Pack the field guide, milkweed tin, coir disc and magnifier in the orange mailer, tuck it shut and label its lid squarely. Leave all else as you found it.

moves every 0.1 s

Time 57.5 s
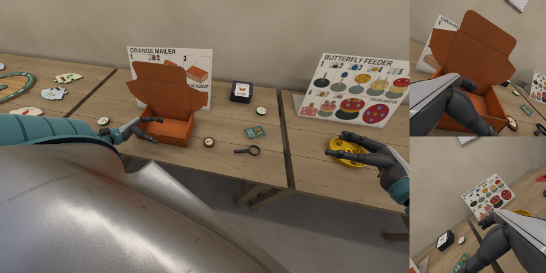C556 R594580299442537573581515557096t515488623i521606624m504606625e602585181 L451612336593538499500495400096t515512623i521394624m504394625e402586241 E537556

hold
R509502498498502498500
R542507491493510492500
R592510476485523484500
R630504454479535479500
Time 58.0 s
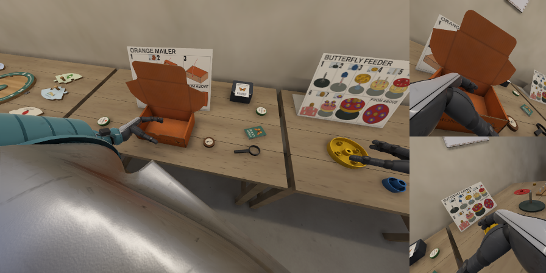C556 R621584292466555576593508536096t515488623i521606624m504606625e605580178 L451612336593538499500495400096t515512623i521394624m504394625e402586241 E537556

R636489436479539479500
R608479438484533483500
R560483460491520490500e508481490
R521493484497509496500
hold
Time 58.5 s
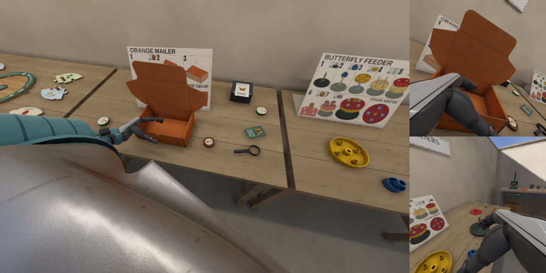C556 R661578271509572569600491496096t515488623i521606624m504606625e611568171 L451612336593538499500495400096t515512623i521394624m504394625e402586241 E537556

hold
hold
Rm500499500
Ri498500500m500488501
Ri496500500m500457488
Ri495500500m501441464
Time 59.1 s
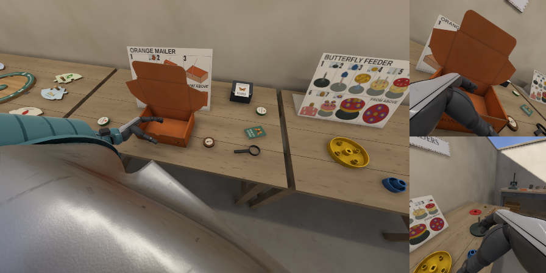C556 R660578271509572569600491496089t515488623i519606624m504579621e611568172 L451612336593538499500495400096t515512623i521394624m504394625e402586241 E537556

Ri496500500m502454454
Rm502478464
hold
Rm500498493
Rm500499495
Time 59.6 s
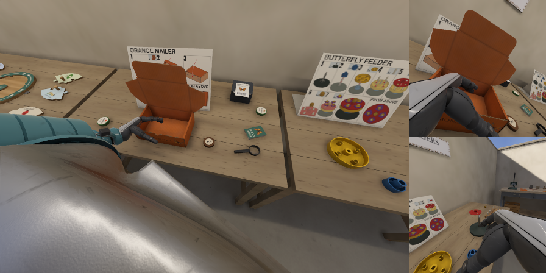C556 R660578271509572569600491496072t515488623i516605624m506544577e611568172 L451612336593538499500495400096t515512623i521394624m504394625e402586241 E537556

L500499500
L498493502500502501500
L495483506500504503500e492496510
L492470509499506506500e487494517
L490459511499508510500e482491524
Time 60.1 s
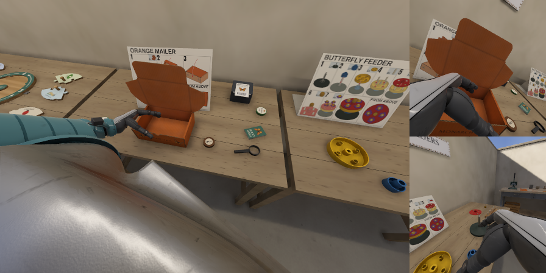C556 R660578271509572569600491496072t515488623i516605624m506543575e611568172 L448603338590544492494494400096t515512623i521394624m504394625e398584245 E537556

L489451512498508514500e478486530
L489445512497506518500e477482535
L489442511497501521500e478479538
L489442510498496523500e480477539
L489442508500491522500e483475539
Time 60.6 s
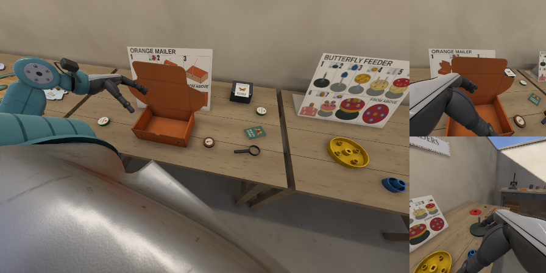C556 R661578271509572569600491496072t515488623i516605624m506543575e611568172 L441575344568573488495487401096t515512623i521394624m504394625e387574264 E537556

L489444507502487519500e486475536
L490449505505484516500e490476532
L492457503506484512500e493479526
L495466502506487508500e495484520
L497477501505491504500
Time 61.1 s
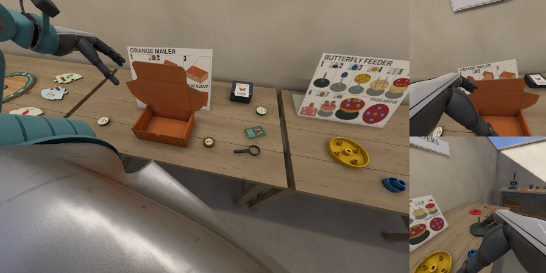C556 R660578271509572569600491496072t515488623i516605624m506543575e611568172 L436552347549586511523499403096t515512623i521394624m504394625e382562279 E537556

L499489500
L500497500501499500500
L500500500
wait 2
Lm500501500
Li498500500m500515500
Li496500500m500547485
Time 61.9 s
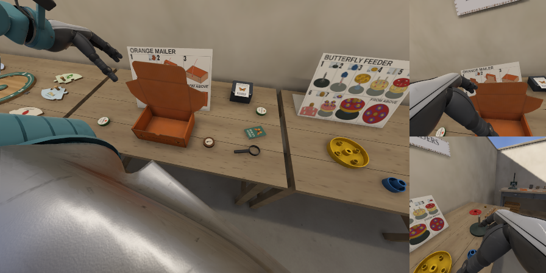C556 R660578271509572569600491496072t515488623i516605624m506543575e611568172 L436550347549586513526500403096t515512623i521394624m504397625e381561281 E537556

Li495500500m501556465
Li496500500m502544453
Lm502520462
hold
hold
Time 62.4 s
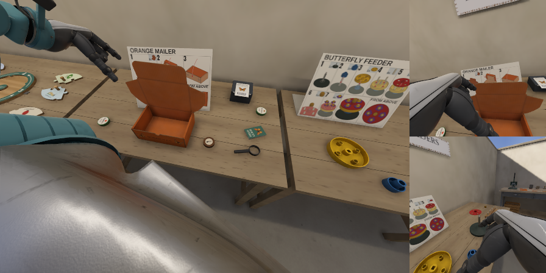C556 R660578271509572569600491496072t515488623i516605624m506543575e611568172 L436550347549586513526500403072t515512623i516395624m506456576e381561281 E537556

hold
Rt500505501i500490501 L512519500496504496500t500495501i500510501
Rt500511502 L524538501491508492500t500489501
Rt500508501i500491501 L531545500490509491500t500493501i500507501
Rt500506500 L534544499492508492500t500492501i500506501m500500499
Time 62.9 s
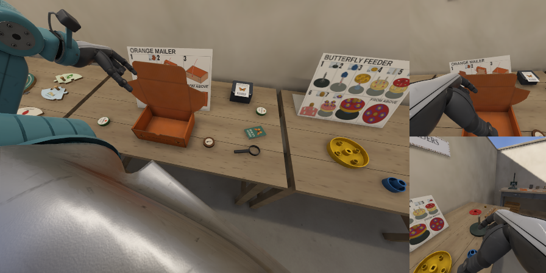C556 R660578271509572569600491496058t515496625i516596625m506543575e611568172 L444563347556583500516488402058t515504624i516404625m506457574e383565278 E537556

Ri500498501 L538541498493507493500t500498500i500501500m500499500
Rt500503501i500494501m500500499 L540539497494506494500
Rt500502500i500499500 L542537497496505495500
L544535497497504496500e502497517
L546532498498503497500m500501500
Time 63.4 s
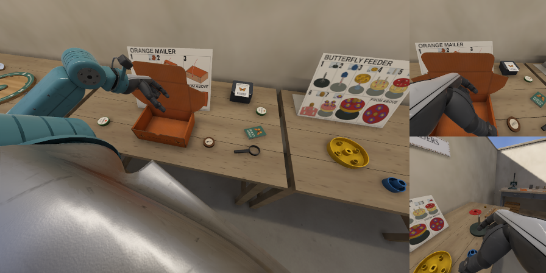C556 R660578271509572569600491496053t515500625i516592626m506543574e611568172 L466583345563576485504477403056t515502624i516405625m506456574e384566282 E537556

Rm500500501 L547531498498501498500
L549529498499501499500
L548527499
L539521500e515480545
L530515500e515482537
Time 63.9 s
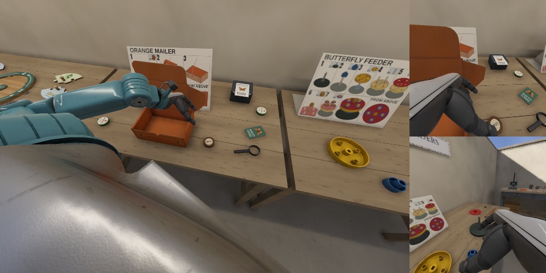C556 R660578271509572569600491496053t515500624i516593625m506543575e611568172 L490598343564575482502475403055t515502624i516405625m506457574e390559304 E537556

L524513500e517490530
L524514502501498500500e521516518
L534518503
L546521501502499501500
L551523501502498502500
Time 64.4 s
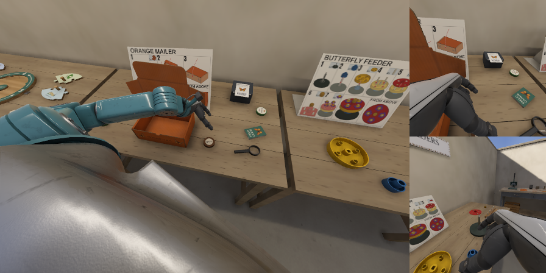C556 R661578271509572569600491496053t515500624i516593625m506543575e611568172 L508607344564575484504477403055t515502624i516405625m506457574e406574313 E537556

L552522502503497503500
L552522503503497503500
L551522504504497503500
L551522505505496504500e558520499
L551521506505495504500
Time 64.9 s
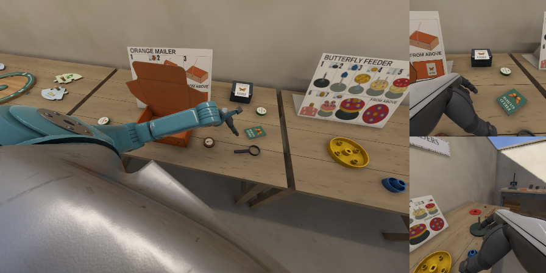C556 R661578271509572569600491496053t515500624i516593625m506543575e611568172 L535619346560580492510483402055t515502624i516405625m506457574e438593313 E537556

L551521507506494505500
L550521508507493506500
L547520508508492507500
L541518508508491508500
L524511505506494505500
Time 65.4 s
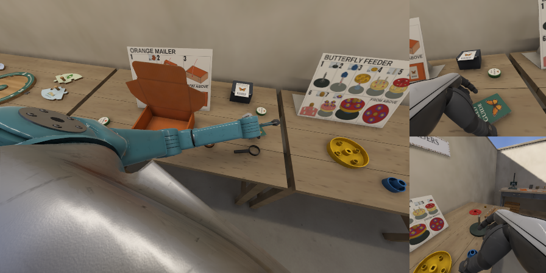C556 R660578271509572569600491496053t515500624i516593625m506543575e611568172 L559629350551586507522496402055t515502624i516405625m506457574e471595309 E537556

L507504502
hold
hold
R501500500
hold
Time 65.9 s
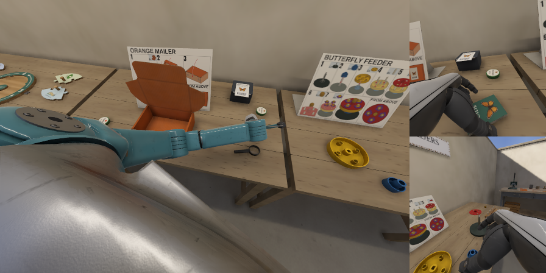C556 R661578271509572569600491496053t515500624i516593625m506543575e611568172 L563630351548587513525500403055t515502624i516405625m506457574e474594308 E537556

L499501501
hold
hold
hold
L500512500t500495500i500507500e500500500
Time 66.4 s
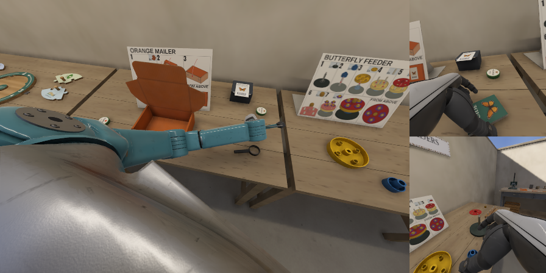C556 R661578271509572569600491496053t515500624i516593625m506543575e611568172 L563631351548587513525500403055t515502624i516405625m506457574e474594308 E537556

L500523500e501501498
L500518501t500495500i500507500
L501507500t500495500
L500503500i500505500
Lt500491500i500509500m500500497
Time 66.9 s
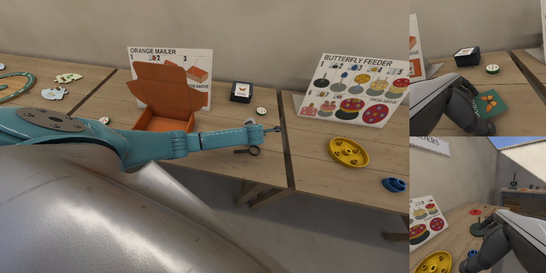C556 R661578271509572569600491496053t515500624i516593625m506543575e611568172 L563637351549586512525500403046t516496624i516413625m506457574e474595307 E537556

Lt499488500i500511500
Lt499490500i500507500m500500497
Li500506500m500500497
Lt498498500i499503500m500500497
Lt499492500i500509500
Lt499485499i500516499m500499498
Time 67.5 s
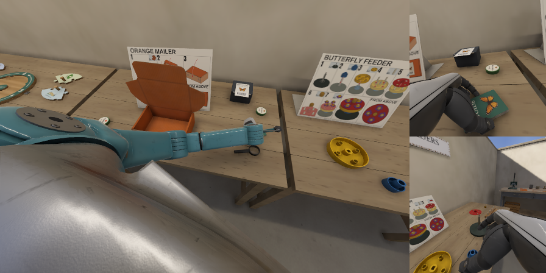C556 R661578271509572569600491496053t515500624i516593625m506543575e611568172 L563637352549586513525500403037t517490625i516419626m506457569e474595307 E537556

Lt500480498i501521497m500500497
Lt500480498
Lt500479497i502521496m500500497
L499502500m500500497
L499496500
L498488498500500500500m500499498
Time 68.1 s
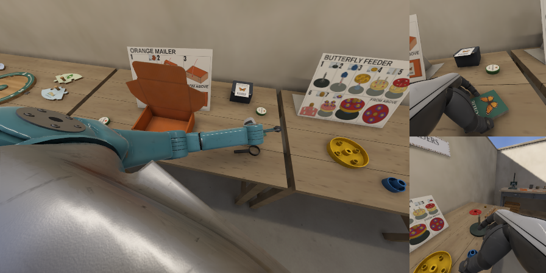C556 R661578271509572569600491496053t515500624i516593625m506543575e611568172 L563636351548587512525500403036t516489624i516420625m506456564e474595307 E537556

L492482487504501498500
L484481475508503497500
L479483466510504496500e468513493
L479483462510504495500e468512492
L480484460508505495500e471510491
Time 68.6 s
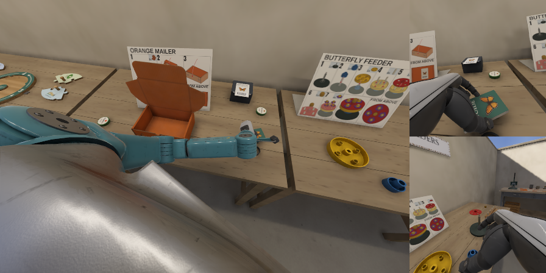C556 R661578271509572569600491496053t515500624i516593625m506543575e611568172 L555626338554581521521511403036t516489624i516420625m506455563e461599305 E537556

L480483460506505496500e475508490
L481482461502505499500e481506491
L481480462499505501500e487504493
L481476464495505503500e492502496
L481474467492505506500e499501498
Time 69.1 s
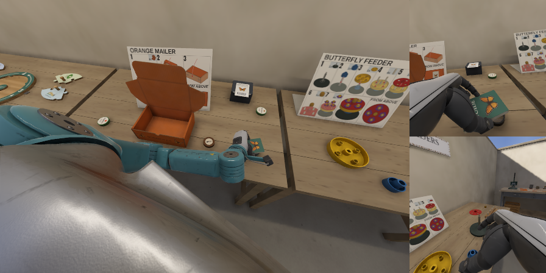C556 R661578271509572569600491496053t515500624i516593625m506543575e611568172 L545616318558580517512513402036t516489624i516420625m506455563e452602301 E537556

L481472472489505508500t502479497e506500499
L482474477489505508500e511500500
L489483486493503505500
L496494495
hold
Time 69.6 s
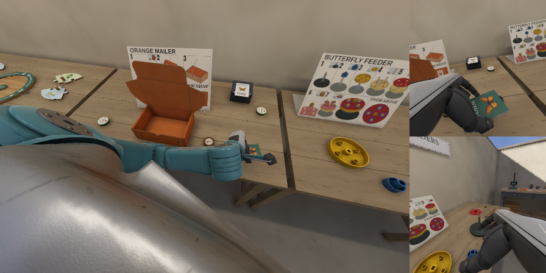C556 R661578271509572569600491496053t515500624i516593625m506543575e611568172 L537606308550586503505500400036t516489624i516420625m506455563e455602300 E537556

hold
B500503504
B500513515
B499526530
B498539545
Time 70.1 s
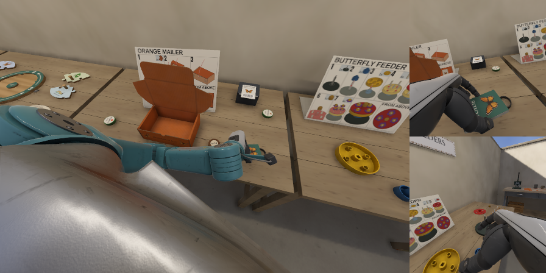C556 R660578271509572569600492496053t515500624i516593625m506543575e610568172 L537606308550587503505500400036t516489624i516420625m506455563e454602301 E537556

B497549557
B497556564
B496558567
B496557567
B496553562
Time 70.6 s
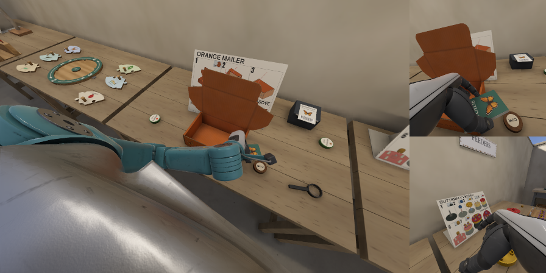C556 R661578271509572569600491496053t515500624i516593625m506543575e611568171 L537606308550586503505500400036t516489624i516420625m506455563e455602300 E537556

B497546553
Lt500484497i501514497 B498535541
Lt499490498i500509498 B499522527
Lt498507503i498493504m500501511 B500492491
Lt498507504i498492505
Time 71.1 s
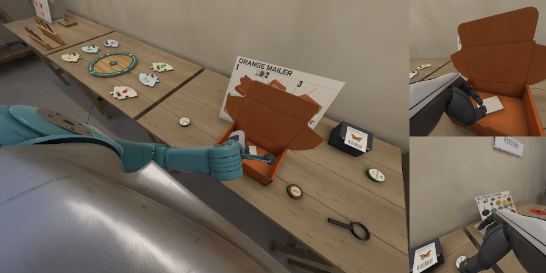C556 R661577270510573568599490496053t515500624i516593625m506543575e613568170 L538606307551586502505499400000t516464621i517445622m506456565e457602298 E537556

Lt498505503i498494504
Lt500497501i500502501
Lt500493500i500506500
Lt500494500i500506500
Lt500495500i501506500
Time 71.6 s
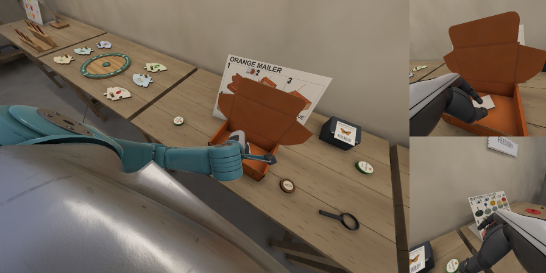C556 R661578271509572569600491496053t515500624i516593625m506543575e611568172 L537606308550587503505500400002t515466624i516442626m506456574e455602300 E537556

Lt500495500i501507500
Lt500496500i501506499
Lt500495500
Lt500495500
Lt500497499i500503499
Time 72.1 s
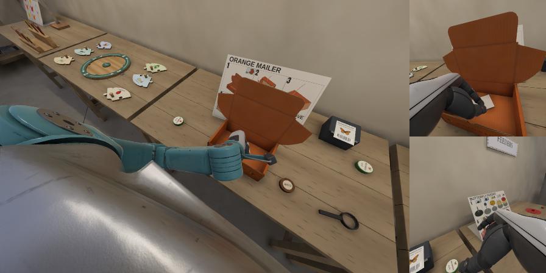C556 R661578271509572569600491496053t515500624i516593625m506543575e611568172 L537606308550587503505500400000t515461625i517448625m506456574e455602300 E537556

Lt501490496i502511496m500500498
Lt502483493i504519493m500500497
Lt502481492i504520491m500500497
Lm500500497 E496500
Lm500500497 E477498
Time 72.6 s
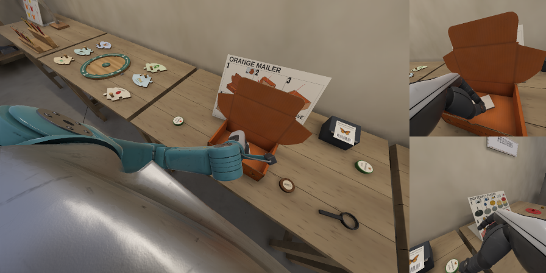C556 R660578271509572569600491496053t515500624i516593625m506543575e611568172 L537606308550587503506500400000t515459624i517451625m506456571e455602300 E537556

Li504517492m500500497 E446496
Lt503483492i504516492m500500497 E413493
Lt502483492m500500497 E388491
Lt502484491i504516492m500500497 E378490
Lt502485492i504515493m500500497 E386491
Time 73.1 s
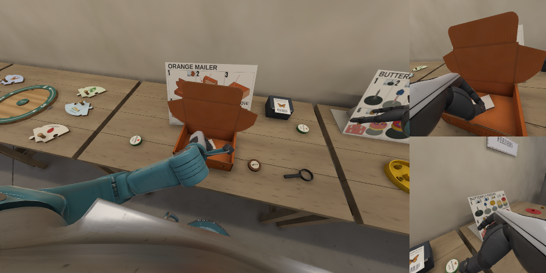C554 R626578338477572566591491541053t515500624i516593625m506543575e626569227 L499607316544587525549500413000t514459623i517450625m506456566e429603272 E510553

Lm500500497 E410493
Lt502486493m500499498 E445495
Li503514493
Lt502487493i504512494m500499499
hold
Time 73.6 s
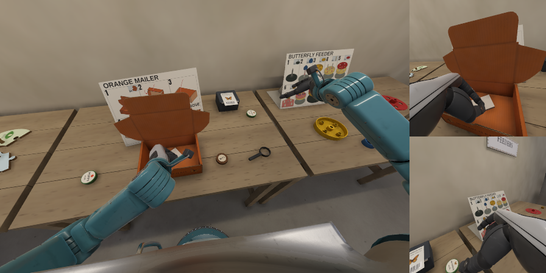C552 R586579372458572555573491567053t515500624i516593625m506543575e621569266 L473607311534587537574500433000t515459622i519451624m506455563e419604248 E492552

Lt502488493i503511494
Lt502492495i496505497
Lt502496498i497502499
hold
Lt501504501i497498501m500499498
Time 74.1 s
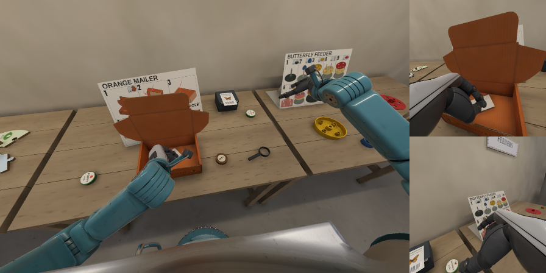C552 R586579372458572555573491568053t515500624i516593625m506543575e621569267 L472607311533587537574500433000t512451617i522455622m506455563e419604247 E492552

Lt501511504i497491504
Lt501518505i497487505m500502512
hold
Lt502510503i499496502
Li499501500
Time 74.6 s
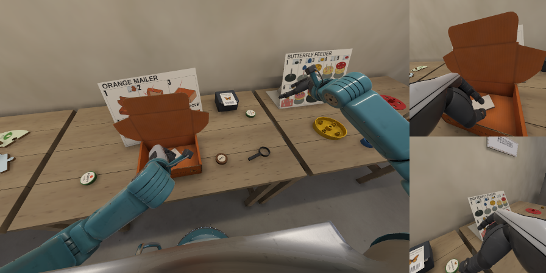C552 R586579372458572555573491568053t515500624i516593625m506543575e621569267 L472607311533587537574500433004t513469622i519442627m506457573e419604247 E492552

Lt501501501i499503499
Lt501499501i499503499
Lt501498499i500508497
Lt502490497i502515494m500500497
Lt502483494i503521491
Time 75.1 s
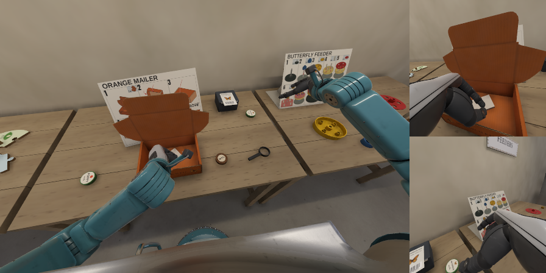C552 R586579372458572555573491568053t515500624i516593625m506543575e621569267 L472607311533587537574500433000t515465622i519455623m506457573e419604247 E492552

Lt502485496i502515493m500500497
Lt501494499i500506498m500500497
Lt501503501i500497501m500500497
R500501501 L501500500t501505501i500496502m500500497
R495513509497503500500 L517503505500504500500t501510502i499489503m500500499
R488528519494506499500 L538506511500508500500t501521503i498471505m500500503
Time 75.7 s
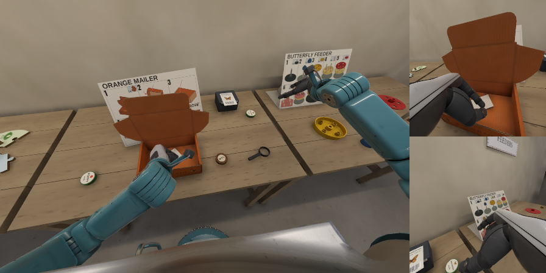C552 R585581374459573555574492566053t515500624i516593625m506543575e619571269 L475608312534586537573500431000t514469623i518451625m506457568e421604249 E492552

R483537525492508498500 L549507515500511500500t501529502i498459502m500500506e527499517
R484540525492509498500 L551506516501513499500t500526500i498468500e526496519
R485540523493508498500 L549511517501514499500i499478497e522496515
R486542522493508499500 L547518518501514498500t500507499e519497511
R488543523494508499500 L543526518501512498500e516498507
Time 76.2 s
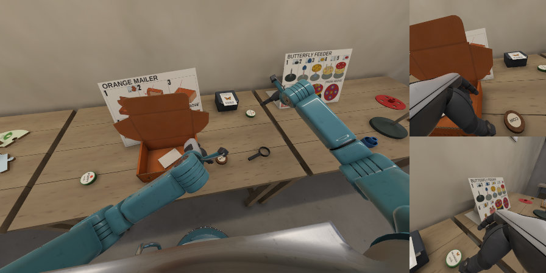C552 R578602386468581549583499556053t515500624i516593625m506543575e601580283 L501614320542586529556500417052t515499624i515408626m506457574e435603257 E492552

R488543523495507498500 L538534516501509498500e515499503
R487541524497506498500 L534538513501508497500t501499500i500500499e514500501
R487541524497505498500 L530538511501507497500t500499500e513500500
R488540523497505498500 L519526507501504498500
R489538521498505498500 L507511503501502499500
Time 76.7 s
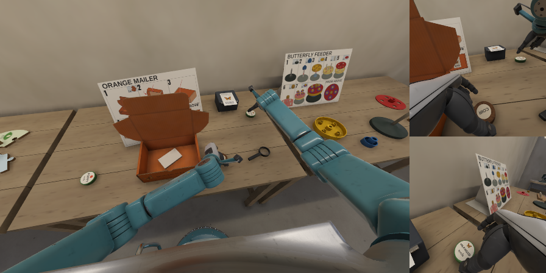C552 R571625399476586545589501546053t515500624i516593625m506543575e580581294 L518631326548584524544500410052t515499624i515407625m506457574e442602258 E492552

R493526513499504499500
R497510505
hold
hold
hold
hold
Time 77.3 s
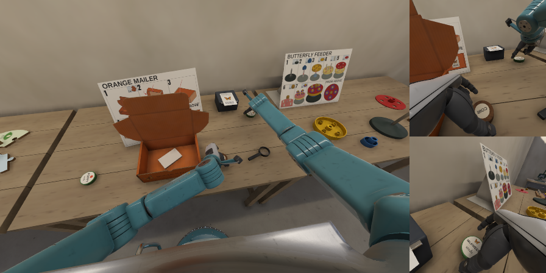C552 R569631402478586545590500543053t515500624i516593625m506543575e572579299 L519631326549584524543500410052t515499624i515407625m506457574e442602257 E492552

hold
L501499500
hold
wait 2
L500511500t500495500i500506500
L500521500i500507500
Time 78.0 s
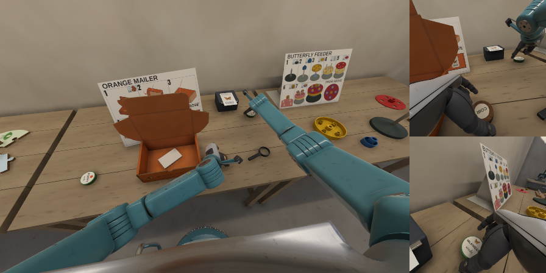C552 R569631402478586545590500543053t515500624i516593625m506543575e573579299 L519633326549584524543500410051t515499624i515408625m506457574e442602257 E492552

L500517500t500495500i500507500
L500507500t500499500i500502500
Lt500494500i500506500
Lt500498500i500501500
Lt500497500i500504500
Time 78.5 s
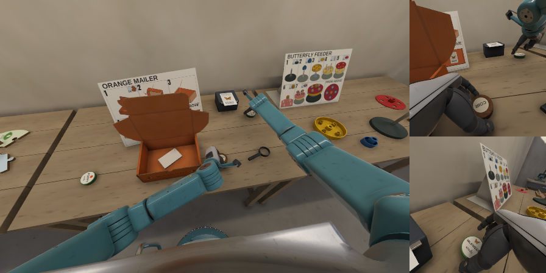C552 R569631402478586545590500543053t515500624i516593625m506543575e573579299 L519637326549584524543500410039t515491624i515417625m506457574e443603256 E492552

Li500498500
Lt500498500i500503500
Lt500496500i500505500
Lt500495500
Li500505500
Lt501496500i500505500
Lt501494500i501506500m500500499
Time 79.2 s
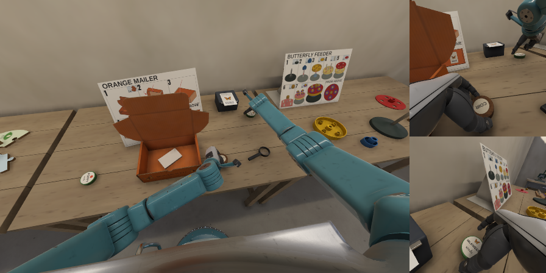C552 R569631402478586545590500543053t515500624i516593625m506543575e573579299 L519637326549584524543500410034t515488624i515422625m506457574e443603256 E492552

Lt501487499i501513499m500500497
Lt501480497i502519496
Lm500500497
Lt501478497i502520496m500500497
Lm500500497
Lt501478496m500500497
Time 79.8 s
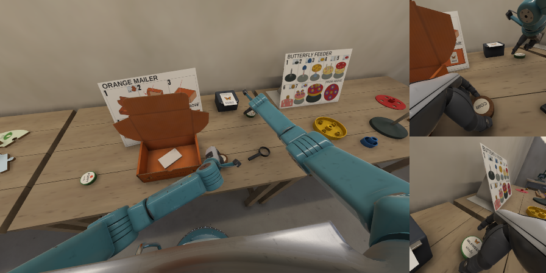C552 R569631402478586545590500543053t515500624i516593625m506543575e573579299 L519637326549584524543500410031t515486625i516424625m506456569e443603256 E492552

L500499500m500500497
L500493500
L498485500i502521496m500500497
L489475502e490496507
L480467504e482495510
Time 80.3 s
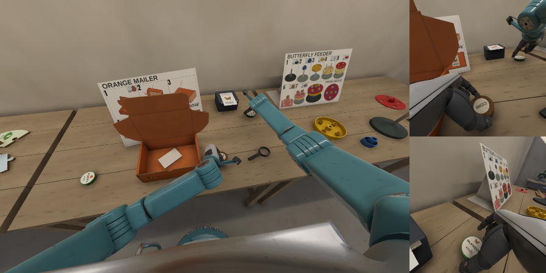C552 R569631402478586545590500543053t515500624i516593625m506543575e572579299 L517631327549584524544500410031t515486624i516423625m506456565e441602257 E492552

L475463506500502500500t501480497m500499498e477494510
L472463506501504500500e474493509
L468466504501504500500e470492507
L464472503501504500500e466491504
L460481501500504500500e462492499
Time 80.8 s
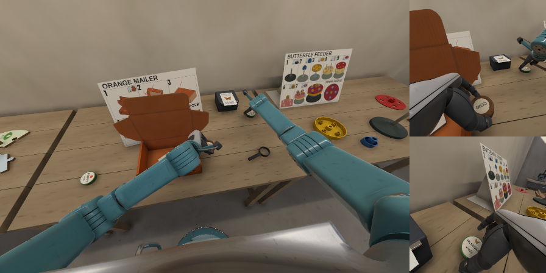C552 R569631402478586545590500543053t515500624i516593625m506543575e573579299 L501613329550583522538502408031t515486625i516423626m506455563e426599261 E492552

L457490500499504500500e460492493
L456497499499503500500e460492488
R500500500 L460500498499502500500e464491486
L475501498499501500500
hold
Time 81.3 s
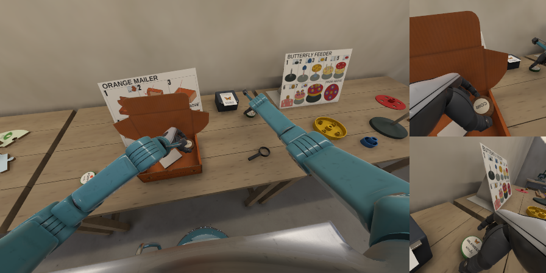C552 R569631402478586545590500543053t515500624i516593625m506543575e573579299 L481611328551584519534500406031t515486625i516423626m506455563e408595256 E492552

hold
hold
R500511500t500503500i500497500 L499523501
R500521500t500505500i500495500 L499545501
R500517500500500499500t500505500 L499555501
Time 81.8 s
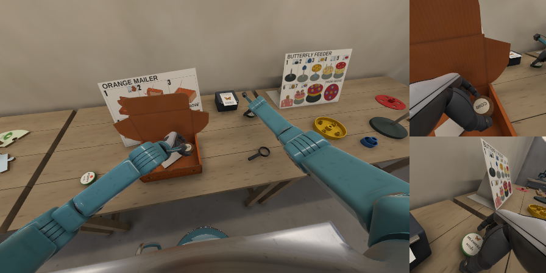C552 R569636402478587545590501543050t516502624i516591625m506543575e570579299 L481620329551584518534500406031t515486625i516423626m506455563e408597252 E492552

R500506500t500505500i500495500 L499551501500500500500e503508486
R500501500t500504500m500500499 L499537500
Rt500510500i500490500m500500497 L499521500
Rt500502500i500498500m500500499 L500509500
Rt499500500i499501500m500500501
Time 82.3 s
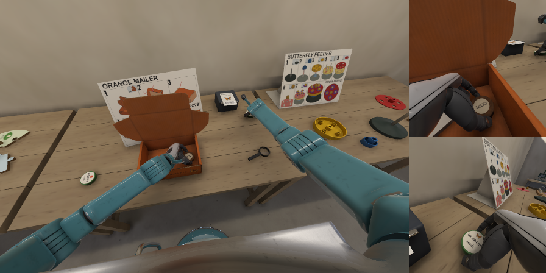C552 R569638402479587545590500543037t516510624i516582625m506543573e569579300 L480637329551584518534500406031t515486625i516423626m506455563e409600248 E492552

Rt499497500
Rt499497500
Rt499502500i500497500 Lt501484498i501516497
Rt499504500i500495500 Lt500495500i500505500
L501498500t500501500i500499500
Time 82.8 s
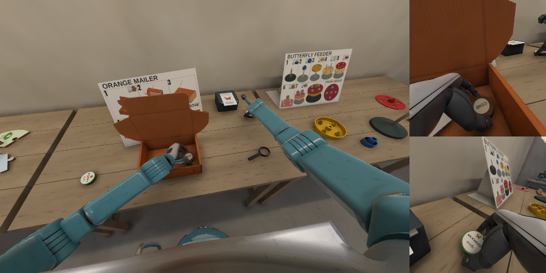C552 R569637402478587545590500543038t515510624i515582625m506543575e569579300 L480637329551584518534500406033t515487625i516423626m506455563e409600248 E492552

Rt500504500i500495500 L501493500t500501500i500499500
Rt500504500i500495500 L500485501t500502500i500498500
Rt500502500i500497500 L499469501t500502500i500498500
R501500500t500510499i501491499m500500498 L501454500t500505500i500494500m500500502
R500494500t501518498i502484498m500500497 L510449497503503502500t500509500i500489500m500501506e499490520
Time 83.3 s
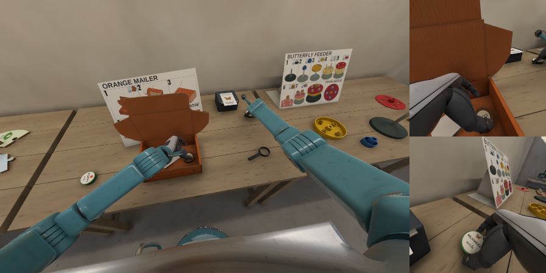C552 R569637402479587545590500543035t515512624i515580625m506543574e569579299 L481621329551584519534501406039t515491625i516418626m506456564e408598251 E492552

R499487498500499500500t501520497i502481497 L520451495505507504500t500507500i500491500m500502507
R492485488502496500500t501521497i502479496m500500497 L525455496506507505500m500501507
R485488477505494499500t501521497i502479496m500500497 L525458498505506504500m500500505
R480489468506492499500m500500497e530523469 L525457502505506504500m500499504
R475489465506491500500m500500497e529518470 L526454507505507505500
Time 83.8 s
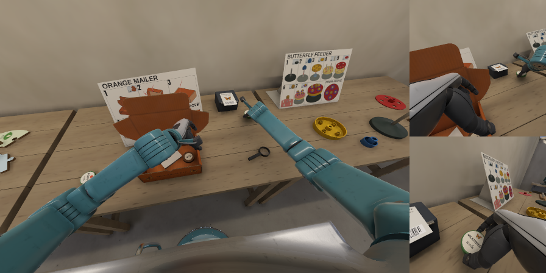C552 R563630392475584549586495552034t515512624i515579625m506543569e580587290 L494597328547586522521513403048t515497625i516410626m506457573e415593264 E492552

R473490464504489500500 L524453514505507505500
R472489464501487500500m500500497 L520454521505506505500
R472487465498487500500 L514456529505506506500e516468534
R472487465495488500500m500500497 L507459536505505506500e511465531
R473487466494489500500 L499463541505505506500e506466525
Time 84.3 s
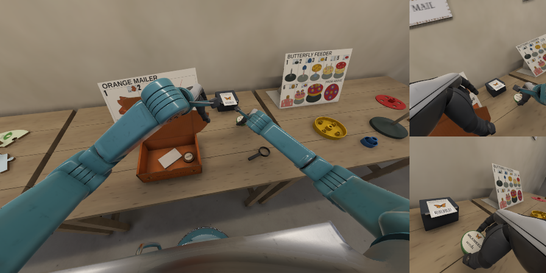C552 R548623373466585541573496569034t515512624i515579625m506543565e591591279 L501574343539589525509523403048t515497625i516410626m506456574e425578283 E492552

R474488468493490500500 L493466544505504505500e503468520
R481491477495493500500m500501498 L488469545504503505500
R492496489 L483471544504503506500
L480472544504502506500
L478472543504502505500
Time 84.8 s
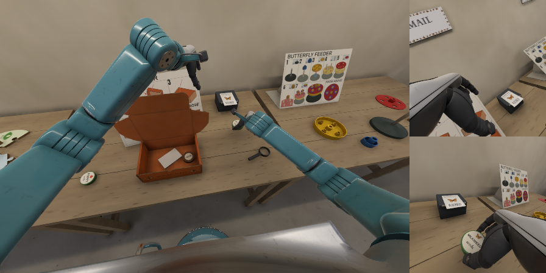C552 R542620364463587534567500574034t515512624i515579625m506544563e593591277 L493558367531591528500530405048t515497625i516410626m506456574e427561292 E492552

L477471540504501505500
L477471537504501506500
L483479526503501504500
L492490512502500502500
hold
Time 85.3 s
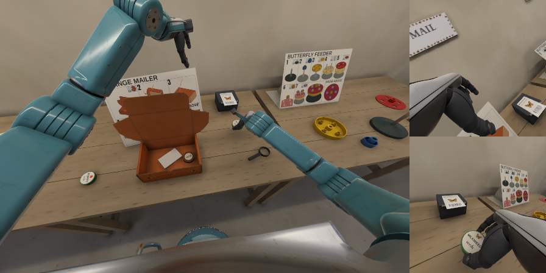C552 R542620364463587534567500574034t515512624i515579625m506544563e593591277 L485547380525591532496534406048t515497625i516410626m506456574e428548295 E492552

hold
hold
B495500505
B483500517
B467500531
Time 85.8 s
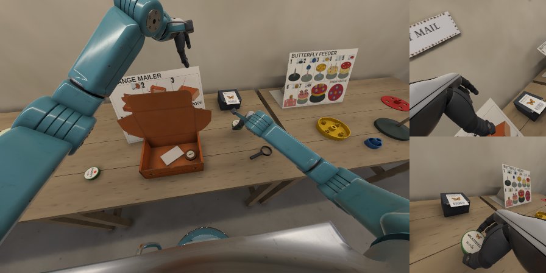C552 R541621364463587533567500574034t515512624i515579625m506544563e593591277 L485548380525591532496534406048t515497625i516410626m506456574e429548297 E492552

L499498496 B455500542
B449500548
B451500546
B460500538
B474500526
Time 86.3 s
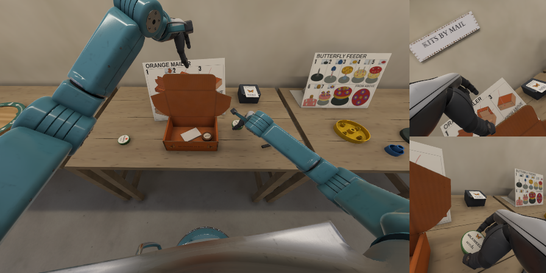C552 R542620365463587534567500574034t515512624i515579625m506544563e593591279 L485547380525591533497535406048t515497625i516410626m506456574e429549298 E492552

B489500511
hold
hold
hold
hold
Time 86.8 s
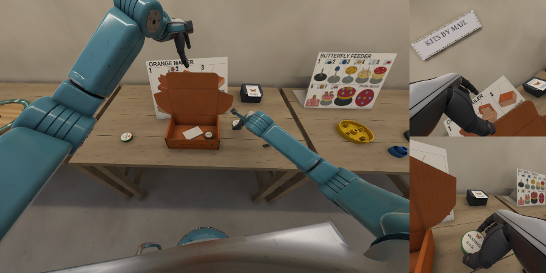C552 R541620364463587534567500574034t515512624i515579625m506544563e593591277 L485548380525591532497534406048t515497625i516410626m506456574e428549295 E492552

hold
hold
R482490499501500500500 L500519500t500499500i499501500
R463480497502501500500 L499535500t500493500i499507500
R453479498503501500500 L498529500t500489500i500511500
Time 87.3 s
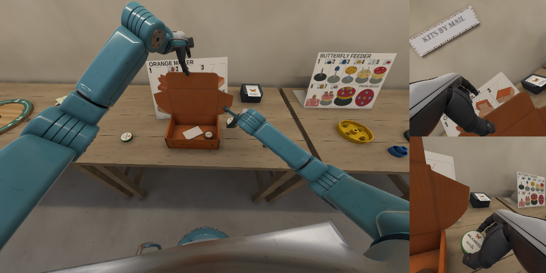C552 R532615364463586536568498574034t515512624i515579625m506544563e587592280 L485557380525591532497534406043t515494625i515414626m506456574e427554294 E492552

R452482500503501500500e463502517 L499510500t500490500i500510500
R451489501502501500500e460500517 Lt500490500i500510500
R449495502e457498515 Lt500491500i500512500
R448500503499500500500e456496513 Lt500491500i500512500
R449500503498499500500 Lt500491500i500507500
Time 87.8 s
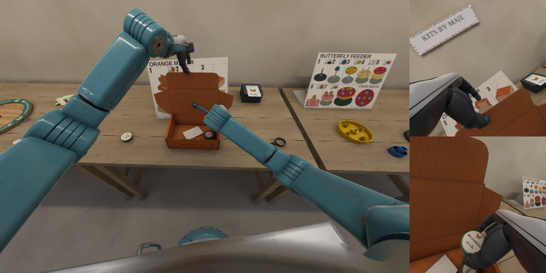C552 R505612365464585537568497573034t515512624i515579625m506544563e565592288 L485558380525591532497534406020t515479625i515431626m506456574e427555293 E492552

R452499502497499500500 Lt500499499i500505499
R456498501497499500500 Lt500492498i501510497m500500499
R473498500498499500500 Lt500497500i500501500m500500501
Lt500495499i500504499m500501500
R500500500 Lt501491498i501508498m500500497
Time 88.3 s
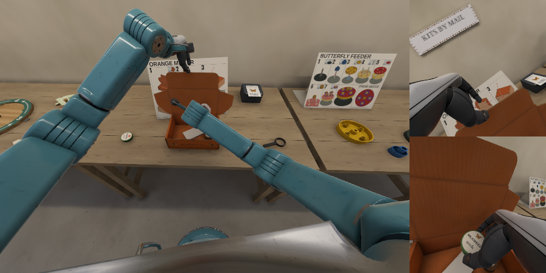C552 R490611365463587534567500574034t515512624i515579625m506544563e549589291 L485558380525591532497534406010t515472624i515437625m506457574e427555293 E492552

Lt500501500i500499500m499500500
R500503500 Lt500502501i500495501m500500501
R500520500 Li499492502m500500502
R501538500e503508492 Lm500500501
R501547501e502509491
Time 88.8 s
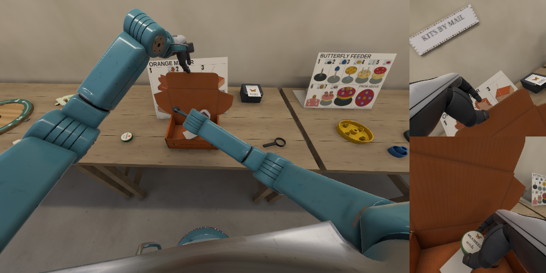C552 R490619365463587533567500574034t515512624i515579625m506544563e550591289 L485558380525591532497534406012t515473624i516435625m506457574e427555293 E492552

R502545502e500508492
R501533500
R500519500
R500509500
hold
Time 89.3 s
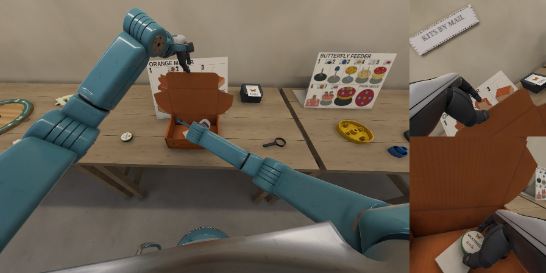C552 R490634366463587534567500574034t515512624i515579625m506544563e549593286 L485557380525591532497534406013t515473624i515434625m506457574e427555293 E492552

hold
R500500500t501516498i501485498
R500498500t500506500i500495500
R500493500t500499500i500501500
R499485500t500499500i500501500
R499471500t500498500i500502500
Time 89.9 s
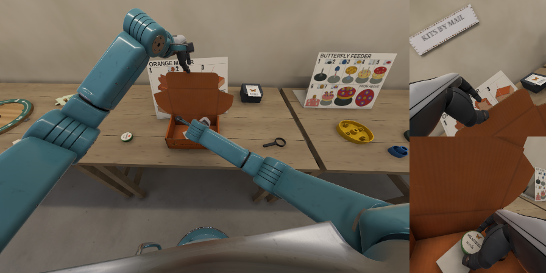C552 R490630366463587533567500574037t515510624i515581625m506544563e550593287 L485557380525591532497534406013t515473624i515434625m506457574e427555293 E492552

R502460500500501500500t500498500i500502500
R513462497501506501500t500495500i500506500m500500502e508496506
R526471494501512503500t500492500i500509500m500499506e513500501
R539480492501517504500t500494500m500498507e518506496
R547486490502518503500m500499507e522509492
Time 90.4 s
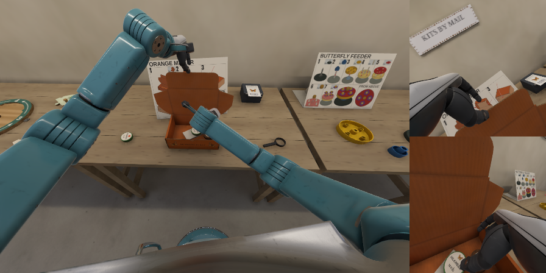C552 R503613363466584542580502560048t515503625i515590625m506543569e555592288 L485557380525591532496534406013t515473624i515434625m506457574e427555293 E492552

R552493490502518503500m500500506e525510489
R554496492502518503500e526508488
R555500493502519502500e525507488
R555504495502519501500e523507487
R554509496502519501500e521506487
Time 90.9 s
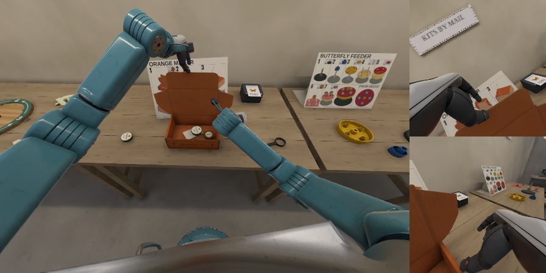C552 R532612360479581555595504531049t515503624i515590625m506543574e569597281 L485558380525591532497534406013t515473624i515434625m506457574e427555293 E492552

R553512496502520501500m500500501e519505487
R552514497502520500500e516504488
R551516497501519500500e515504489
R551517496501519499500e514503490
R551518494500519499500e513502490
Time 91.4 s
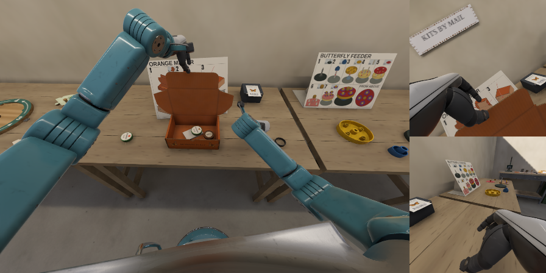C552 R561620358499579561600504496049t515503624i515590625m506543574e578599275 L485557380525591532497534406013t515473624i515434625m506457574e427555293 E492552

R551517492500518499500e513501490
R550516491500517498500e513501491
R550515489499517498500e513500492
R549514488498517498500e511499493
R544514488498517499500e507499496
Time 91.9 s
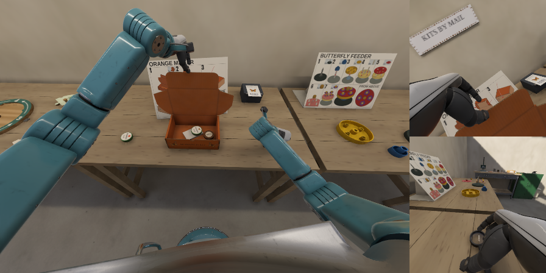C552 R586628353518580557595502468049t515503624i515590625m506543574e585599270 L485557380525591532497534406013t515473624i515434625m506457574e427555293 E492552

R535514489498516499500e499501498
R520509493498510499500e496502499
hold
R501500500
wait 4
R500500501
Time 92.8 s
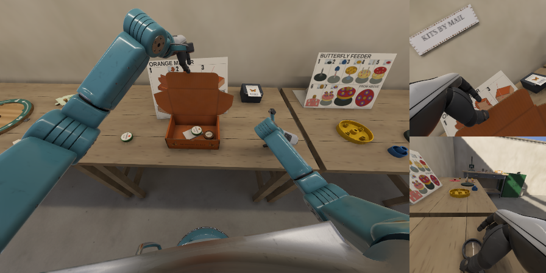C552 R596632350527581552589500454049t515503624i515590625m506543574e584600269 L485558380525591532497534406013t515473624i515434625m506457574e427555293 E492552

hold
hold
hold
R499511500t500504500i500495500
R498521500
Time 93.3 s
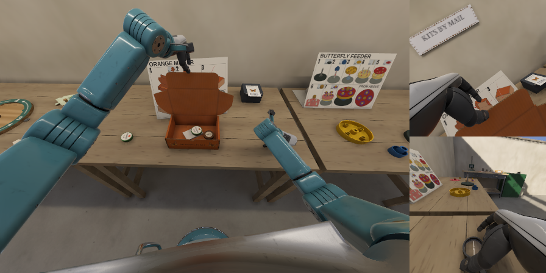C552 R596635350527581552589500454046t515504625i515588625m506543574e584600269 L485557380525591532497534406013t515473624i515434625m506457574e427555293 E492552

R498517500t500504500i500495500
R499507500t500504500i500496500
Rt499504500
R500502500500501500500t499504500
R500502500t499503500i500496500
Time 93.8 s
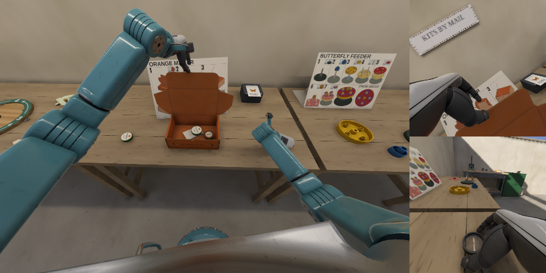C552 R595638350528581552588500453041t516508624i515584625m506543574e582601269 L485557380525591532497534406013t515473624i515434625m506457574e427555293 E492552

Rt500510500i501489500m500500497
Rt500518498i501481498
Rt500521498i501479497m500500497
Rt500520497i501481496m500500497
Rt500520497i502480496m500500497
Rm500500497
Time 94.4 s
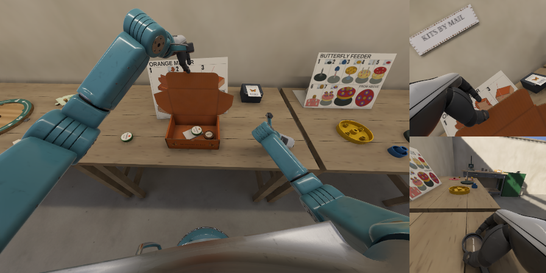C552 R595638350528581552588500453029t516515624i515576625m506543570e582601269 L485558380525591532497534406013t515473624i515434625m506457574e427555293 E492552

Rm500500497
Rm500500497
hold
Rt500520496m500500497
hold
R500501500
R500495500m500501498
R500488500500498500500
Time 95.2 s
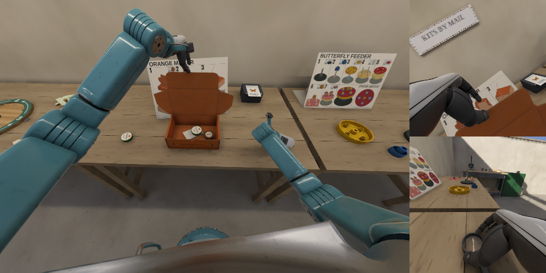C552 R595637350528581552588500453029t516516624i516576625m506544564e582601269 L485558380525591532497534406013t515473624i515434625m506457574e427555293 E492552

R495485501500492499500
R488488501501486499500 L500500500
R482490501501483499500
R477490501501481499500e513499491
R472489502501481499500e511498493
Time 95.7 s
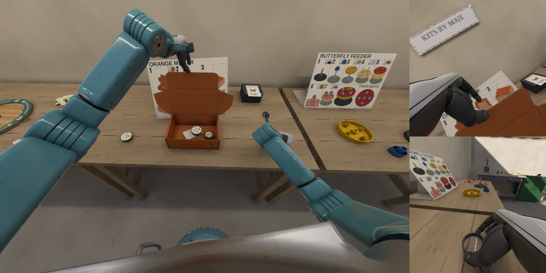C552 R587630351515580558597499476030t516516624i516576625m506544563e588601265 L485558380525591532497534406013t515473624i515434625m506457574e427555293 E492552

R468488502501481499500e507499495
R465488502502481499500e503499497
R462488502502481499500e502499499
R460487503501481500500e500499503
R459486503501481500500
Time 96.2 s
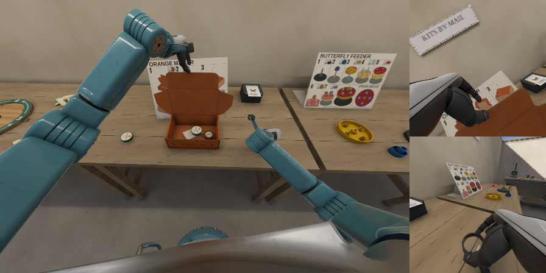C552 R567624352495578562599497511030t516516624i516576625m506544563e589600264 L485558380525591532497534406013t515473624i515434625m506457574e427555293 E492552

R458486503501481500500
R456486503501481500500
R456487504500481500500e494498510
R457488504500481500500e495497512
R457488504501481501500e494497512
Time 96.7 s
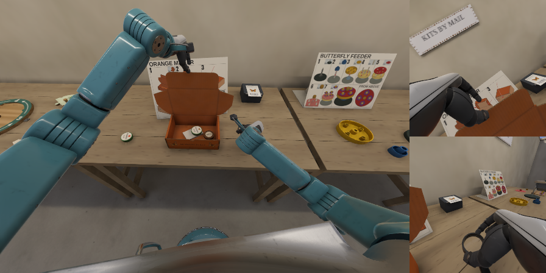C552 R544617354475578558589496544030t516516624i516576625m506544563e586600269 L485557380525591532497534406013t515473624i515434625m506457574e427555293 E492552

R456489504500481501500e492497512
R457490505500481500500e491496513
R458491505500481500500e491496514
R459492505499481500500t502520497i501480496m500501500e491495514
R459492506499481500500e490494515
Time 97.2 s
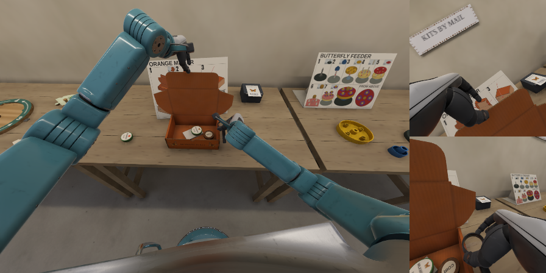C552 R520612356457578545569496572030t516516624i516576625m506545563e581598276 L485558380525591532497534406013t515473624i515434625m506457574e427555293 E492552

R460494507499481500500e490493515
R461496507499480500500e490493516
R463497507499481500500e490492516
R463498508499481500500e489490517
R464499509499481500500e488489517
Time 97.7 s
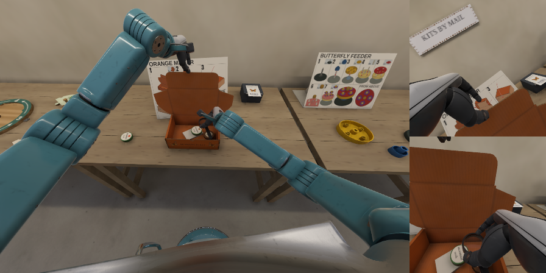C552 R498609359444579526539497592030t516516625i515576625m506545563e574593285 L485558380525591532497534406013t515473624i515434625m506457574e427555293 E492552

R465500509499481500500e487488517
R466501509499481499500e486486518
R467502510499481499500
R468504510498481499500
R471504509499483499500
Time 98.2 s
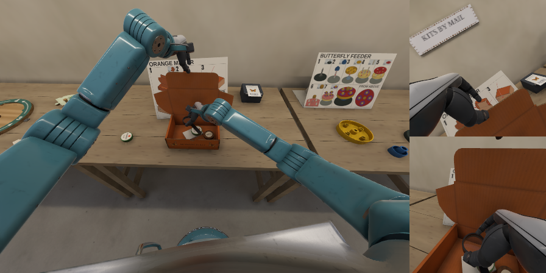C552 R480611363441581503505500600030t516516625i515576625m506545563e566586295 L485558380525591532497534406013t515473624i515434625m506457574e427555293 E492552

R482501506500489499500
R494500502500496500500
hold
hold
hold
hold
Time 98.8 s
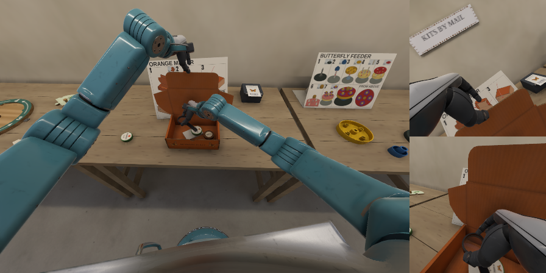C552 R475611364441581497495500600030t516516625i515576625m506545563e563583297 L485558380525591532497534406013t515473624i515434625m506457574e427555293 E492552

R500520500
R501540500
R500548500
R500544501500500500500t500520496i503480496
R500534500
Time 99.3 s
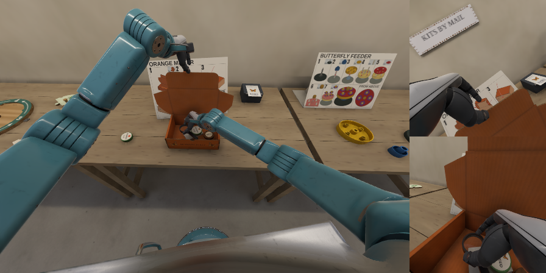C552 R475629365441581497495500600030t516516625i515576625m506545563e560588293 L485558380525591532497534406013t515473624i515434625m506457574e427555293 E492552

R500521499
R501509500
R500502500
hold
hold
R500499500t501510499i501490499e502497503
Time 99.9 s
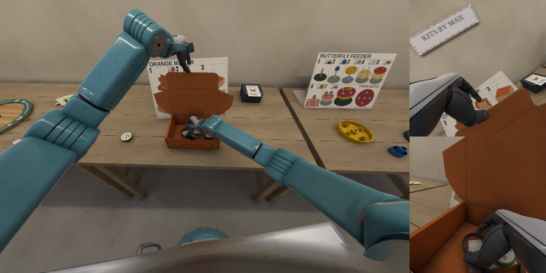C552 R475634365441581497495500600030t515516624i516576625m506545563e558589292 L485558380525591532497534406013t515473624i515434625m506457574e427555293 E492552

R500498500t501500500i500499500
R500493501t500499500i500501500
R500486500t500498500i500501500
R500471500t500498500i500502500
R503461499t500498500i500502500
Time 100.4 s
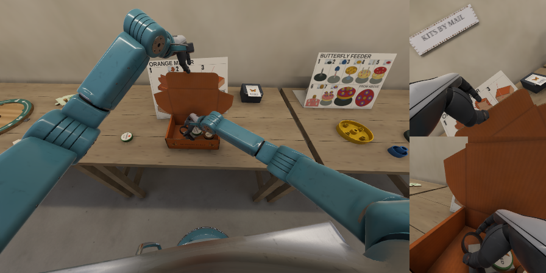C552 R475628365441581497495500600034t516513625i515578626m506545563e560587293 L485558380525591532497534406013t515473624i515434625m506457574e427555293 E492552

R518468496503505504500t500493500i500508500m500499504
R535482492505510507500t500493500i500509500m500498507
R547489489505511508500m500498507
R552489489504510508500m500499507e546512472
R553489490504509507500m500500505e546506473
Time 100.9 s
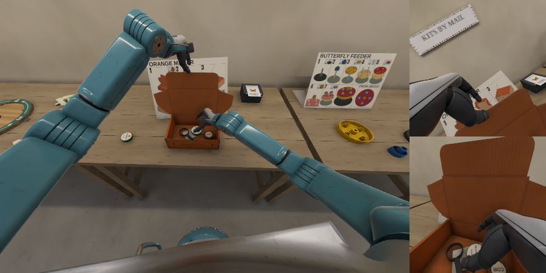C552 R493616361434574512511493599044t516506625i515588626m506543570e579592284 L485558380525591532496534406013t515473624i515434625m506457574e427555293 E492552

R554489492503509507500e544501474
R554487495502509507500
R553485498501508507500
R552484502501508508500
R550483508500509509500
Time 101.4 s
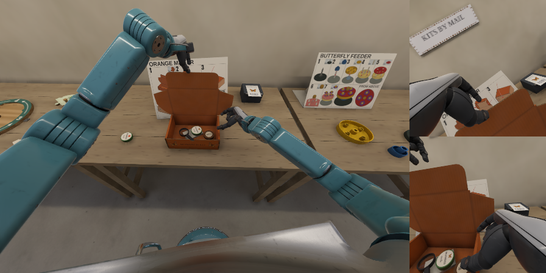C552 R522608360428564526527492596045t516505624i515588626m506543574e600590271 L485557380525591532496534406013t515473624i515434625m506457574e427555293 E492552

R545481517499510510500
R539479526499510511500e514487502
R527480536499509510500e503489513
R516482539500507508500
R506489526
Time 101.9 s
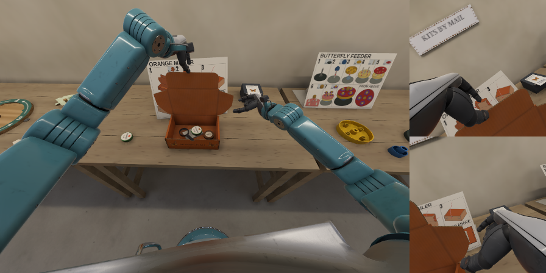C552 R539597375423551537543499590045t516505624i515588626m506543574e605585274 L485557380525591532497534406013t515473624i515434625m506457574e427555293 E492552

R502496509500501501500
hold
hold
hold
hold
Le496495500
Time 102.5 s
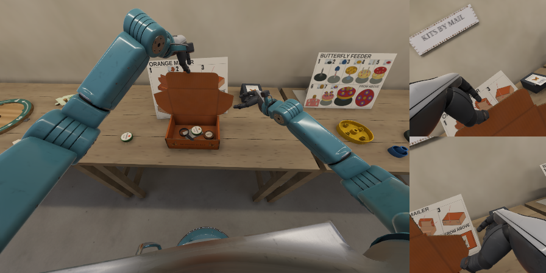C552 R540596377422550538544500590045t516505625i515588626m506543574e604584275 L485558380525591532497534406013t515473624i515434625m506457574e427555293 E492552

Le489487501
Le486482501
Le486480501
Le487478500
L500501500t500498500i500501500e489478500
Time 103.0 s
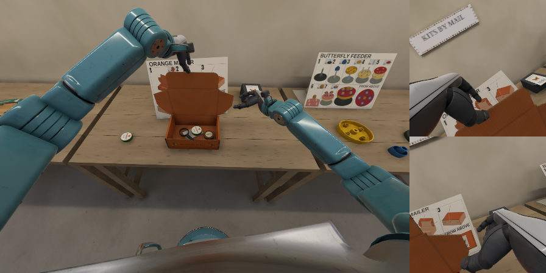C552 R540596377422550538544500590045t516505624i515588626m506543574e604584275 L485558380525591532497534406013t515473624i515434625m506457574e421546294 E492552

L500511500t500494500i500505500e492490499
L500524500e495507498
L500525500t500495500i500505500e498513498
L500519500t500496500i501505500e499511498
L500510500t500496500i501505500
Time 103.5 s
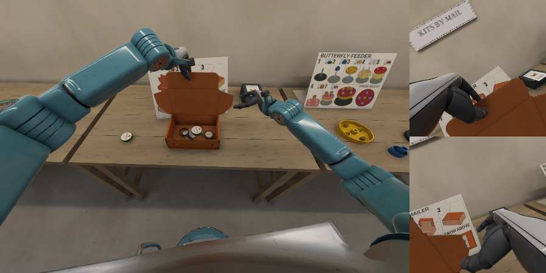C552 R540596377422550538544500590045t516505624i515588626m506543574e604584275 L485567380525591532497534406003t515467624i516440626m506457574e418547293 E492552

Lt500496500i501505500
Lt500496500i500505500
Lt500496500i500505500
Lt499496500i500505500
Li500502500
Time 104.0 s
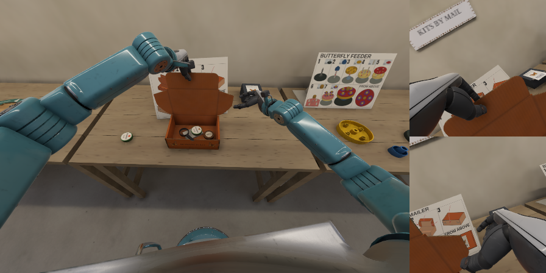C552 R540596377422550538544500590045t516505624i515588626m506543574e604584275 L485568380525591532497534406000t515462625i516445626m506457574e418547293 E492552

Lt500495498i501507497m500500499
Lt501488496i502513495m500500497
L500502497506500499500t502484493i503517492
L500502493514500499500i503515494m500500497
L499504490518500499500t502484494i503515494m500500497
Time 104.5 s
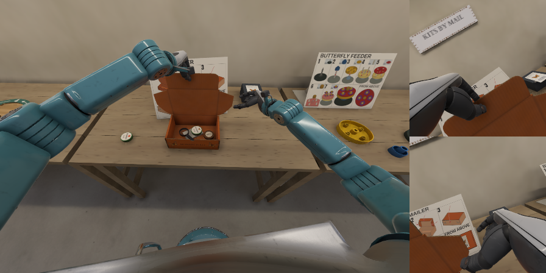C552 R540596377422550538544500590045t516505625i515588626m506543574e604584275 L485568379526588541497543410000t516461624i517448625m506456571e416551291 E492552

L500505490519500500500m500500497
L500506490520500500500m500500497
L500508489520500499500e492530485
L500510489519500499500m500500497
L500513489519500499500
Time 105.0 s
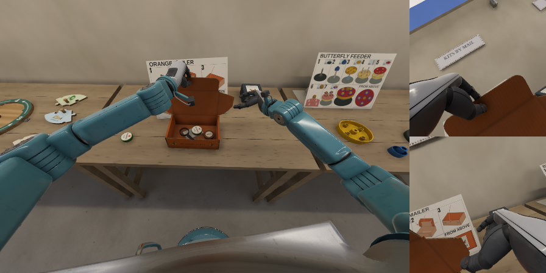C552 R540596377422550538544500590045t516505624i515588626m506543574e604584275 L484569374527568568498571430000t517460624i519447626m506456567e410566284 E492552

R500501501 L500516490519500500500i500517493m500500497
L500519491519500500500
L500521493519500500500t500487495m500499498e509536478
L499524494519499499500e512533478
L499526496519499499500
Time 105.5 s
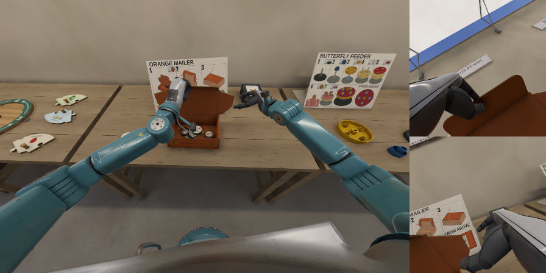C552 R540596377422550538544500590045t516505624i515588626m506543574e604584276 L484575370528540587499591459000t516458623i516446626m506456564e413584273 E492552

L499528498519499500500
L499528500518500500500
L499526501518500500500
L500523502513500500500
L500519504506500500500
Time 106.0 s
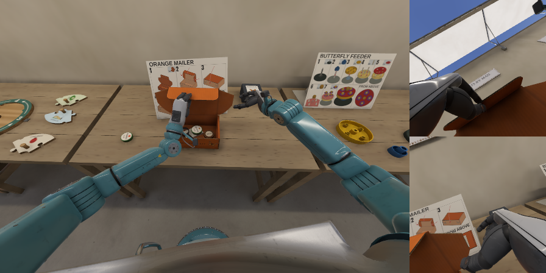C552 R540596377422550538544500590045t516505624i515588626m506543574e604584275 L484585369528510596500599490000t515460624i516446626m506455564e421590271 E492552

L500513504
L499508502500500501500
hold
hold
Rt500501500i500499500 L499499499496499501500t502488496i502515494m500500499
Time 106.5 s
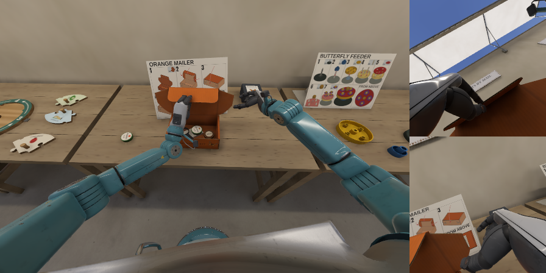C552 R540596377422550538544500590045t516505625i515588626m506543574e604584276 L484587369528507596500600493000t515460624i516446626m506455564e423590272 E492552

Rt500507500i500493500 L499492495494499501500t501495498i501506498
Rt500511500i500489500 L499488491494500500500t500501500i500499500m500500501
Rt500511500i500489500 L499485486494500500500t500501500i500498500m500500501
Rt500510500i500488500 L499482475494500501500t500502500i500498500
Rt500509500i500488500 L498481468493500500500t500503500i500498500
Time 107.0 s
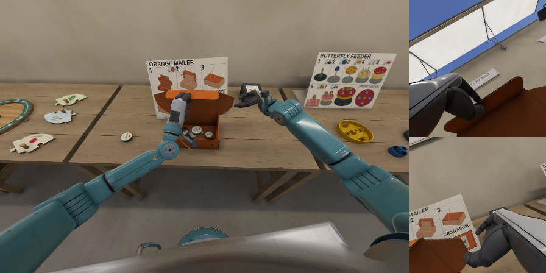C552 R540596377422550538544500590028t516517625i515575626m506543574e604584275 L484580362527517595499599483000t515462624i516444626m506455564e415592265 E492552

Rt500509500i500494500 L498486476490499496500t500505500i499495500
Rt500505500i500497500 L498493488487498492500t500510500i499489499m500502503
Rt500504499i500493499 L498498495485498490500m500501503
Rt500501500i500497500 L497500497485498490500i499493499m500502505e500501499
Rt500502499i500497499 L495501497485498490500i500498500m500500507
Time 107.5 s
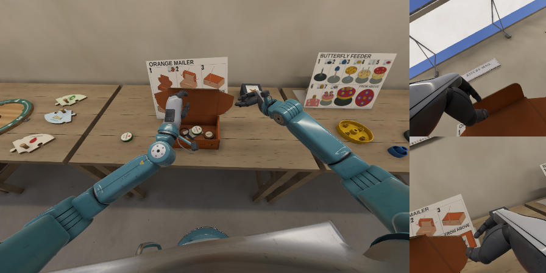C552 R540596377422550538544500590014t516525624i516565625m506543574e604584275 L483577354529535589513591460011t515472624i515433625m506457567e413595260 E492552

Rt500509498i501493498m500500498 L492501498484498490500
Rt499500500i499500500m500500501 L490502499484498490500m500499504
Rt500504499i500496499m500500499 L488502499484499490500
Rt500506499i500494499m500500497 L485503500484499490500m500500501
Rt500499501i500503501m500500501 L482505501484499491500m500500501e486490504
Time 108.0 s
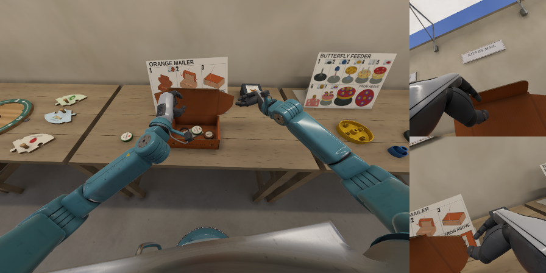C552 R540596377422550538544500590006t516531623i516561624m506543572e604584275 L477579353535554577529572437012t515472624i516433625m506457573e410593260 E492552

L479506503484500491500e482487504
Rm500500502 L476506505484500490500e480486502
Rm500500501 L472507507484501490500
L468508509484502490500
L464510512484502489500
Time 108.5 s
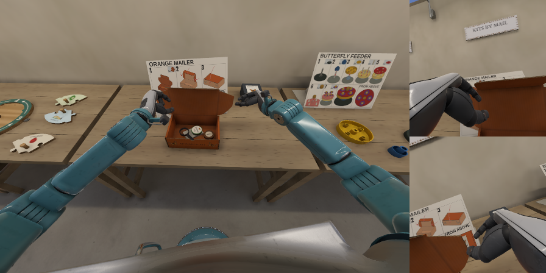C552 R540596377422550538544500590011t515528624i516565626m506543574e604584275 L464583356547567558539544419012t515473624i516433625m506457574e399586261 E492552

L460511516485503488500
L458513520487504488500
L457514525488504487500
L461516530490504485500
L466517534492504484500
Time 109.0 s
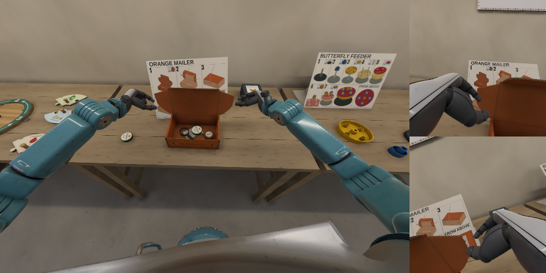C552 R540596377422550538544500590011t515528625i516565626m506543574e604584275 L444591367566565538539514409012t515473624i516433625m506457574e389574262 E492552

L473516536495503483500
L481514537497502483500e521497525
L490510525499501489500
L499506510499501495500
hold
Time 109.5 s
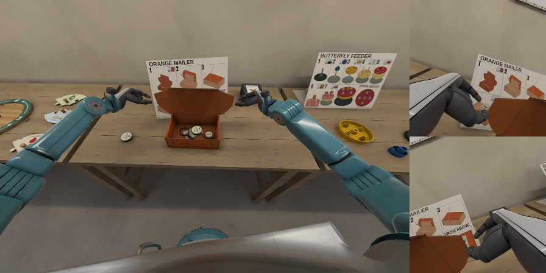C552 R540596377422550538544500590011t515528625i516565626m506543574e604584275 L435596381580550532537500407012t515473624i516433625m506457574e395571271 E492552

L502501499500500500500
hold
R499500500t500503500i500498500 L502501500t500499500i500501500
R490500502500501500500t500506500i500494500 L512500503t500496500i500504500
R478500504 L525500507500501500500
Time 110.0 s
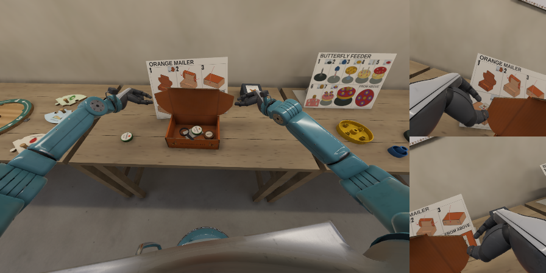C552 R538596377423550539544500590008t515530625i516564626m506543574e602585276 L437596381580550532537500407011t515472624i516434625m506457574e396572271 E492552

R476501504500501501500t500505500i500494500 L527500506t500496500i500505500
R481501501t500505500i501494500 L520500502t500497500i500505500
R490500500t500505500i501494500 L510500499t500497500i500505500
R496499500t500505500i501493500 L504500499t500497500i500505500
R499500500t500505500i501494500 L501500500t500497500i501505500
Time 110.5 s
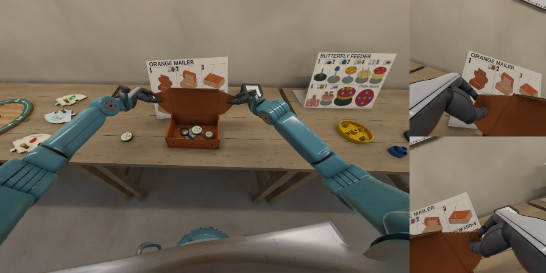C552 R530596379423550539545500589000t515537625i516555626m506543574e596589278 L446596382581550532537500407002t515466624i516441626m506457574e399572274 E492552

Ri500498500 Lt500497500i501505500
Rt501506498i501493498m500500499 Lt500497500i501505500
Rt501512495i502488495m500500497 Lt500496500i501505499
Rt502517493i503483493 Li500504499
Rm500500497 Lt500499500i500501499
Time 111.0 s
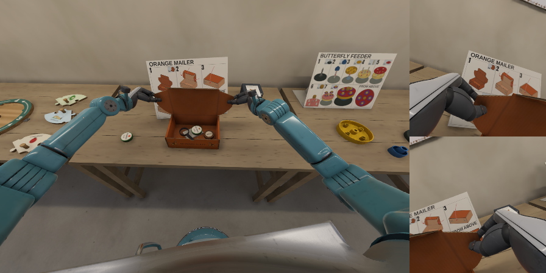C552 R530596378422550539545500589000t515539624i518552625m506543572e596589278 L446596382581550532537500407000t515463624i517447626m506457574e399572274 E492552

Rt502517494m500500497 Lt500495498i500506498
Ri500485494m500500497 Lt501490496i502512496m500500497
R499500497500505499500m500500497 L500502497500495500500t501485495i503516494
R498501493500512499500 L501502492499489500500m500500497
R497502489500517500500m500500497 L503502488500485500500t501485495m500500497
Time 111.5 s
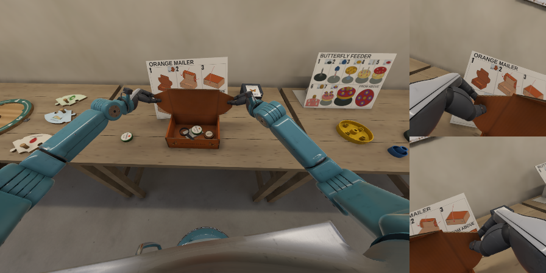C552 R530596377428550547554500584000t515539624i516552626m506543568e592592277 L446596381577550539546499411000t516461624i518449625m506457571e398573272 E492552

R496502487500519500500e472522487 L505502487500482500500t501486495m500500497
R494502487500519500500 L506502486501481500500i501515494m500500497
R491502486501519501500t503516494m500501497 L508502485501480499500m500500497
R488501485502520502500 L510502485502480498500
R486501486502520502500e460514491 L513502486502481498500t503487495i503516493m500500497
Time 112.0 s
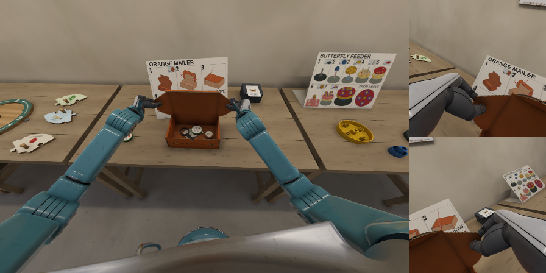C552 R527597370447548570580500560000t514540624i516553626m506544564e576603269 L448597374559548565574500432000t515460624i516448626m506457567e407590262 E492552

R483501487502519501500e468506500 L516501487502481498500
R481501489502519501500e473500509 L518501487502481498500
R480501491502518501500e474496513 L520501489502482498500t502488495m500499498e537514498
R479501493503517501500e473494514 L521501491503483498500e531507503
R480502494504514502500e474495510 L521502492504486498500e522503504
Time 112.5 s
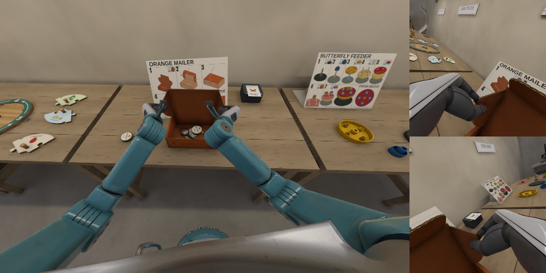C552 R519597366472543586595500531000t516540624i516553626m506544563e561603273 L455597369536543583592500460000t516461624i517449625m506456564e425599259 E492552

R482503493505509502500e479498503 L519504492505491498500e515503501
R486508489504505501500 L514508489504495499500e509505493
R490514482503502500500 L508514482502499499500
R495520478502500501500 L504520478502501499500
R496525478502499501500 L503525479502501499500t500485494i503514494m500499499
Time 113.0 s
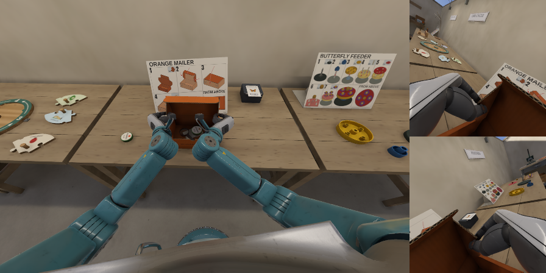C552 R515603358478537590597500523000t516540624i516553626m506544563e556605269 L459602361530536588594500467000t517462624i517449625m506455563e428603254 E492552

R498528481502499501500 L502528482502501499500
R499530484503499501500 L501530485502501499500e494507481
R500529488503499501500 L501529489503502499500
R500527492502499500500e508503492 L500527493502502499500
R501520495501499500500 L500520496
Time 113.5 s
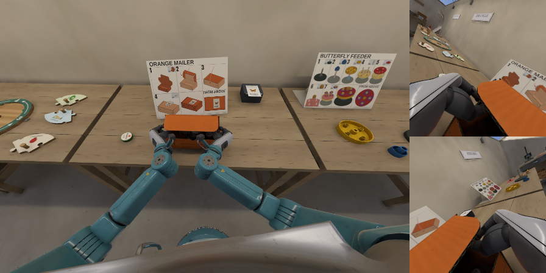C552 R515615352478531592597500524000t516540624i517553626m506544563e559608262 L458615354532530590594500467000t517462624i522449625m506455562e426607244 E492552

R501512498t501515494i503483493m500501499 L501512498
R500505499 L502505500499501500500
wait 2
Rt499508498i500491497
Rt499500500i499500500 Lt501484494
Rt500499500i500501500
Rt500498500i500501500
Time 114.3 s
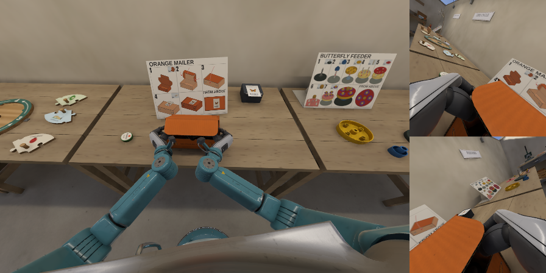C552 R515617351477531592597500524000t517538625i518555627m506545562e560608261 L457617354532530590594500467000t517462624i522449625m506455562e426607243 E492552

Rt500498500i500501500
Rt500497500i500502500
Rt499494500i499507499m500499504 Lt502484494
Rt499496500i499508498m500499506
Rt499497500i498507498
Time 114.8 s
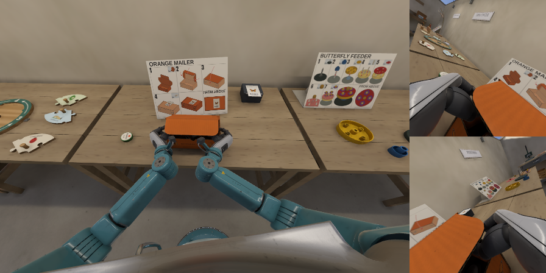C552 R515617351477531592597500524005t516533625i517562625m506544567e560608261 L458617354532530590594500467000t518462624i522449625m506455562e426607243 E492552

Ri499502499
R500498497t499499500i499499501m500498504
R500496490i499497501m500499504
R500494480m500499504 Lt503484494i498514494
R500491471
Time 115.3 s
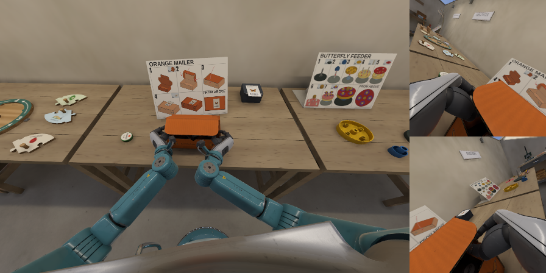C552 R515615345477531592597500524005t515532625i515562626m506543572e561609258 L458617354532530590594500466000t518463624i521449625m506455562e426607243 E492552

R510490476498497499500m500500502
R529492492493492498500m500501502e541497494
R537487513490488497500e550491508
R531476529489487496500e540486522 L501502500
R515469539488487496500e521484535
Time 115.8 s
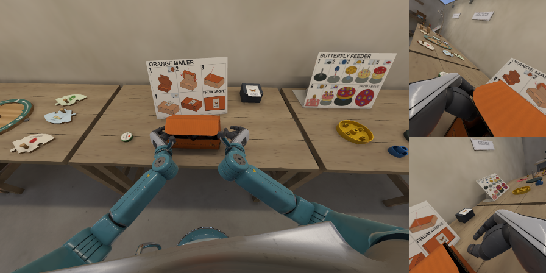C552 R528607348464546581591500541006t515532625i515561626m506544574e578606258 L458617354532530590594500466000t518463624i521449625m506455562e426607243 E492552

R499468544487487497500e502482545
R483473544486488497500e486482549
R470482541486488497500e473480548
R460493536486488496500e466479543
R454503530486488496500e464478537 Lt503483494
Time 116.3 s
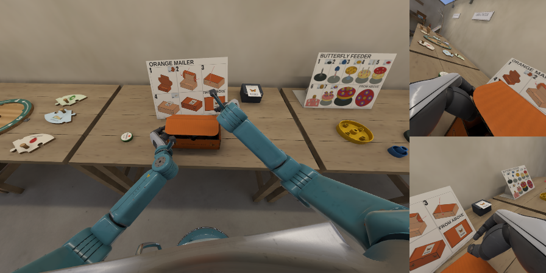C552 R514598369451566557580508559006t515532625i515561626m506544574e570596282 L458617354532531590594500466000t518463624i521449625m506455562e426607243 E492552

R452513524485488497500e469474535
R452520519485489497500e469475529
R458523514486489496500e468479521
R464524508486489496500e470482514
R476518503489492497500
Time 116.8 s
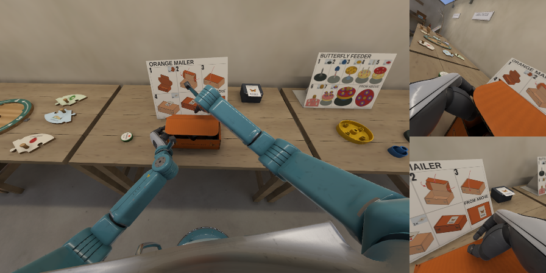C552 R492609376448581527568520571006t515532625i515561626m506544574e553584296 L458617354532531590594500466000t519462624i521449625m506455562e426607243 E492552

R489510501
R498504500 Lt504484494
R500501500500500500500
hold
Lt502491497i498508496
Lt499500500i500500501
Lt500501500i501499500
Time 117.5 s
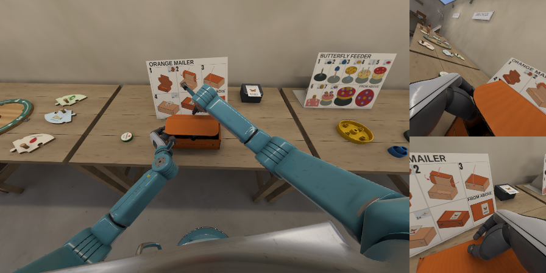C552 R490610376448582524567522571006t515532625i515561626m506544574e551582297 L458617354532531589594500466000t519463624i521447626m506455562e426607243 E492552

Lt499502500i501499500
Lt500502500i501496500
Lt499502500i500495500m500500501
Lt498505499i498488499m500501505
Lt497504500i496485499m500502507
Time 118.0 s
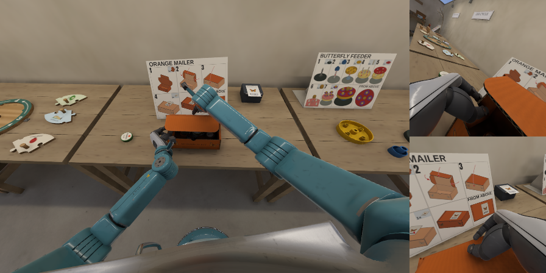C552 R490610376448582524567522571005t516532625i515561626m506544574e551582297 L458617354532531589594500466003t518468624i520444627m506455565e426607243 E492552

Lt497502500i495488498m500502507
Lt498499500i497497499m500501507
R501501499 L500498496i498502500
R502503497 L499496489t499499500m500500502
R503504497 L498493480i499502500m500499502
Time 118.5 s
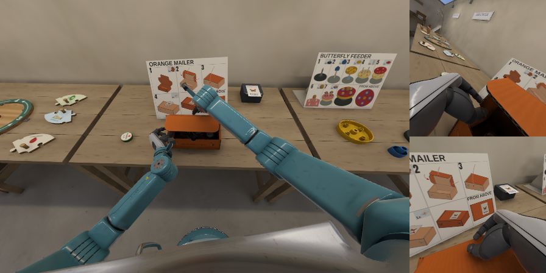C552 R491610375448581525567522571005t518532625i515561626m506544574e551583297 L458616351532531589594500466006t515468624i516437625m506457573e425607242 E492552

L497490472
Rt496500500 L501491468501503502500e484501476
Rt495500499 L508494469502509505500e478498478
Rt494500499 L517494469503514507500e477496480
Rt494499499 L525490467503516508500e480496481
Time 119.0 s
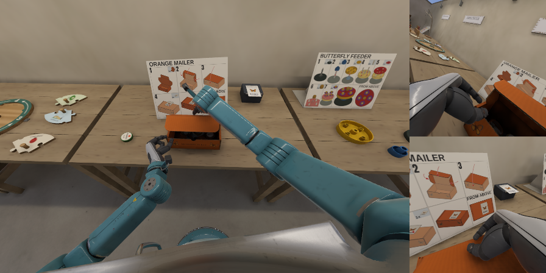C552 R491611375447581525567522571004t518533624i515561626m506544574e552583296 L461612336541532586589506455006t515468624i516438625m506456574e417607230 E492552

Rt494499500 L532484469503517508500e485496487
Rt494498500 L535479477503517508500e490497498
L537475489503517508500e495497511
L538474503503516507500e500497525
R500502499t496498501 L535479514503516507500
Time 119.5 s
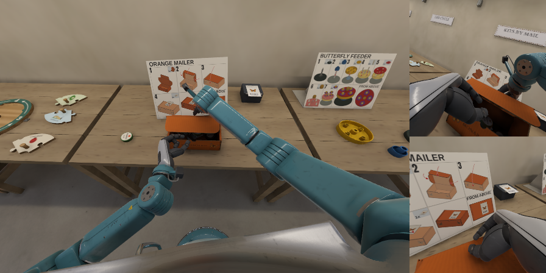C552 R491611375448582525567522571005t514533624i515561626m506544574e552583296 L483600327561535571568523430006t515468624i516438625m506456574e413605232 E492552

R500503499 L528489520503516507500
L518500519503513506500
R500504499t497497501 L508510513
L502515508i500499501
R500503498 L500516507
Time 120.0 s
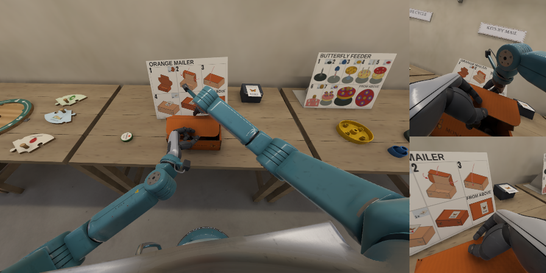C552 R491611375448582525567522571004t514533625i515561626m506544574e552584296 L490603333568537563555529422006t515468624i516439625m506456574e413604241 E492552

Rt498497500 L499515509i499499501e502500503
L500514510
Rt497496500 L500511511
R500502499 L500510511i499497501
Rt498496501 L500508511
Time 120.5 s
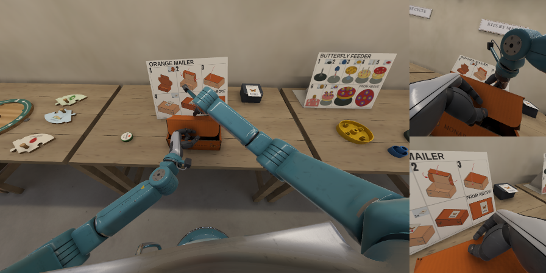C552 R491611374448582525567521571005t515533624i515561626m506544574e552584296 L490609339569537563555529422005t515468624i516441625m506456574e415604243 E492552

L501506510i499496501
L501505509i499495500
R499502499t498496501 L500504509
L500503507
Li499493501
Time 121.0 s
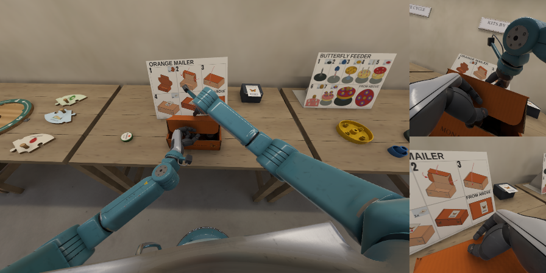C552 R491612374448582525567521571005t515533624i515561626m506544574e552584296 L490610342568537563555529422005t515468624i516441624m506456575e417604245 E492552

Rt497495501
Rt497495500 Li498492502
hold
R500502499t497494500 L501501500i498492502
R501504497 L502503497
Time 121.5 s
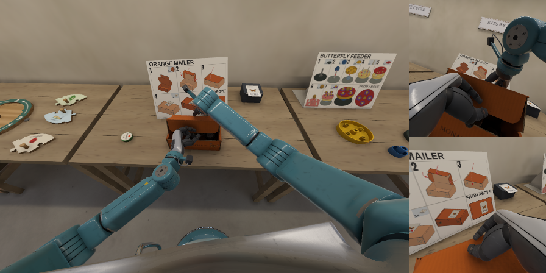C552 R491612374448582525567521571005t516532624i515561626m506544574e552584296 L490611342568537563555529422006t515468624i515438625m506456575e417604245 E492552

R501505496 L502505495
R501506495499499499500t495495501 L501507495
R500506496 L500508496i499496501
R500506496t493494502 L500508496
R500507495t492494502 L500507496i499497501
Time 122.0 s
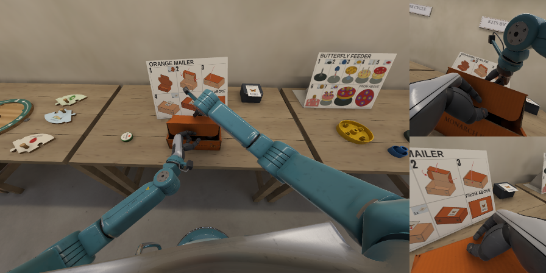C552 R492613373448582524567521572005t519533624i515561626m506544574e553585295 L490614339568537563555529422007t515468624i515436626m506456575e418605241 E492552

R500507495t491494502 L500507496e500500497
R499508495t490493501 L500507496i499498501e499500497
R499509496t489493501 L500505495e499501496
R499506490t488493500 L493499488i499498500e491500491
R499499481 L480490479500499501500e477496483
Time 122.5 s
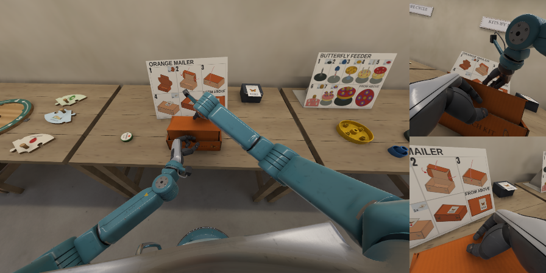C552 R491614370448582524567522571006t516531625i515561626m506544574e553587294 L488616334568538563556529422006t515468624i515439626m506456575e416606238 E492552

R499498478t488494500 L468484478501499504500i499497500e467490482
R499505482t491495499 L461480486503499507500e462485487
R499510490500500500500 L457479494504499510500e461480492
R499513494t496498499 L455479497504498511500i500500499e462477493
R500511497t497499500 L455478498505498511500i500502500e463475493
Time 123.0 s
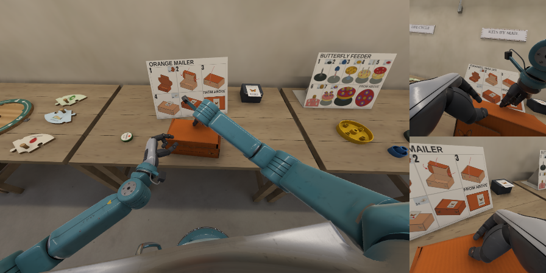C552 R491616363447581524567522571008t511529624i515561626m506544574e555590290 L466606329560544567552542426007t515468624i515437626m506456575e397597232 E492552

R500510498t498499500 L456479498505498511500i500502500
R500502498t499500500 L466484499503499509500
R500487498t500501500 L483492500
R500480499t502502500i499502500
R500486500t504503500i500501500
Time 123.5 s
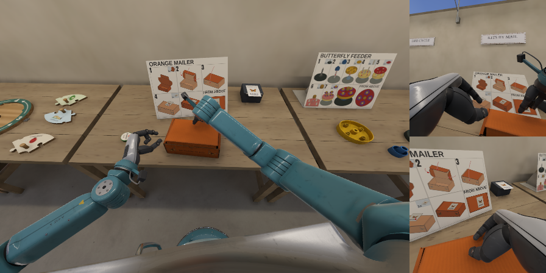C552 R491611363448582524567522572008t511529624i515561626m506544574e555590291 L454601329555547569548550428006t515468624i515438626m506456575e386588229 E492552

Rt504503500
Rt503502500
hold
R499499491500501500500
R497499473500503500500e502508491
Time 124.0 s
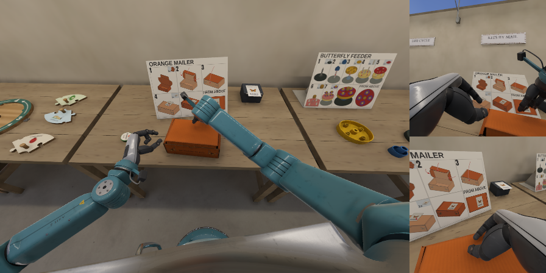C552 R491610360448582525567522571006t515531624i516562626m506544574e555590291 L454601329555547569548550428006t515468624i515438626m506456575e386588229 E492552

R496499460500505500500e502513486
R496500456500505500500e499514483
R497505464500504500500e499513484
R498515480e501510488
R499520493
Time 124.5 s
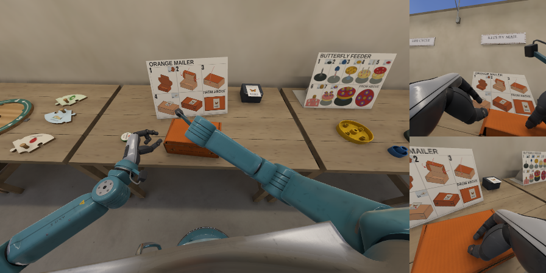C552 R489614344450582528572521566006t515531624i516561626m506544574e556596283 L454601329555547569548550428006t515468624i515438626m506456575e386588229 E492552

R500518498 L500500500
R500513501
R499507506
R498503511
R498502516i499504501
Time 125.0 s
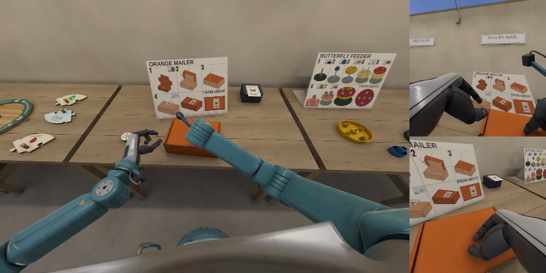C552 R489618346450582528572521566004t515531624i516557624m506544574e556597282 L454601329555547569548550428006t515468624i515438626m506456575e386589229 E492552

R499502517i499505501
R499502517i499507501
R499494513i498508502
R499480507i498509502e497491510
R499476502i499504501
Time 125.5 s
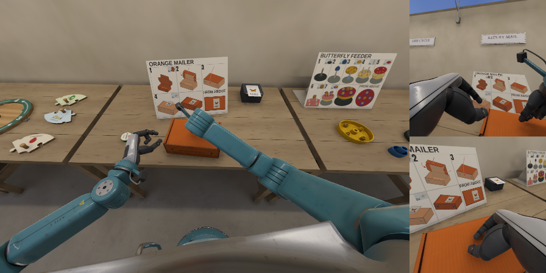C552 R489612352450582528572521566007t515532624i515564626m506544574e554594286 L454601329555547569548550428006t515468624i515438626m506456575e387589229 E492552

R500486500i500499500
Ri500497500
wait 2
Rt500499500i500501500
Rt500490502i500513502m499501511
Rt500475503i500526502m498509532
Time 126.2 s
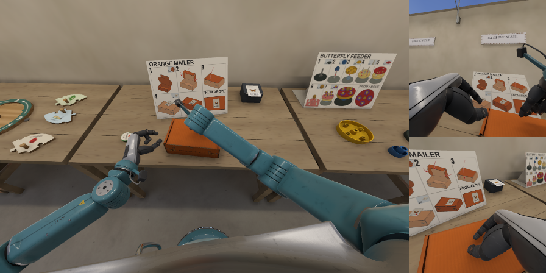C552 R488611352450582528572521566009t515530625i515565626m506544576e553593287 L454601329555547569548550428006t515468624i515438626m506456575e386589229 E492552

Rt500463500i503534500m497537548
Rt501466497i503529497m497559539
Rt501478496i506520496m499554520
Rm501528504
Rm501512499
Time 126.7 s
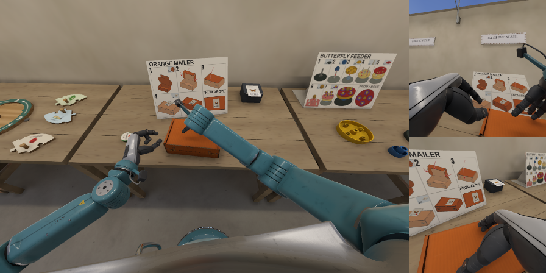C552 R488611352450582528572522566096t515490624i520604625m503602626e553593287 L454601329555547569548550428006t515468624i515438626m506456575e386589229 E492552

hold
hold
R517496507505496496500t500509501i500495501m500494500 L517512497
R534492514510493492500t500515501i500489501m500488500 L534523493e528525501
R543491517512491491500t499515501i500488501m500488500 L544528491e535528501
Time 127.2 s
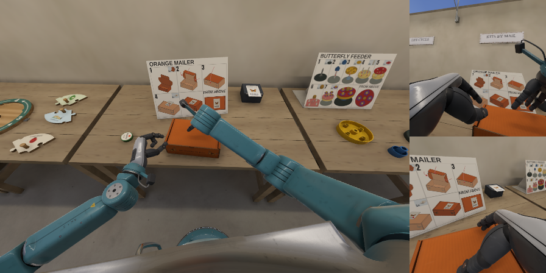C552 R496609355453582531569512571089t516496624i521600626m504600625e560593288 L461606327555547569548549428006t515468624i515438626m506456575e392594229 E492552

R544493517512490490500t499512500i500488500m500488500 L543527492e536525500
R544495518512491490500t500512500i500489500m500488500 L541528492e537523499
R545496519511492489500t500513500i500489500m500488500 L541528492e537520499
R546498520511492489500t500513500i500489500m500488500 L542528491e537518499
R547500519511492489500t500511500i500489500m500488500 L541527492e537514500
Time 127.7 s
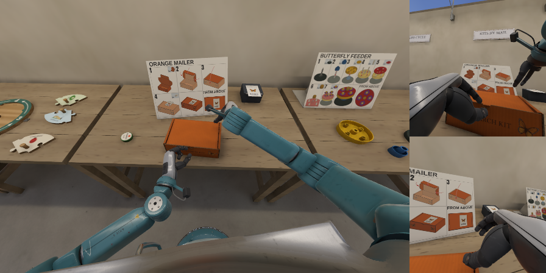C552 R520606365463583542556484581052t515515624i521582626m504582625e584588286 L484620323554547569549550428006t515468624i515438626m506456575e412606229 E492552

R547503519511493488500t500509500i500488500m500488500 L535523497e532510503
R546504520511494487500t500508500i500488500m500489500 L527517502500500500500e526507507
R544506519511495487500t500503499i500496499m500498499 L516510510
R543506519512496487500t500499500i500498500m500498500e524489490 L507504517
R540506518512497487500t500499500i500499500 L503501520
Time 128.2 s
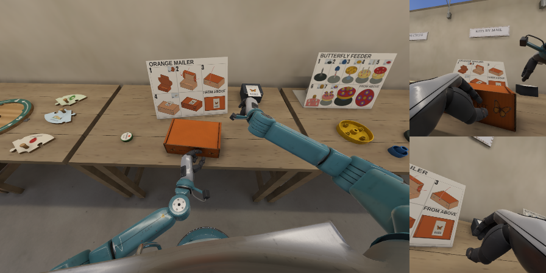C552 R545609376477580555540456580031t515524624i521570625m504571625e601582281 L496628326554547570549550428006t515468624i515439626m506456575e424609233 E492552

R538506517512497487500t501506499i500494499m500496500 L502500520
R536505515512498487500t500501500i500498500m500498500 L501500521
R534504514512499487500t500503500i500498500 L500499517i500499500
R531504513513500487500t500508498i500495499m500497499e503502495 L490493499
R528503513514500488500t500501500i500499500m500499500 L479486482499499500500i500499499
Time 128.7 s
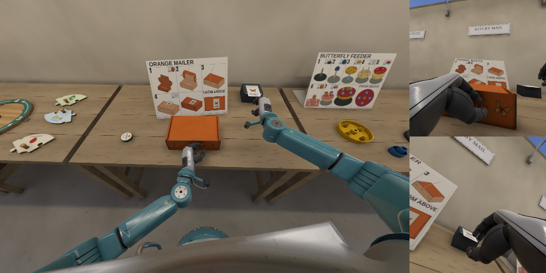C552 R564611385494569572523431569024t515528624i521565625m504567625e605581277 L495627333554547569549550428006t515468624i515438626m506456575e425608237 E492552

R526501511514500488500t500505499i500497499m500497499 L473483483494499499500
R525500511513500488500t500496502i500504501m500501501 L474482493489499498500e472492496
R524499511514500489500t500497501 L473480498486498498500i500500501
R522499509513500490500i500503501 L471478497484497498500i500500501
R512499505508500493500 L472476495484497499500
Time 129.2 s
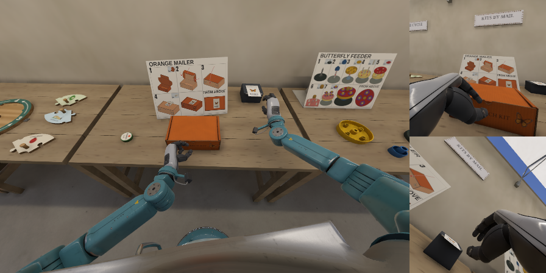C552 R578610391506550587506413549024t515527624i521567625m504567626e604584276 L481617328554559561553533422006t515468624i516438626m506456575e410604234 E492552

R504499502 L475476495485496499500
L479477496485495499500e485488517
L484480497485496499500
L491488498491498500500
L497496499497499500500
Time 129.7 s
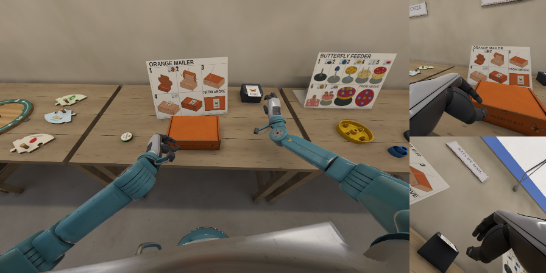C552 R579610392508547588504412547025t515527624i521567626m504567626e603584276 L471607325551571548558513419006t515468624i516438626m506456575e403599241 E492552

hold
hold
hold
hold
B505498501
B516494505
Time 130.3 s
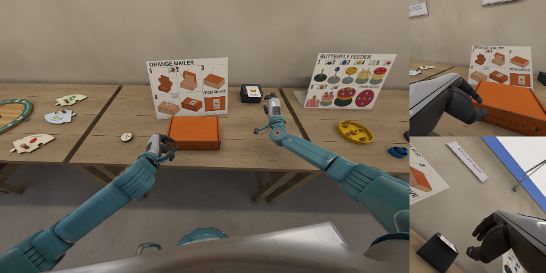C552 R579609392508547588504412547025t515527624i521567626m504567626e603584276 L470607326551571548558513420006t515468624i516438626m506456575e403599242 E492552

B529489510
R500503503500500500500 B538486514
B538486514
B528489510
R500498498 B513495504
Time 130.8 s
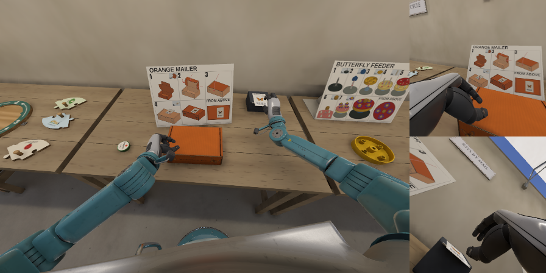C552 R579610391508547588504412547025t515527624i521567626m504567626e603584275 L470607325551572548558512420006t515468624i516438626m506456575e403599240 E492552

L500498497500500500500
hold
hold
hold
hold
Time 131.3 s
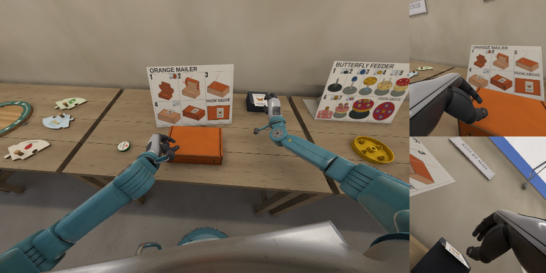C552 R579610392508547588504412547025t515527624i521567626m504567626e603584276 L470607325551572548558512420006t515468624i516438626m506456575e403599242 E492552

hold
R500519499 L502496509494496500500
R500535499 L503493519488493499500
R499528500 L499493527486493499500
R499509500 L493495530485493499500
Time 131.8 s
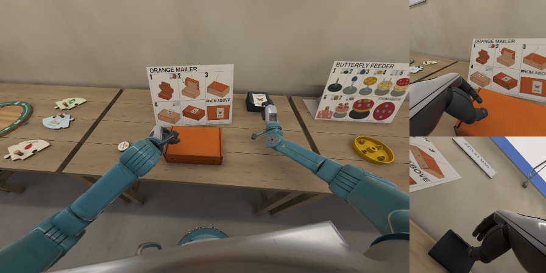C552 R579620391508547588504412547025t515527624i521567626m504567626e598587277 L470605333548578540565499424006t515468624i516438626m506456575e410598251 E492552

L485498532485494499500
L481501534485496498500e505483531
L479502534484497496500e502481529
L481501530485497496500
L489500518491498497500
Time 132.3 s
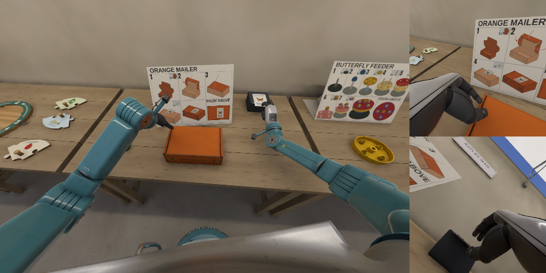C552 R579619391508547588504412547025t515527624i521567626m504567626e598587277 L461605349550584521569475433006t515468624i516438626m506456575e415590267 E492552

hold
L499499500
hold
hold
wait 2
R500501499
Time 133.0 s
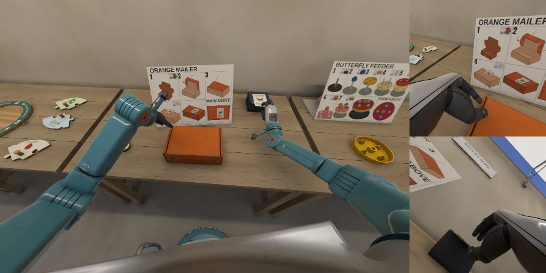C552 R579619391508547588504412547025t515527624i521567626m504567626e598587278 L461605350551584520569474433006t515468624i516438626m506456575e415589269 E492552

hold
hold
hold
R502501517t500506500i500494500m500494500
R503503531
R501502527i500494500m500494500
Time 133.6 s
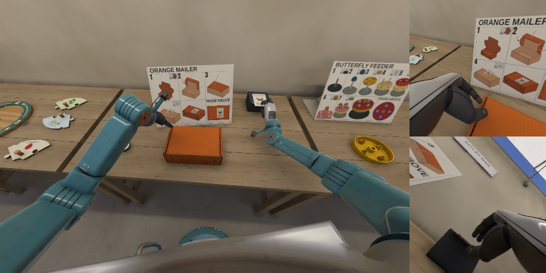C552 R580620398508547588504412547017t515531624i521563626m504563626e593586283 L461605350551584520570474433006t515468624i516438626m506456575e415589269 E492552

R501501513t500505500i500494500m500494500
R501500504t500504500i500494500m500494500
Rt500504500i500494500m500494500
Rt500505500i500493500m500494500
Rt500505500i500494499m500494499
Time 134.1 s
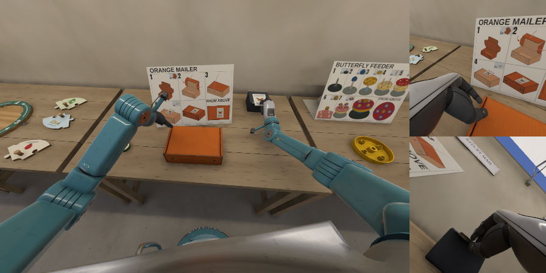C552 R580620401508547588504412547003t515537624i521555626m504555626e590585286 L461605350551584520569474433006t515468624i516438626m506456575e415589269 E492552

Rt500505500
Rt500505498i499495498
Rt501514494i499490496m500495497
Rt502523489i498484493m501492495
Rt503525489i498482492m501491495
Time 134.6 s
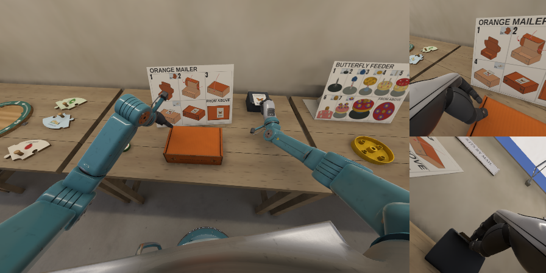C552 R580620401508547588504412547000t515540624i521551625m504552625e590585286 L461605350551584520569474433006t515468624i516438626m506456575e415589269 E492552

hold
R500498497
R500493495
R499485492t502523489 L500500500
R499476490
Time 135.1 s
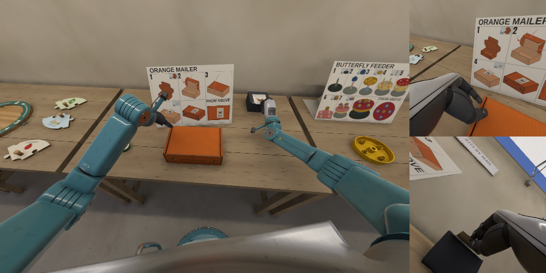C552 R580618400508547588504412547000t516541624i522551625m504551625e594585283 L461605350551584520569474433006t515468624i516438626m506456575e415589268 E492552

R499466492
R498459494499499500500
R491462491495499500500e524486491
R482472486489498500500e522483494
R472477481485498500500e520480498
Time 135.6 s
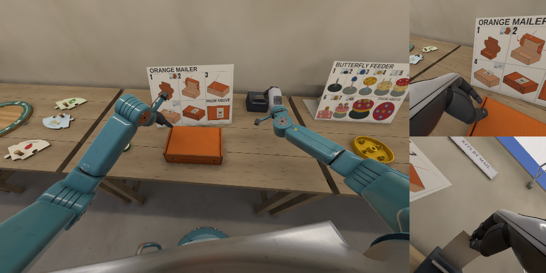C552 R576599394507554584504416554000t516541623i522550625m504551625e606580278 L461605350551584520569474433006t515468624i516438626m506456575e415589269 E492552

R465479477484498501500e516479503
R462481473484497501500
R462482472485497500500
R461483472487498500500
R461483472489499500500
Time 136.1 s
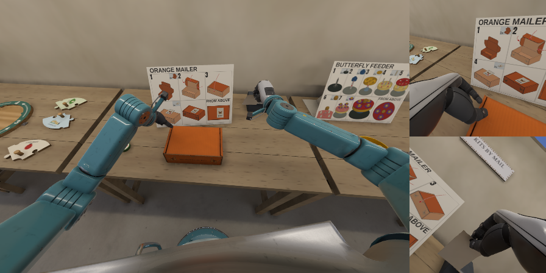C552 R556589380503574567502433574000t516541623i522550625m504551625e610572281 L461605350551584520569474433006t515468624i516438626m506456575e415589269 E492552

R460484472492499500500
R460485472494499500500e484502515
R459488472e480505515
R458491471499499500500e475510514
R458496471502500500500e471517510
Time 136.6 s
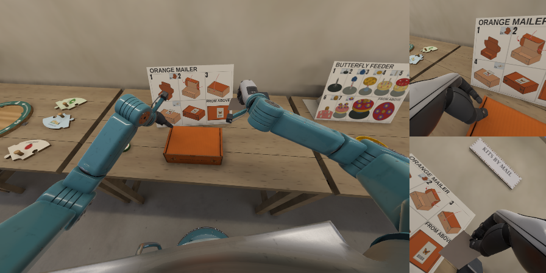C552 R534583364502580560501440580000t516541623i522550625m504551625e600574288 L461605350551584520570474433006t515468624i516438626m506456575e415589269 E492552

R457501471505500500500e467520507
R457506471508500500500e465523504
R457511472511501500500e463524500
R458515473512501500500e462524496
R458517473513501500500e461523493
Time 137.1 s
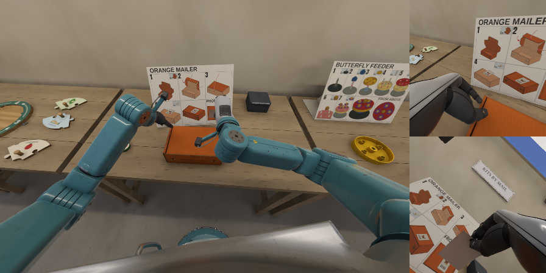C552 R512586349503570572501428570000t516541623i522550625m504551625e582586290 L461605350551584520570474433006t515468624i516438626m506456575e415589269 E492552

R458520474514501500500e461522491
R459521474514501500500e460519489
R460521475514501500500e461516487
R464519478513501500500e464513487
R478512486508500500500e477507492
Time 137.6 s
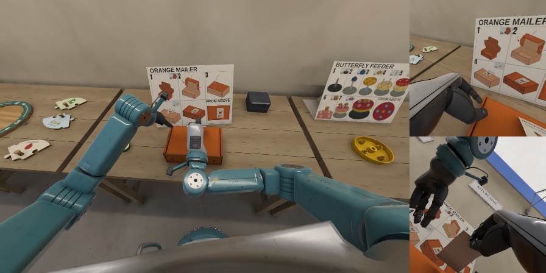C552 R490596336505549587503413549000t516541623i522550625m504551625e561596284 L461605350551584520570474433006t515468624i516438626m506456575e415589269 E492552

R493504495503500500500
hold
hold
R500508501499501499500
R500516502
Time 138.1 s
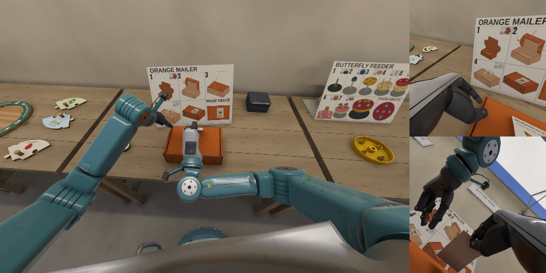C552 R488598335506547588503412547000t516541623i522550625m504551625e559597283 L461605350551584520569474433006t515468624i516438626m506456575e415589269 E492552

R499519498500501500500
R499518494 L503501500
R499517491 L519507498503501500500
R500517490 L537514496505501499500
R500517490 L547517496
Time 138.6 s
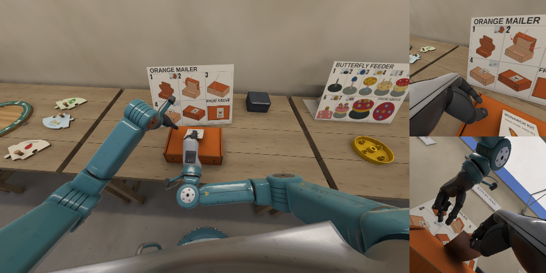C552 R488608332506547588503412547000t516541623i522550625m504551625e557600278 L469608349551583523569476431006t515468624i516438626m506456575e419592268 E492552

R500517492 L548517497
R500516494e497502496 L547515498498500501500e532501508
R500514496 L543513499496500501500e532496511
R500508498t503522490i497483491 L527510500497499501500e521497507
L510509498
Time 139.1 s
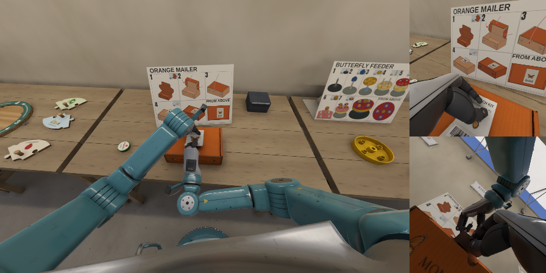C552 R488615329506547588503412547000t516541623i522550625m504551625e556601276 L491616348550584520569475432006t515468624i516438626m506456575e435592271 E492552

L500506491
L498504483
L498504484
L499505490i499498500
L500505495i499497500
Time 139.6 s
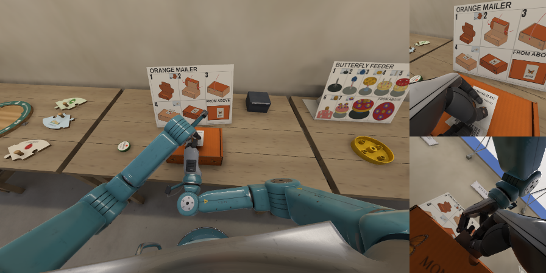C552 R488615329506547588503412547000t515541623i521551625m504551625e556601276 L491617343550584521570476432005t515468624i516441625m506456575e434595268 E492552

L500505497
Li498496501
Li498495501
Rt502516493i499487494m500493496
Rt501506498i500495498m500498499 Li498495502
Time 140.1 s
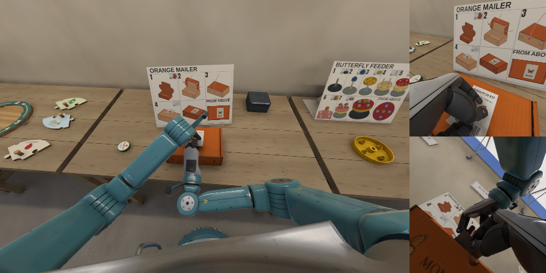C552 R488615329506547588503412547000t515541623i521551625m504551625e556601276 L491617343550584522570476432005t515468624i516440624m506456575e434595268 E492552

Rt500499500i500501500m500501500 Li498494502
Rt500499500
Rt500498500i499502500m500502500
Rt500498500i500502500m500503500 Li498493501
Rt500494500i500508500m500507500
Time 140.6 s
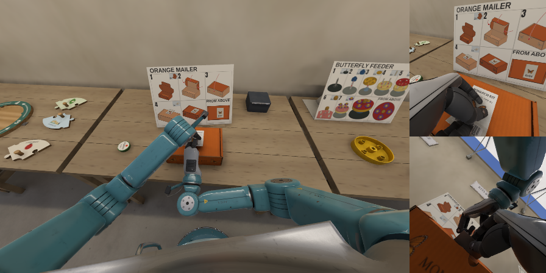C552 R488615329506547588503412547000t515539624i521553625m504554625e556601276 L491617343550584522569476432005t515468624i516440625m506456575e434595268 E492552

Rt500491500i500508500m500508500
Rt500490501i500507500m500506500 Li498493502
Rt500491501 L498505499498500500500i498492502
Rt500493501
R500499499 L498506499
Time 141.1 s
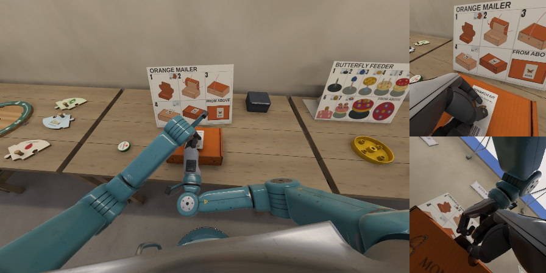C552 R488615329506547588503412547018t515529624i521561625m504561625e556601276 L491617343551584521569475432005t515468624i516440625m506456575e434595268 E492552

R499498497m500501500e500504494
R499498495e500505490 Li498491501
R499499493t499500500e500505490
R499500493t499501500
R499500494t499502500 Li498489502
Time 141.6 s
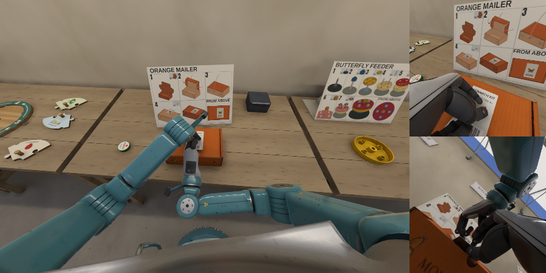C552 R488614327507547588503412547020t515527625i521561625m504562625e557603273 L491617342550584521569475433005t515468624i516441624m506456575e434595268 E492552

R499500494t499503500 Li497488503
R499499493
R499499492t499504499 Li497487503
R498499492
R498500492t500504499 L500506500i497488502
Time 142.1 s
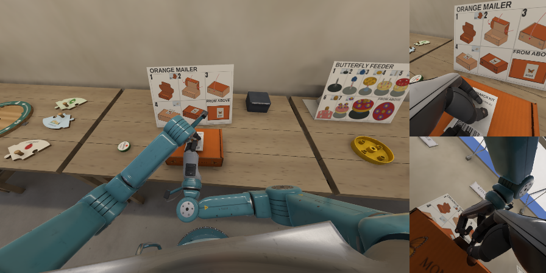C552 R488615325507547588503412547018t514528625i521561625m504562625e557604272 L490617342550584521569475433005t515468624i516440625m506456575e434595268 E492552

R498499491 Li497487502
R500500496
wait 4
R500501501
Li497487501
hold
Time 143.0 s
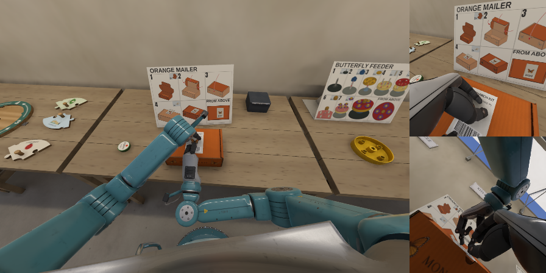C552 R488614323506547588503412547015t515531624i521561625m504562625e556604271 L491617342550584521569475432006t515468624i515439625m506456575e434595268 E492552

hold
hold
R499499493e500504492
R500497484e501507483 L499506500
R508492482498502503500e507508481 L499504496499499500500
R518487488497503506500e514508480 L499503491499498500500
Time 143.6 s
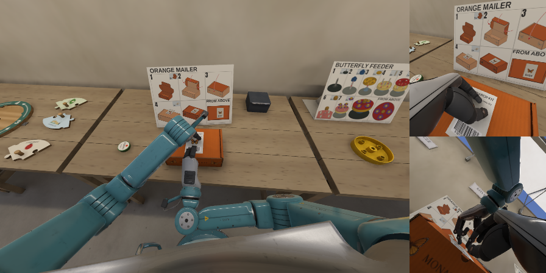C552 R489613317506548587505412548015t515531624i521561625m504562625e558606265 L491617342551584521570475433007t515468624i515436625m506456575e434596268 E492552

R531486502495505510500 L498504483i498490502
R541485515494507513500 L497505476i498493501
R546485521493508514500e530500492 L498506473i499496501
R547486523493508514500e529499490 L499507472i499499500
R547486522493508514500e529496496 L499506471i499501500
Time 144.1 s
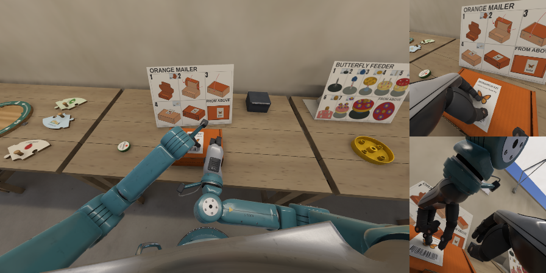C552 R510605324504560580530423556015t515531624i521561625m504562625e572607260 L490616331550583523571476434010t515468624i515431627m506456575e431599261 E492552

R547485522493508515500e528493502 L498504473i499502500
R547485523493508515500e528491504 L499495482i499503500
R547485523493507514500e527490504 L500485491i499503500
R547486522493507514500e526489504 L500485498i500504499
R543487520493507513500e523488504 Li501504499
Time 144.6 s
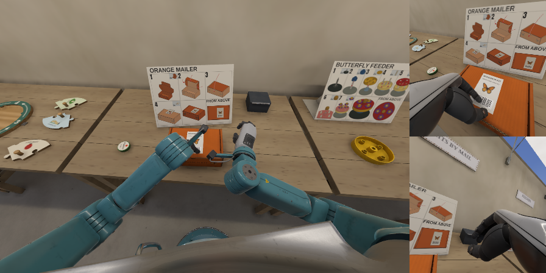C552 R535598335496570571556443560015t515531624i521561625m504562625e587602261 L490612323550584521571475434008t515468624i515435627m506456575e431601259 E492552

R527491513496505508500
hold
hold
hold
R500500500
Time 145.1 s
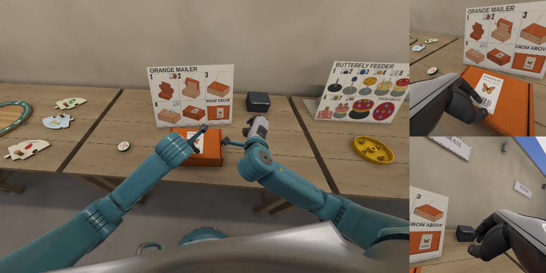C552 R541596338494572569563449559015t515531624i521561625m504562625e591600262 L490612323550584521571474434006t515468624i516438626m506456575e431600259 E492552

hold
hold
R500500499
hold
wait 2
R500499501497503506500t500494500i500507500m500506500 L490488503501497500500t500505500i499495500
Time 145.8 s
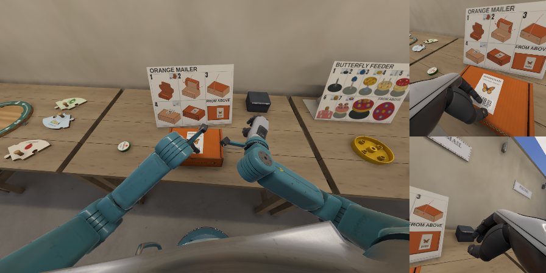C552 R541596338494572569563450559015t515531624i521561625m504562625e591600262 L489612323550584521571474434006t515468624i516438626m506456575e431600259 E492552

R501498501494506512500t500488500i500512500m500512500 L479478507502493501500t500511500i499490500
R500497501492507515500t500484500i500517500m500515500 L467479511503489502500t500516500i499484500e488494507
R501497501492508515500t500482500i500518500m500518500 L460487513504486502500t500518500i500482500e483495503
R501497501493508514500t500481500i500518500m500518500e478508501 L456490514505485502500t500519500i500481500e481496500
R501497500493507514500i500513500m500514500e472510497 L456490515505485502500t500515500i500486500e483496499
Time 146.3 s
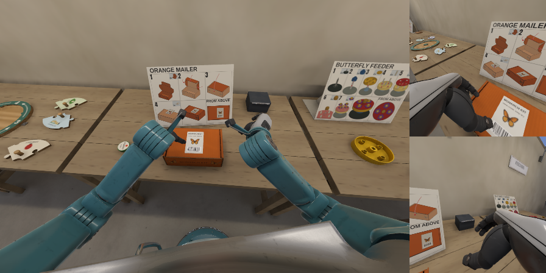C552 R541594338482578560581477554063t515508624i521586626m504586625e582604263 L470603330541583538585481450041t515491625i515414626m506456575e424598261 E492552

R501498500492507514500e469510496 L456490515505485502500e484495500
R501498501492507514500 L456491515504485502500
R501498501493508514500 L455491515504485502500
R501498501493507513500 L456491515505485502500
R501498500496504508500 L457491515505485503500
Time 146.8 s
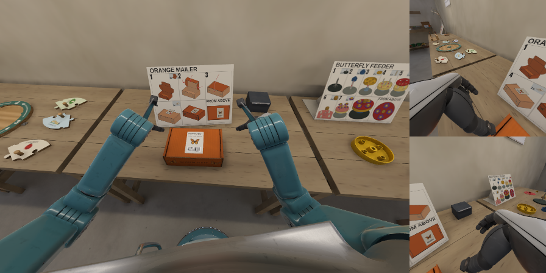C552 R541593338469579552589506544073t515503624i521591625m504591625e568606264 L445597339526580554596487474050t515498625i515409626m506456575e416596261 E492552

R500499500499502503500 L459491514504486503500e487492503
R500500500 L474494509503491501500
hold
hold
hold
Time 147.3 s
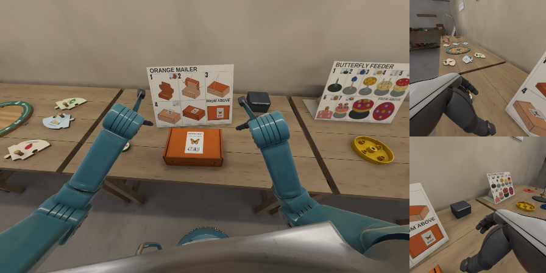C552 R541593338469579553590507543073t515503624i521591625m504591625e567606264 L436595342519579559598489484050t515498625i515409626m506456575e413594262 E492552

hold
hold
L500500499
hold
hold
hold
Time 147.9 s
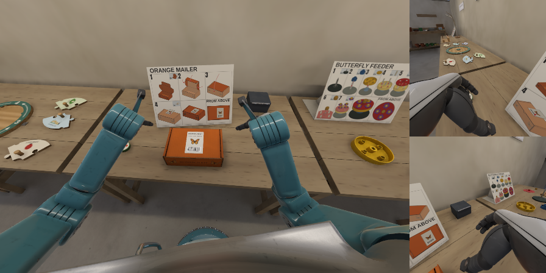C552 R541593338469579553590507544073t515503624i521591625m504591625e567606264 L436596342519579559598489484050t515498625i515409626m506456575e413594262 E492552

hold
hold
hold
hold
hold
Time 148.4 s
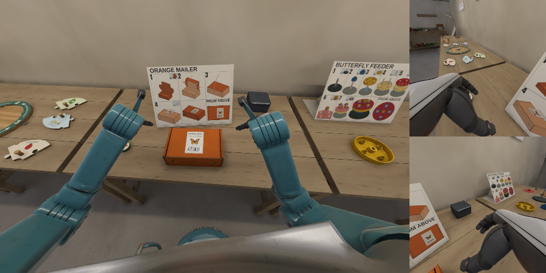C552 R541593338469579553590507544073t515503624i521591625m504591625e567606264 L436596342519579559598489484050t515498625i515409626m506456575e413594262 E492552

done
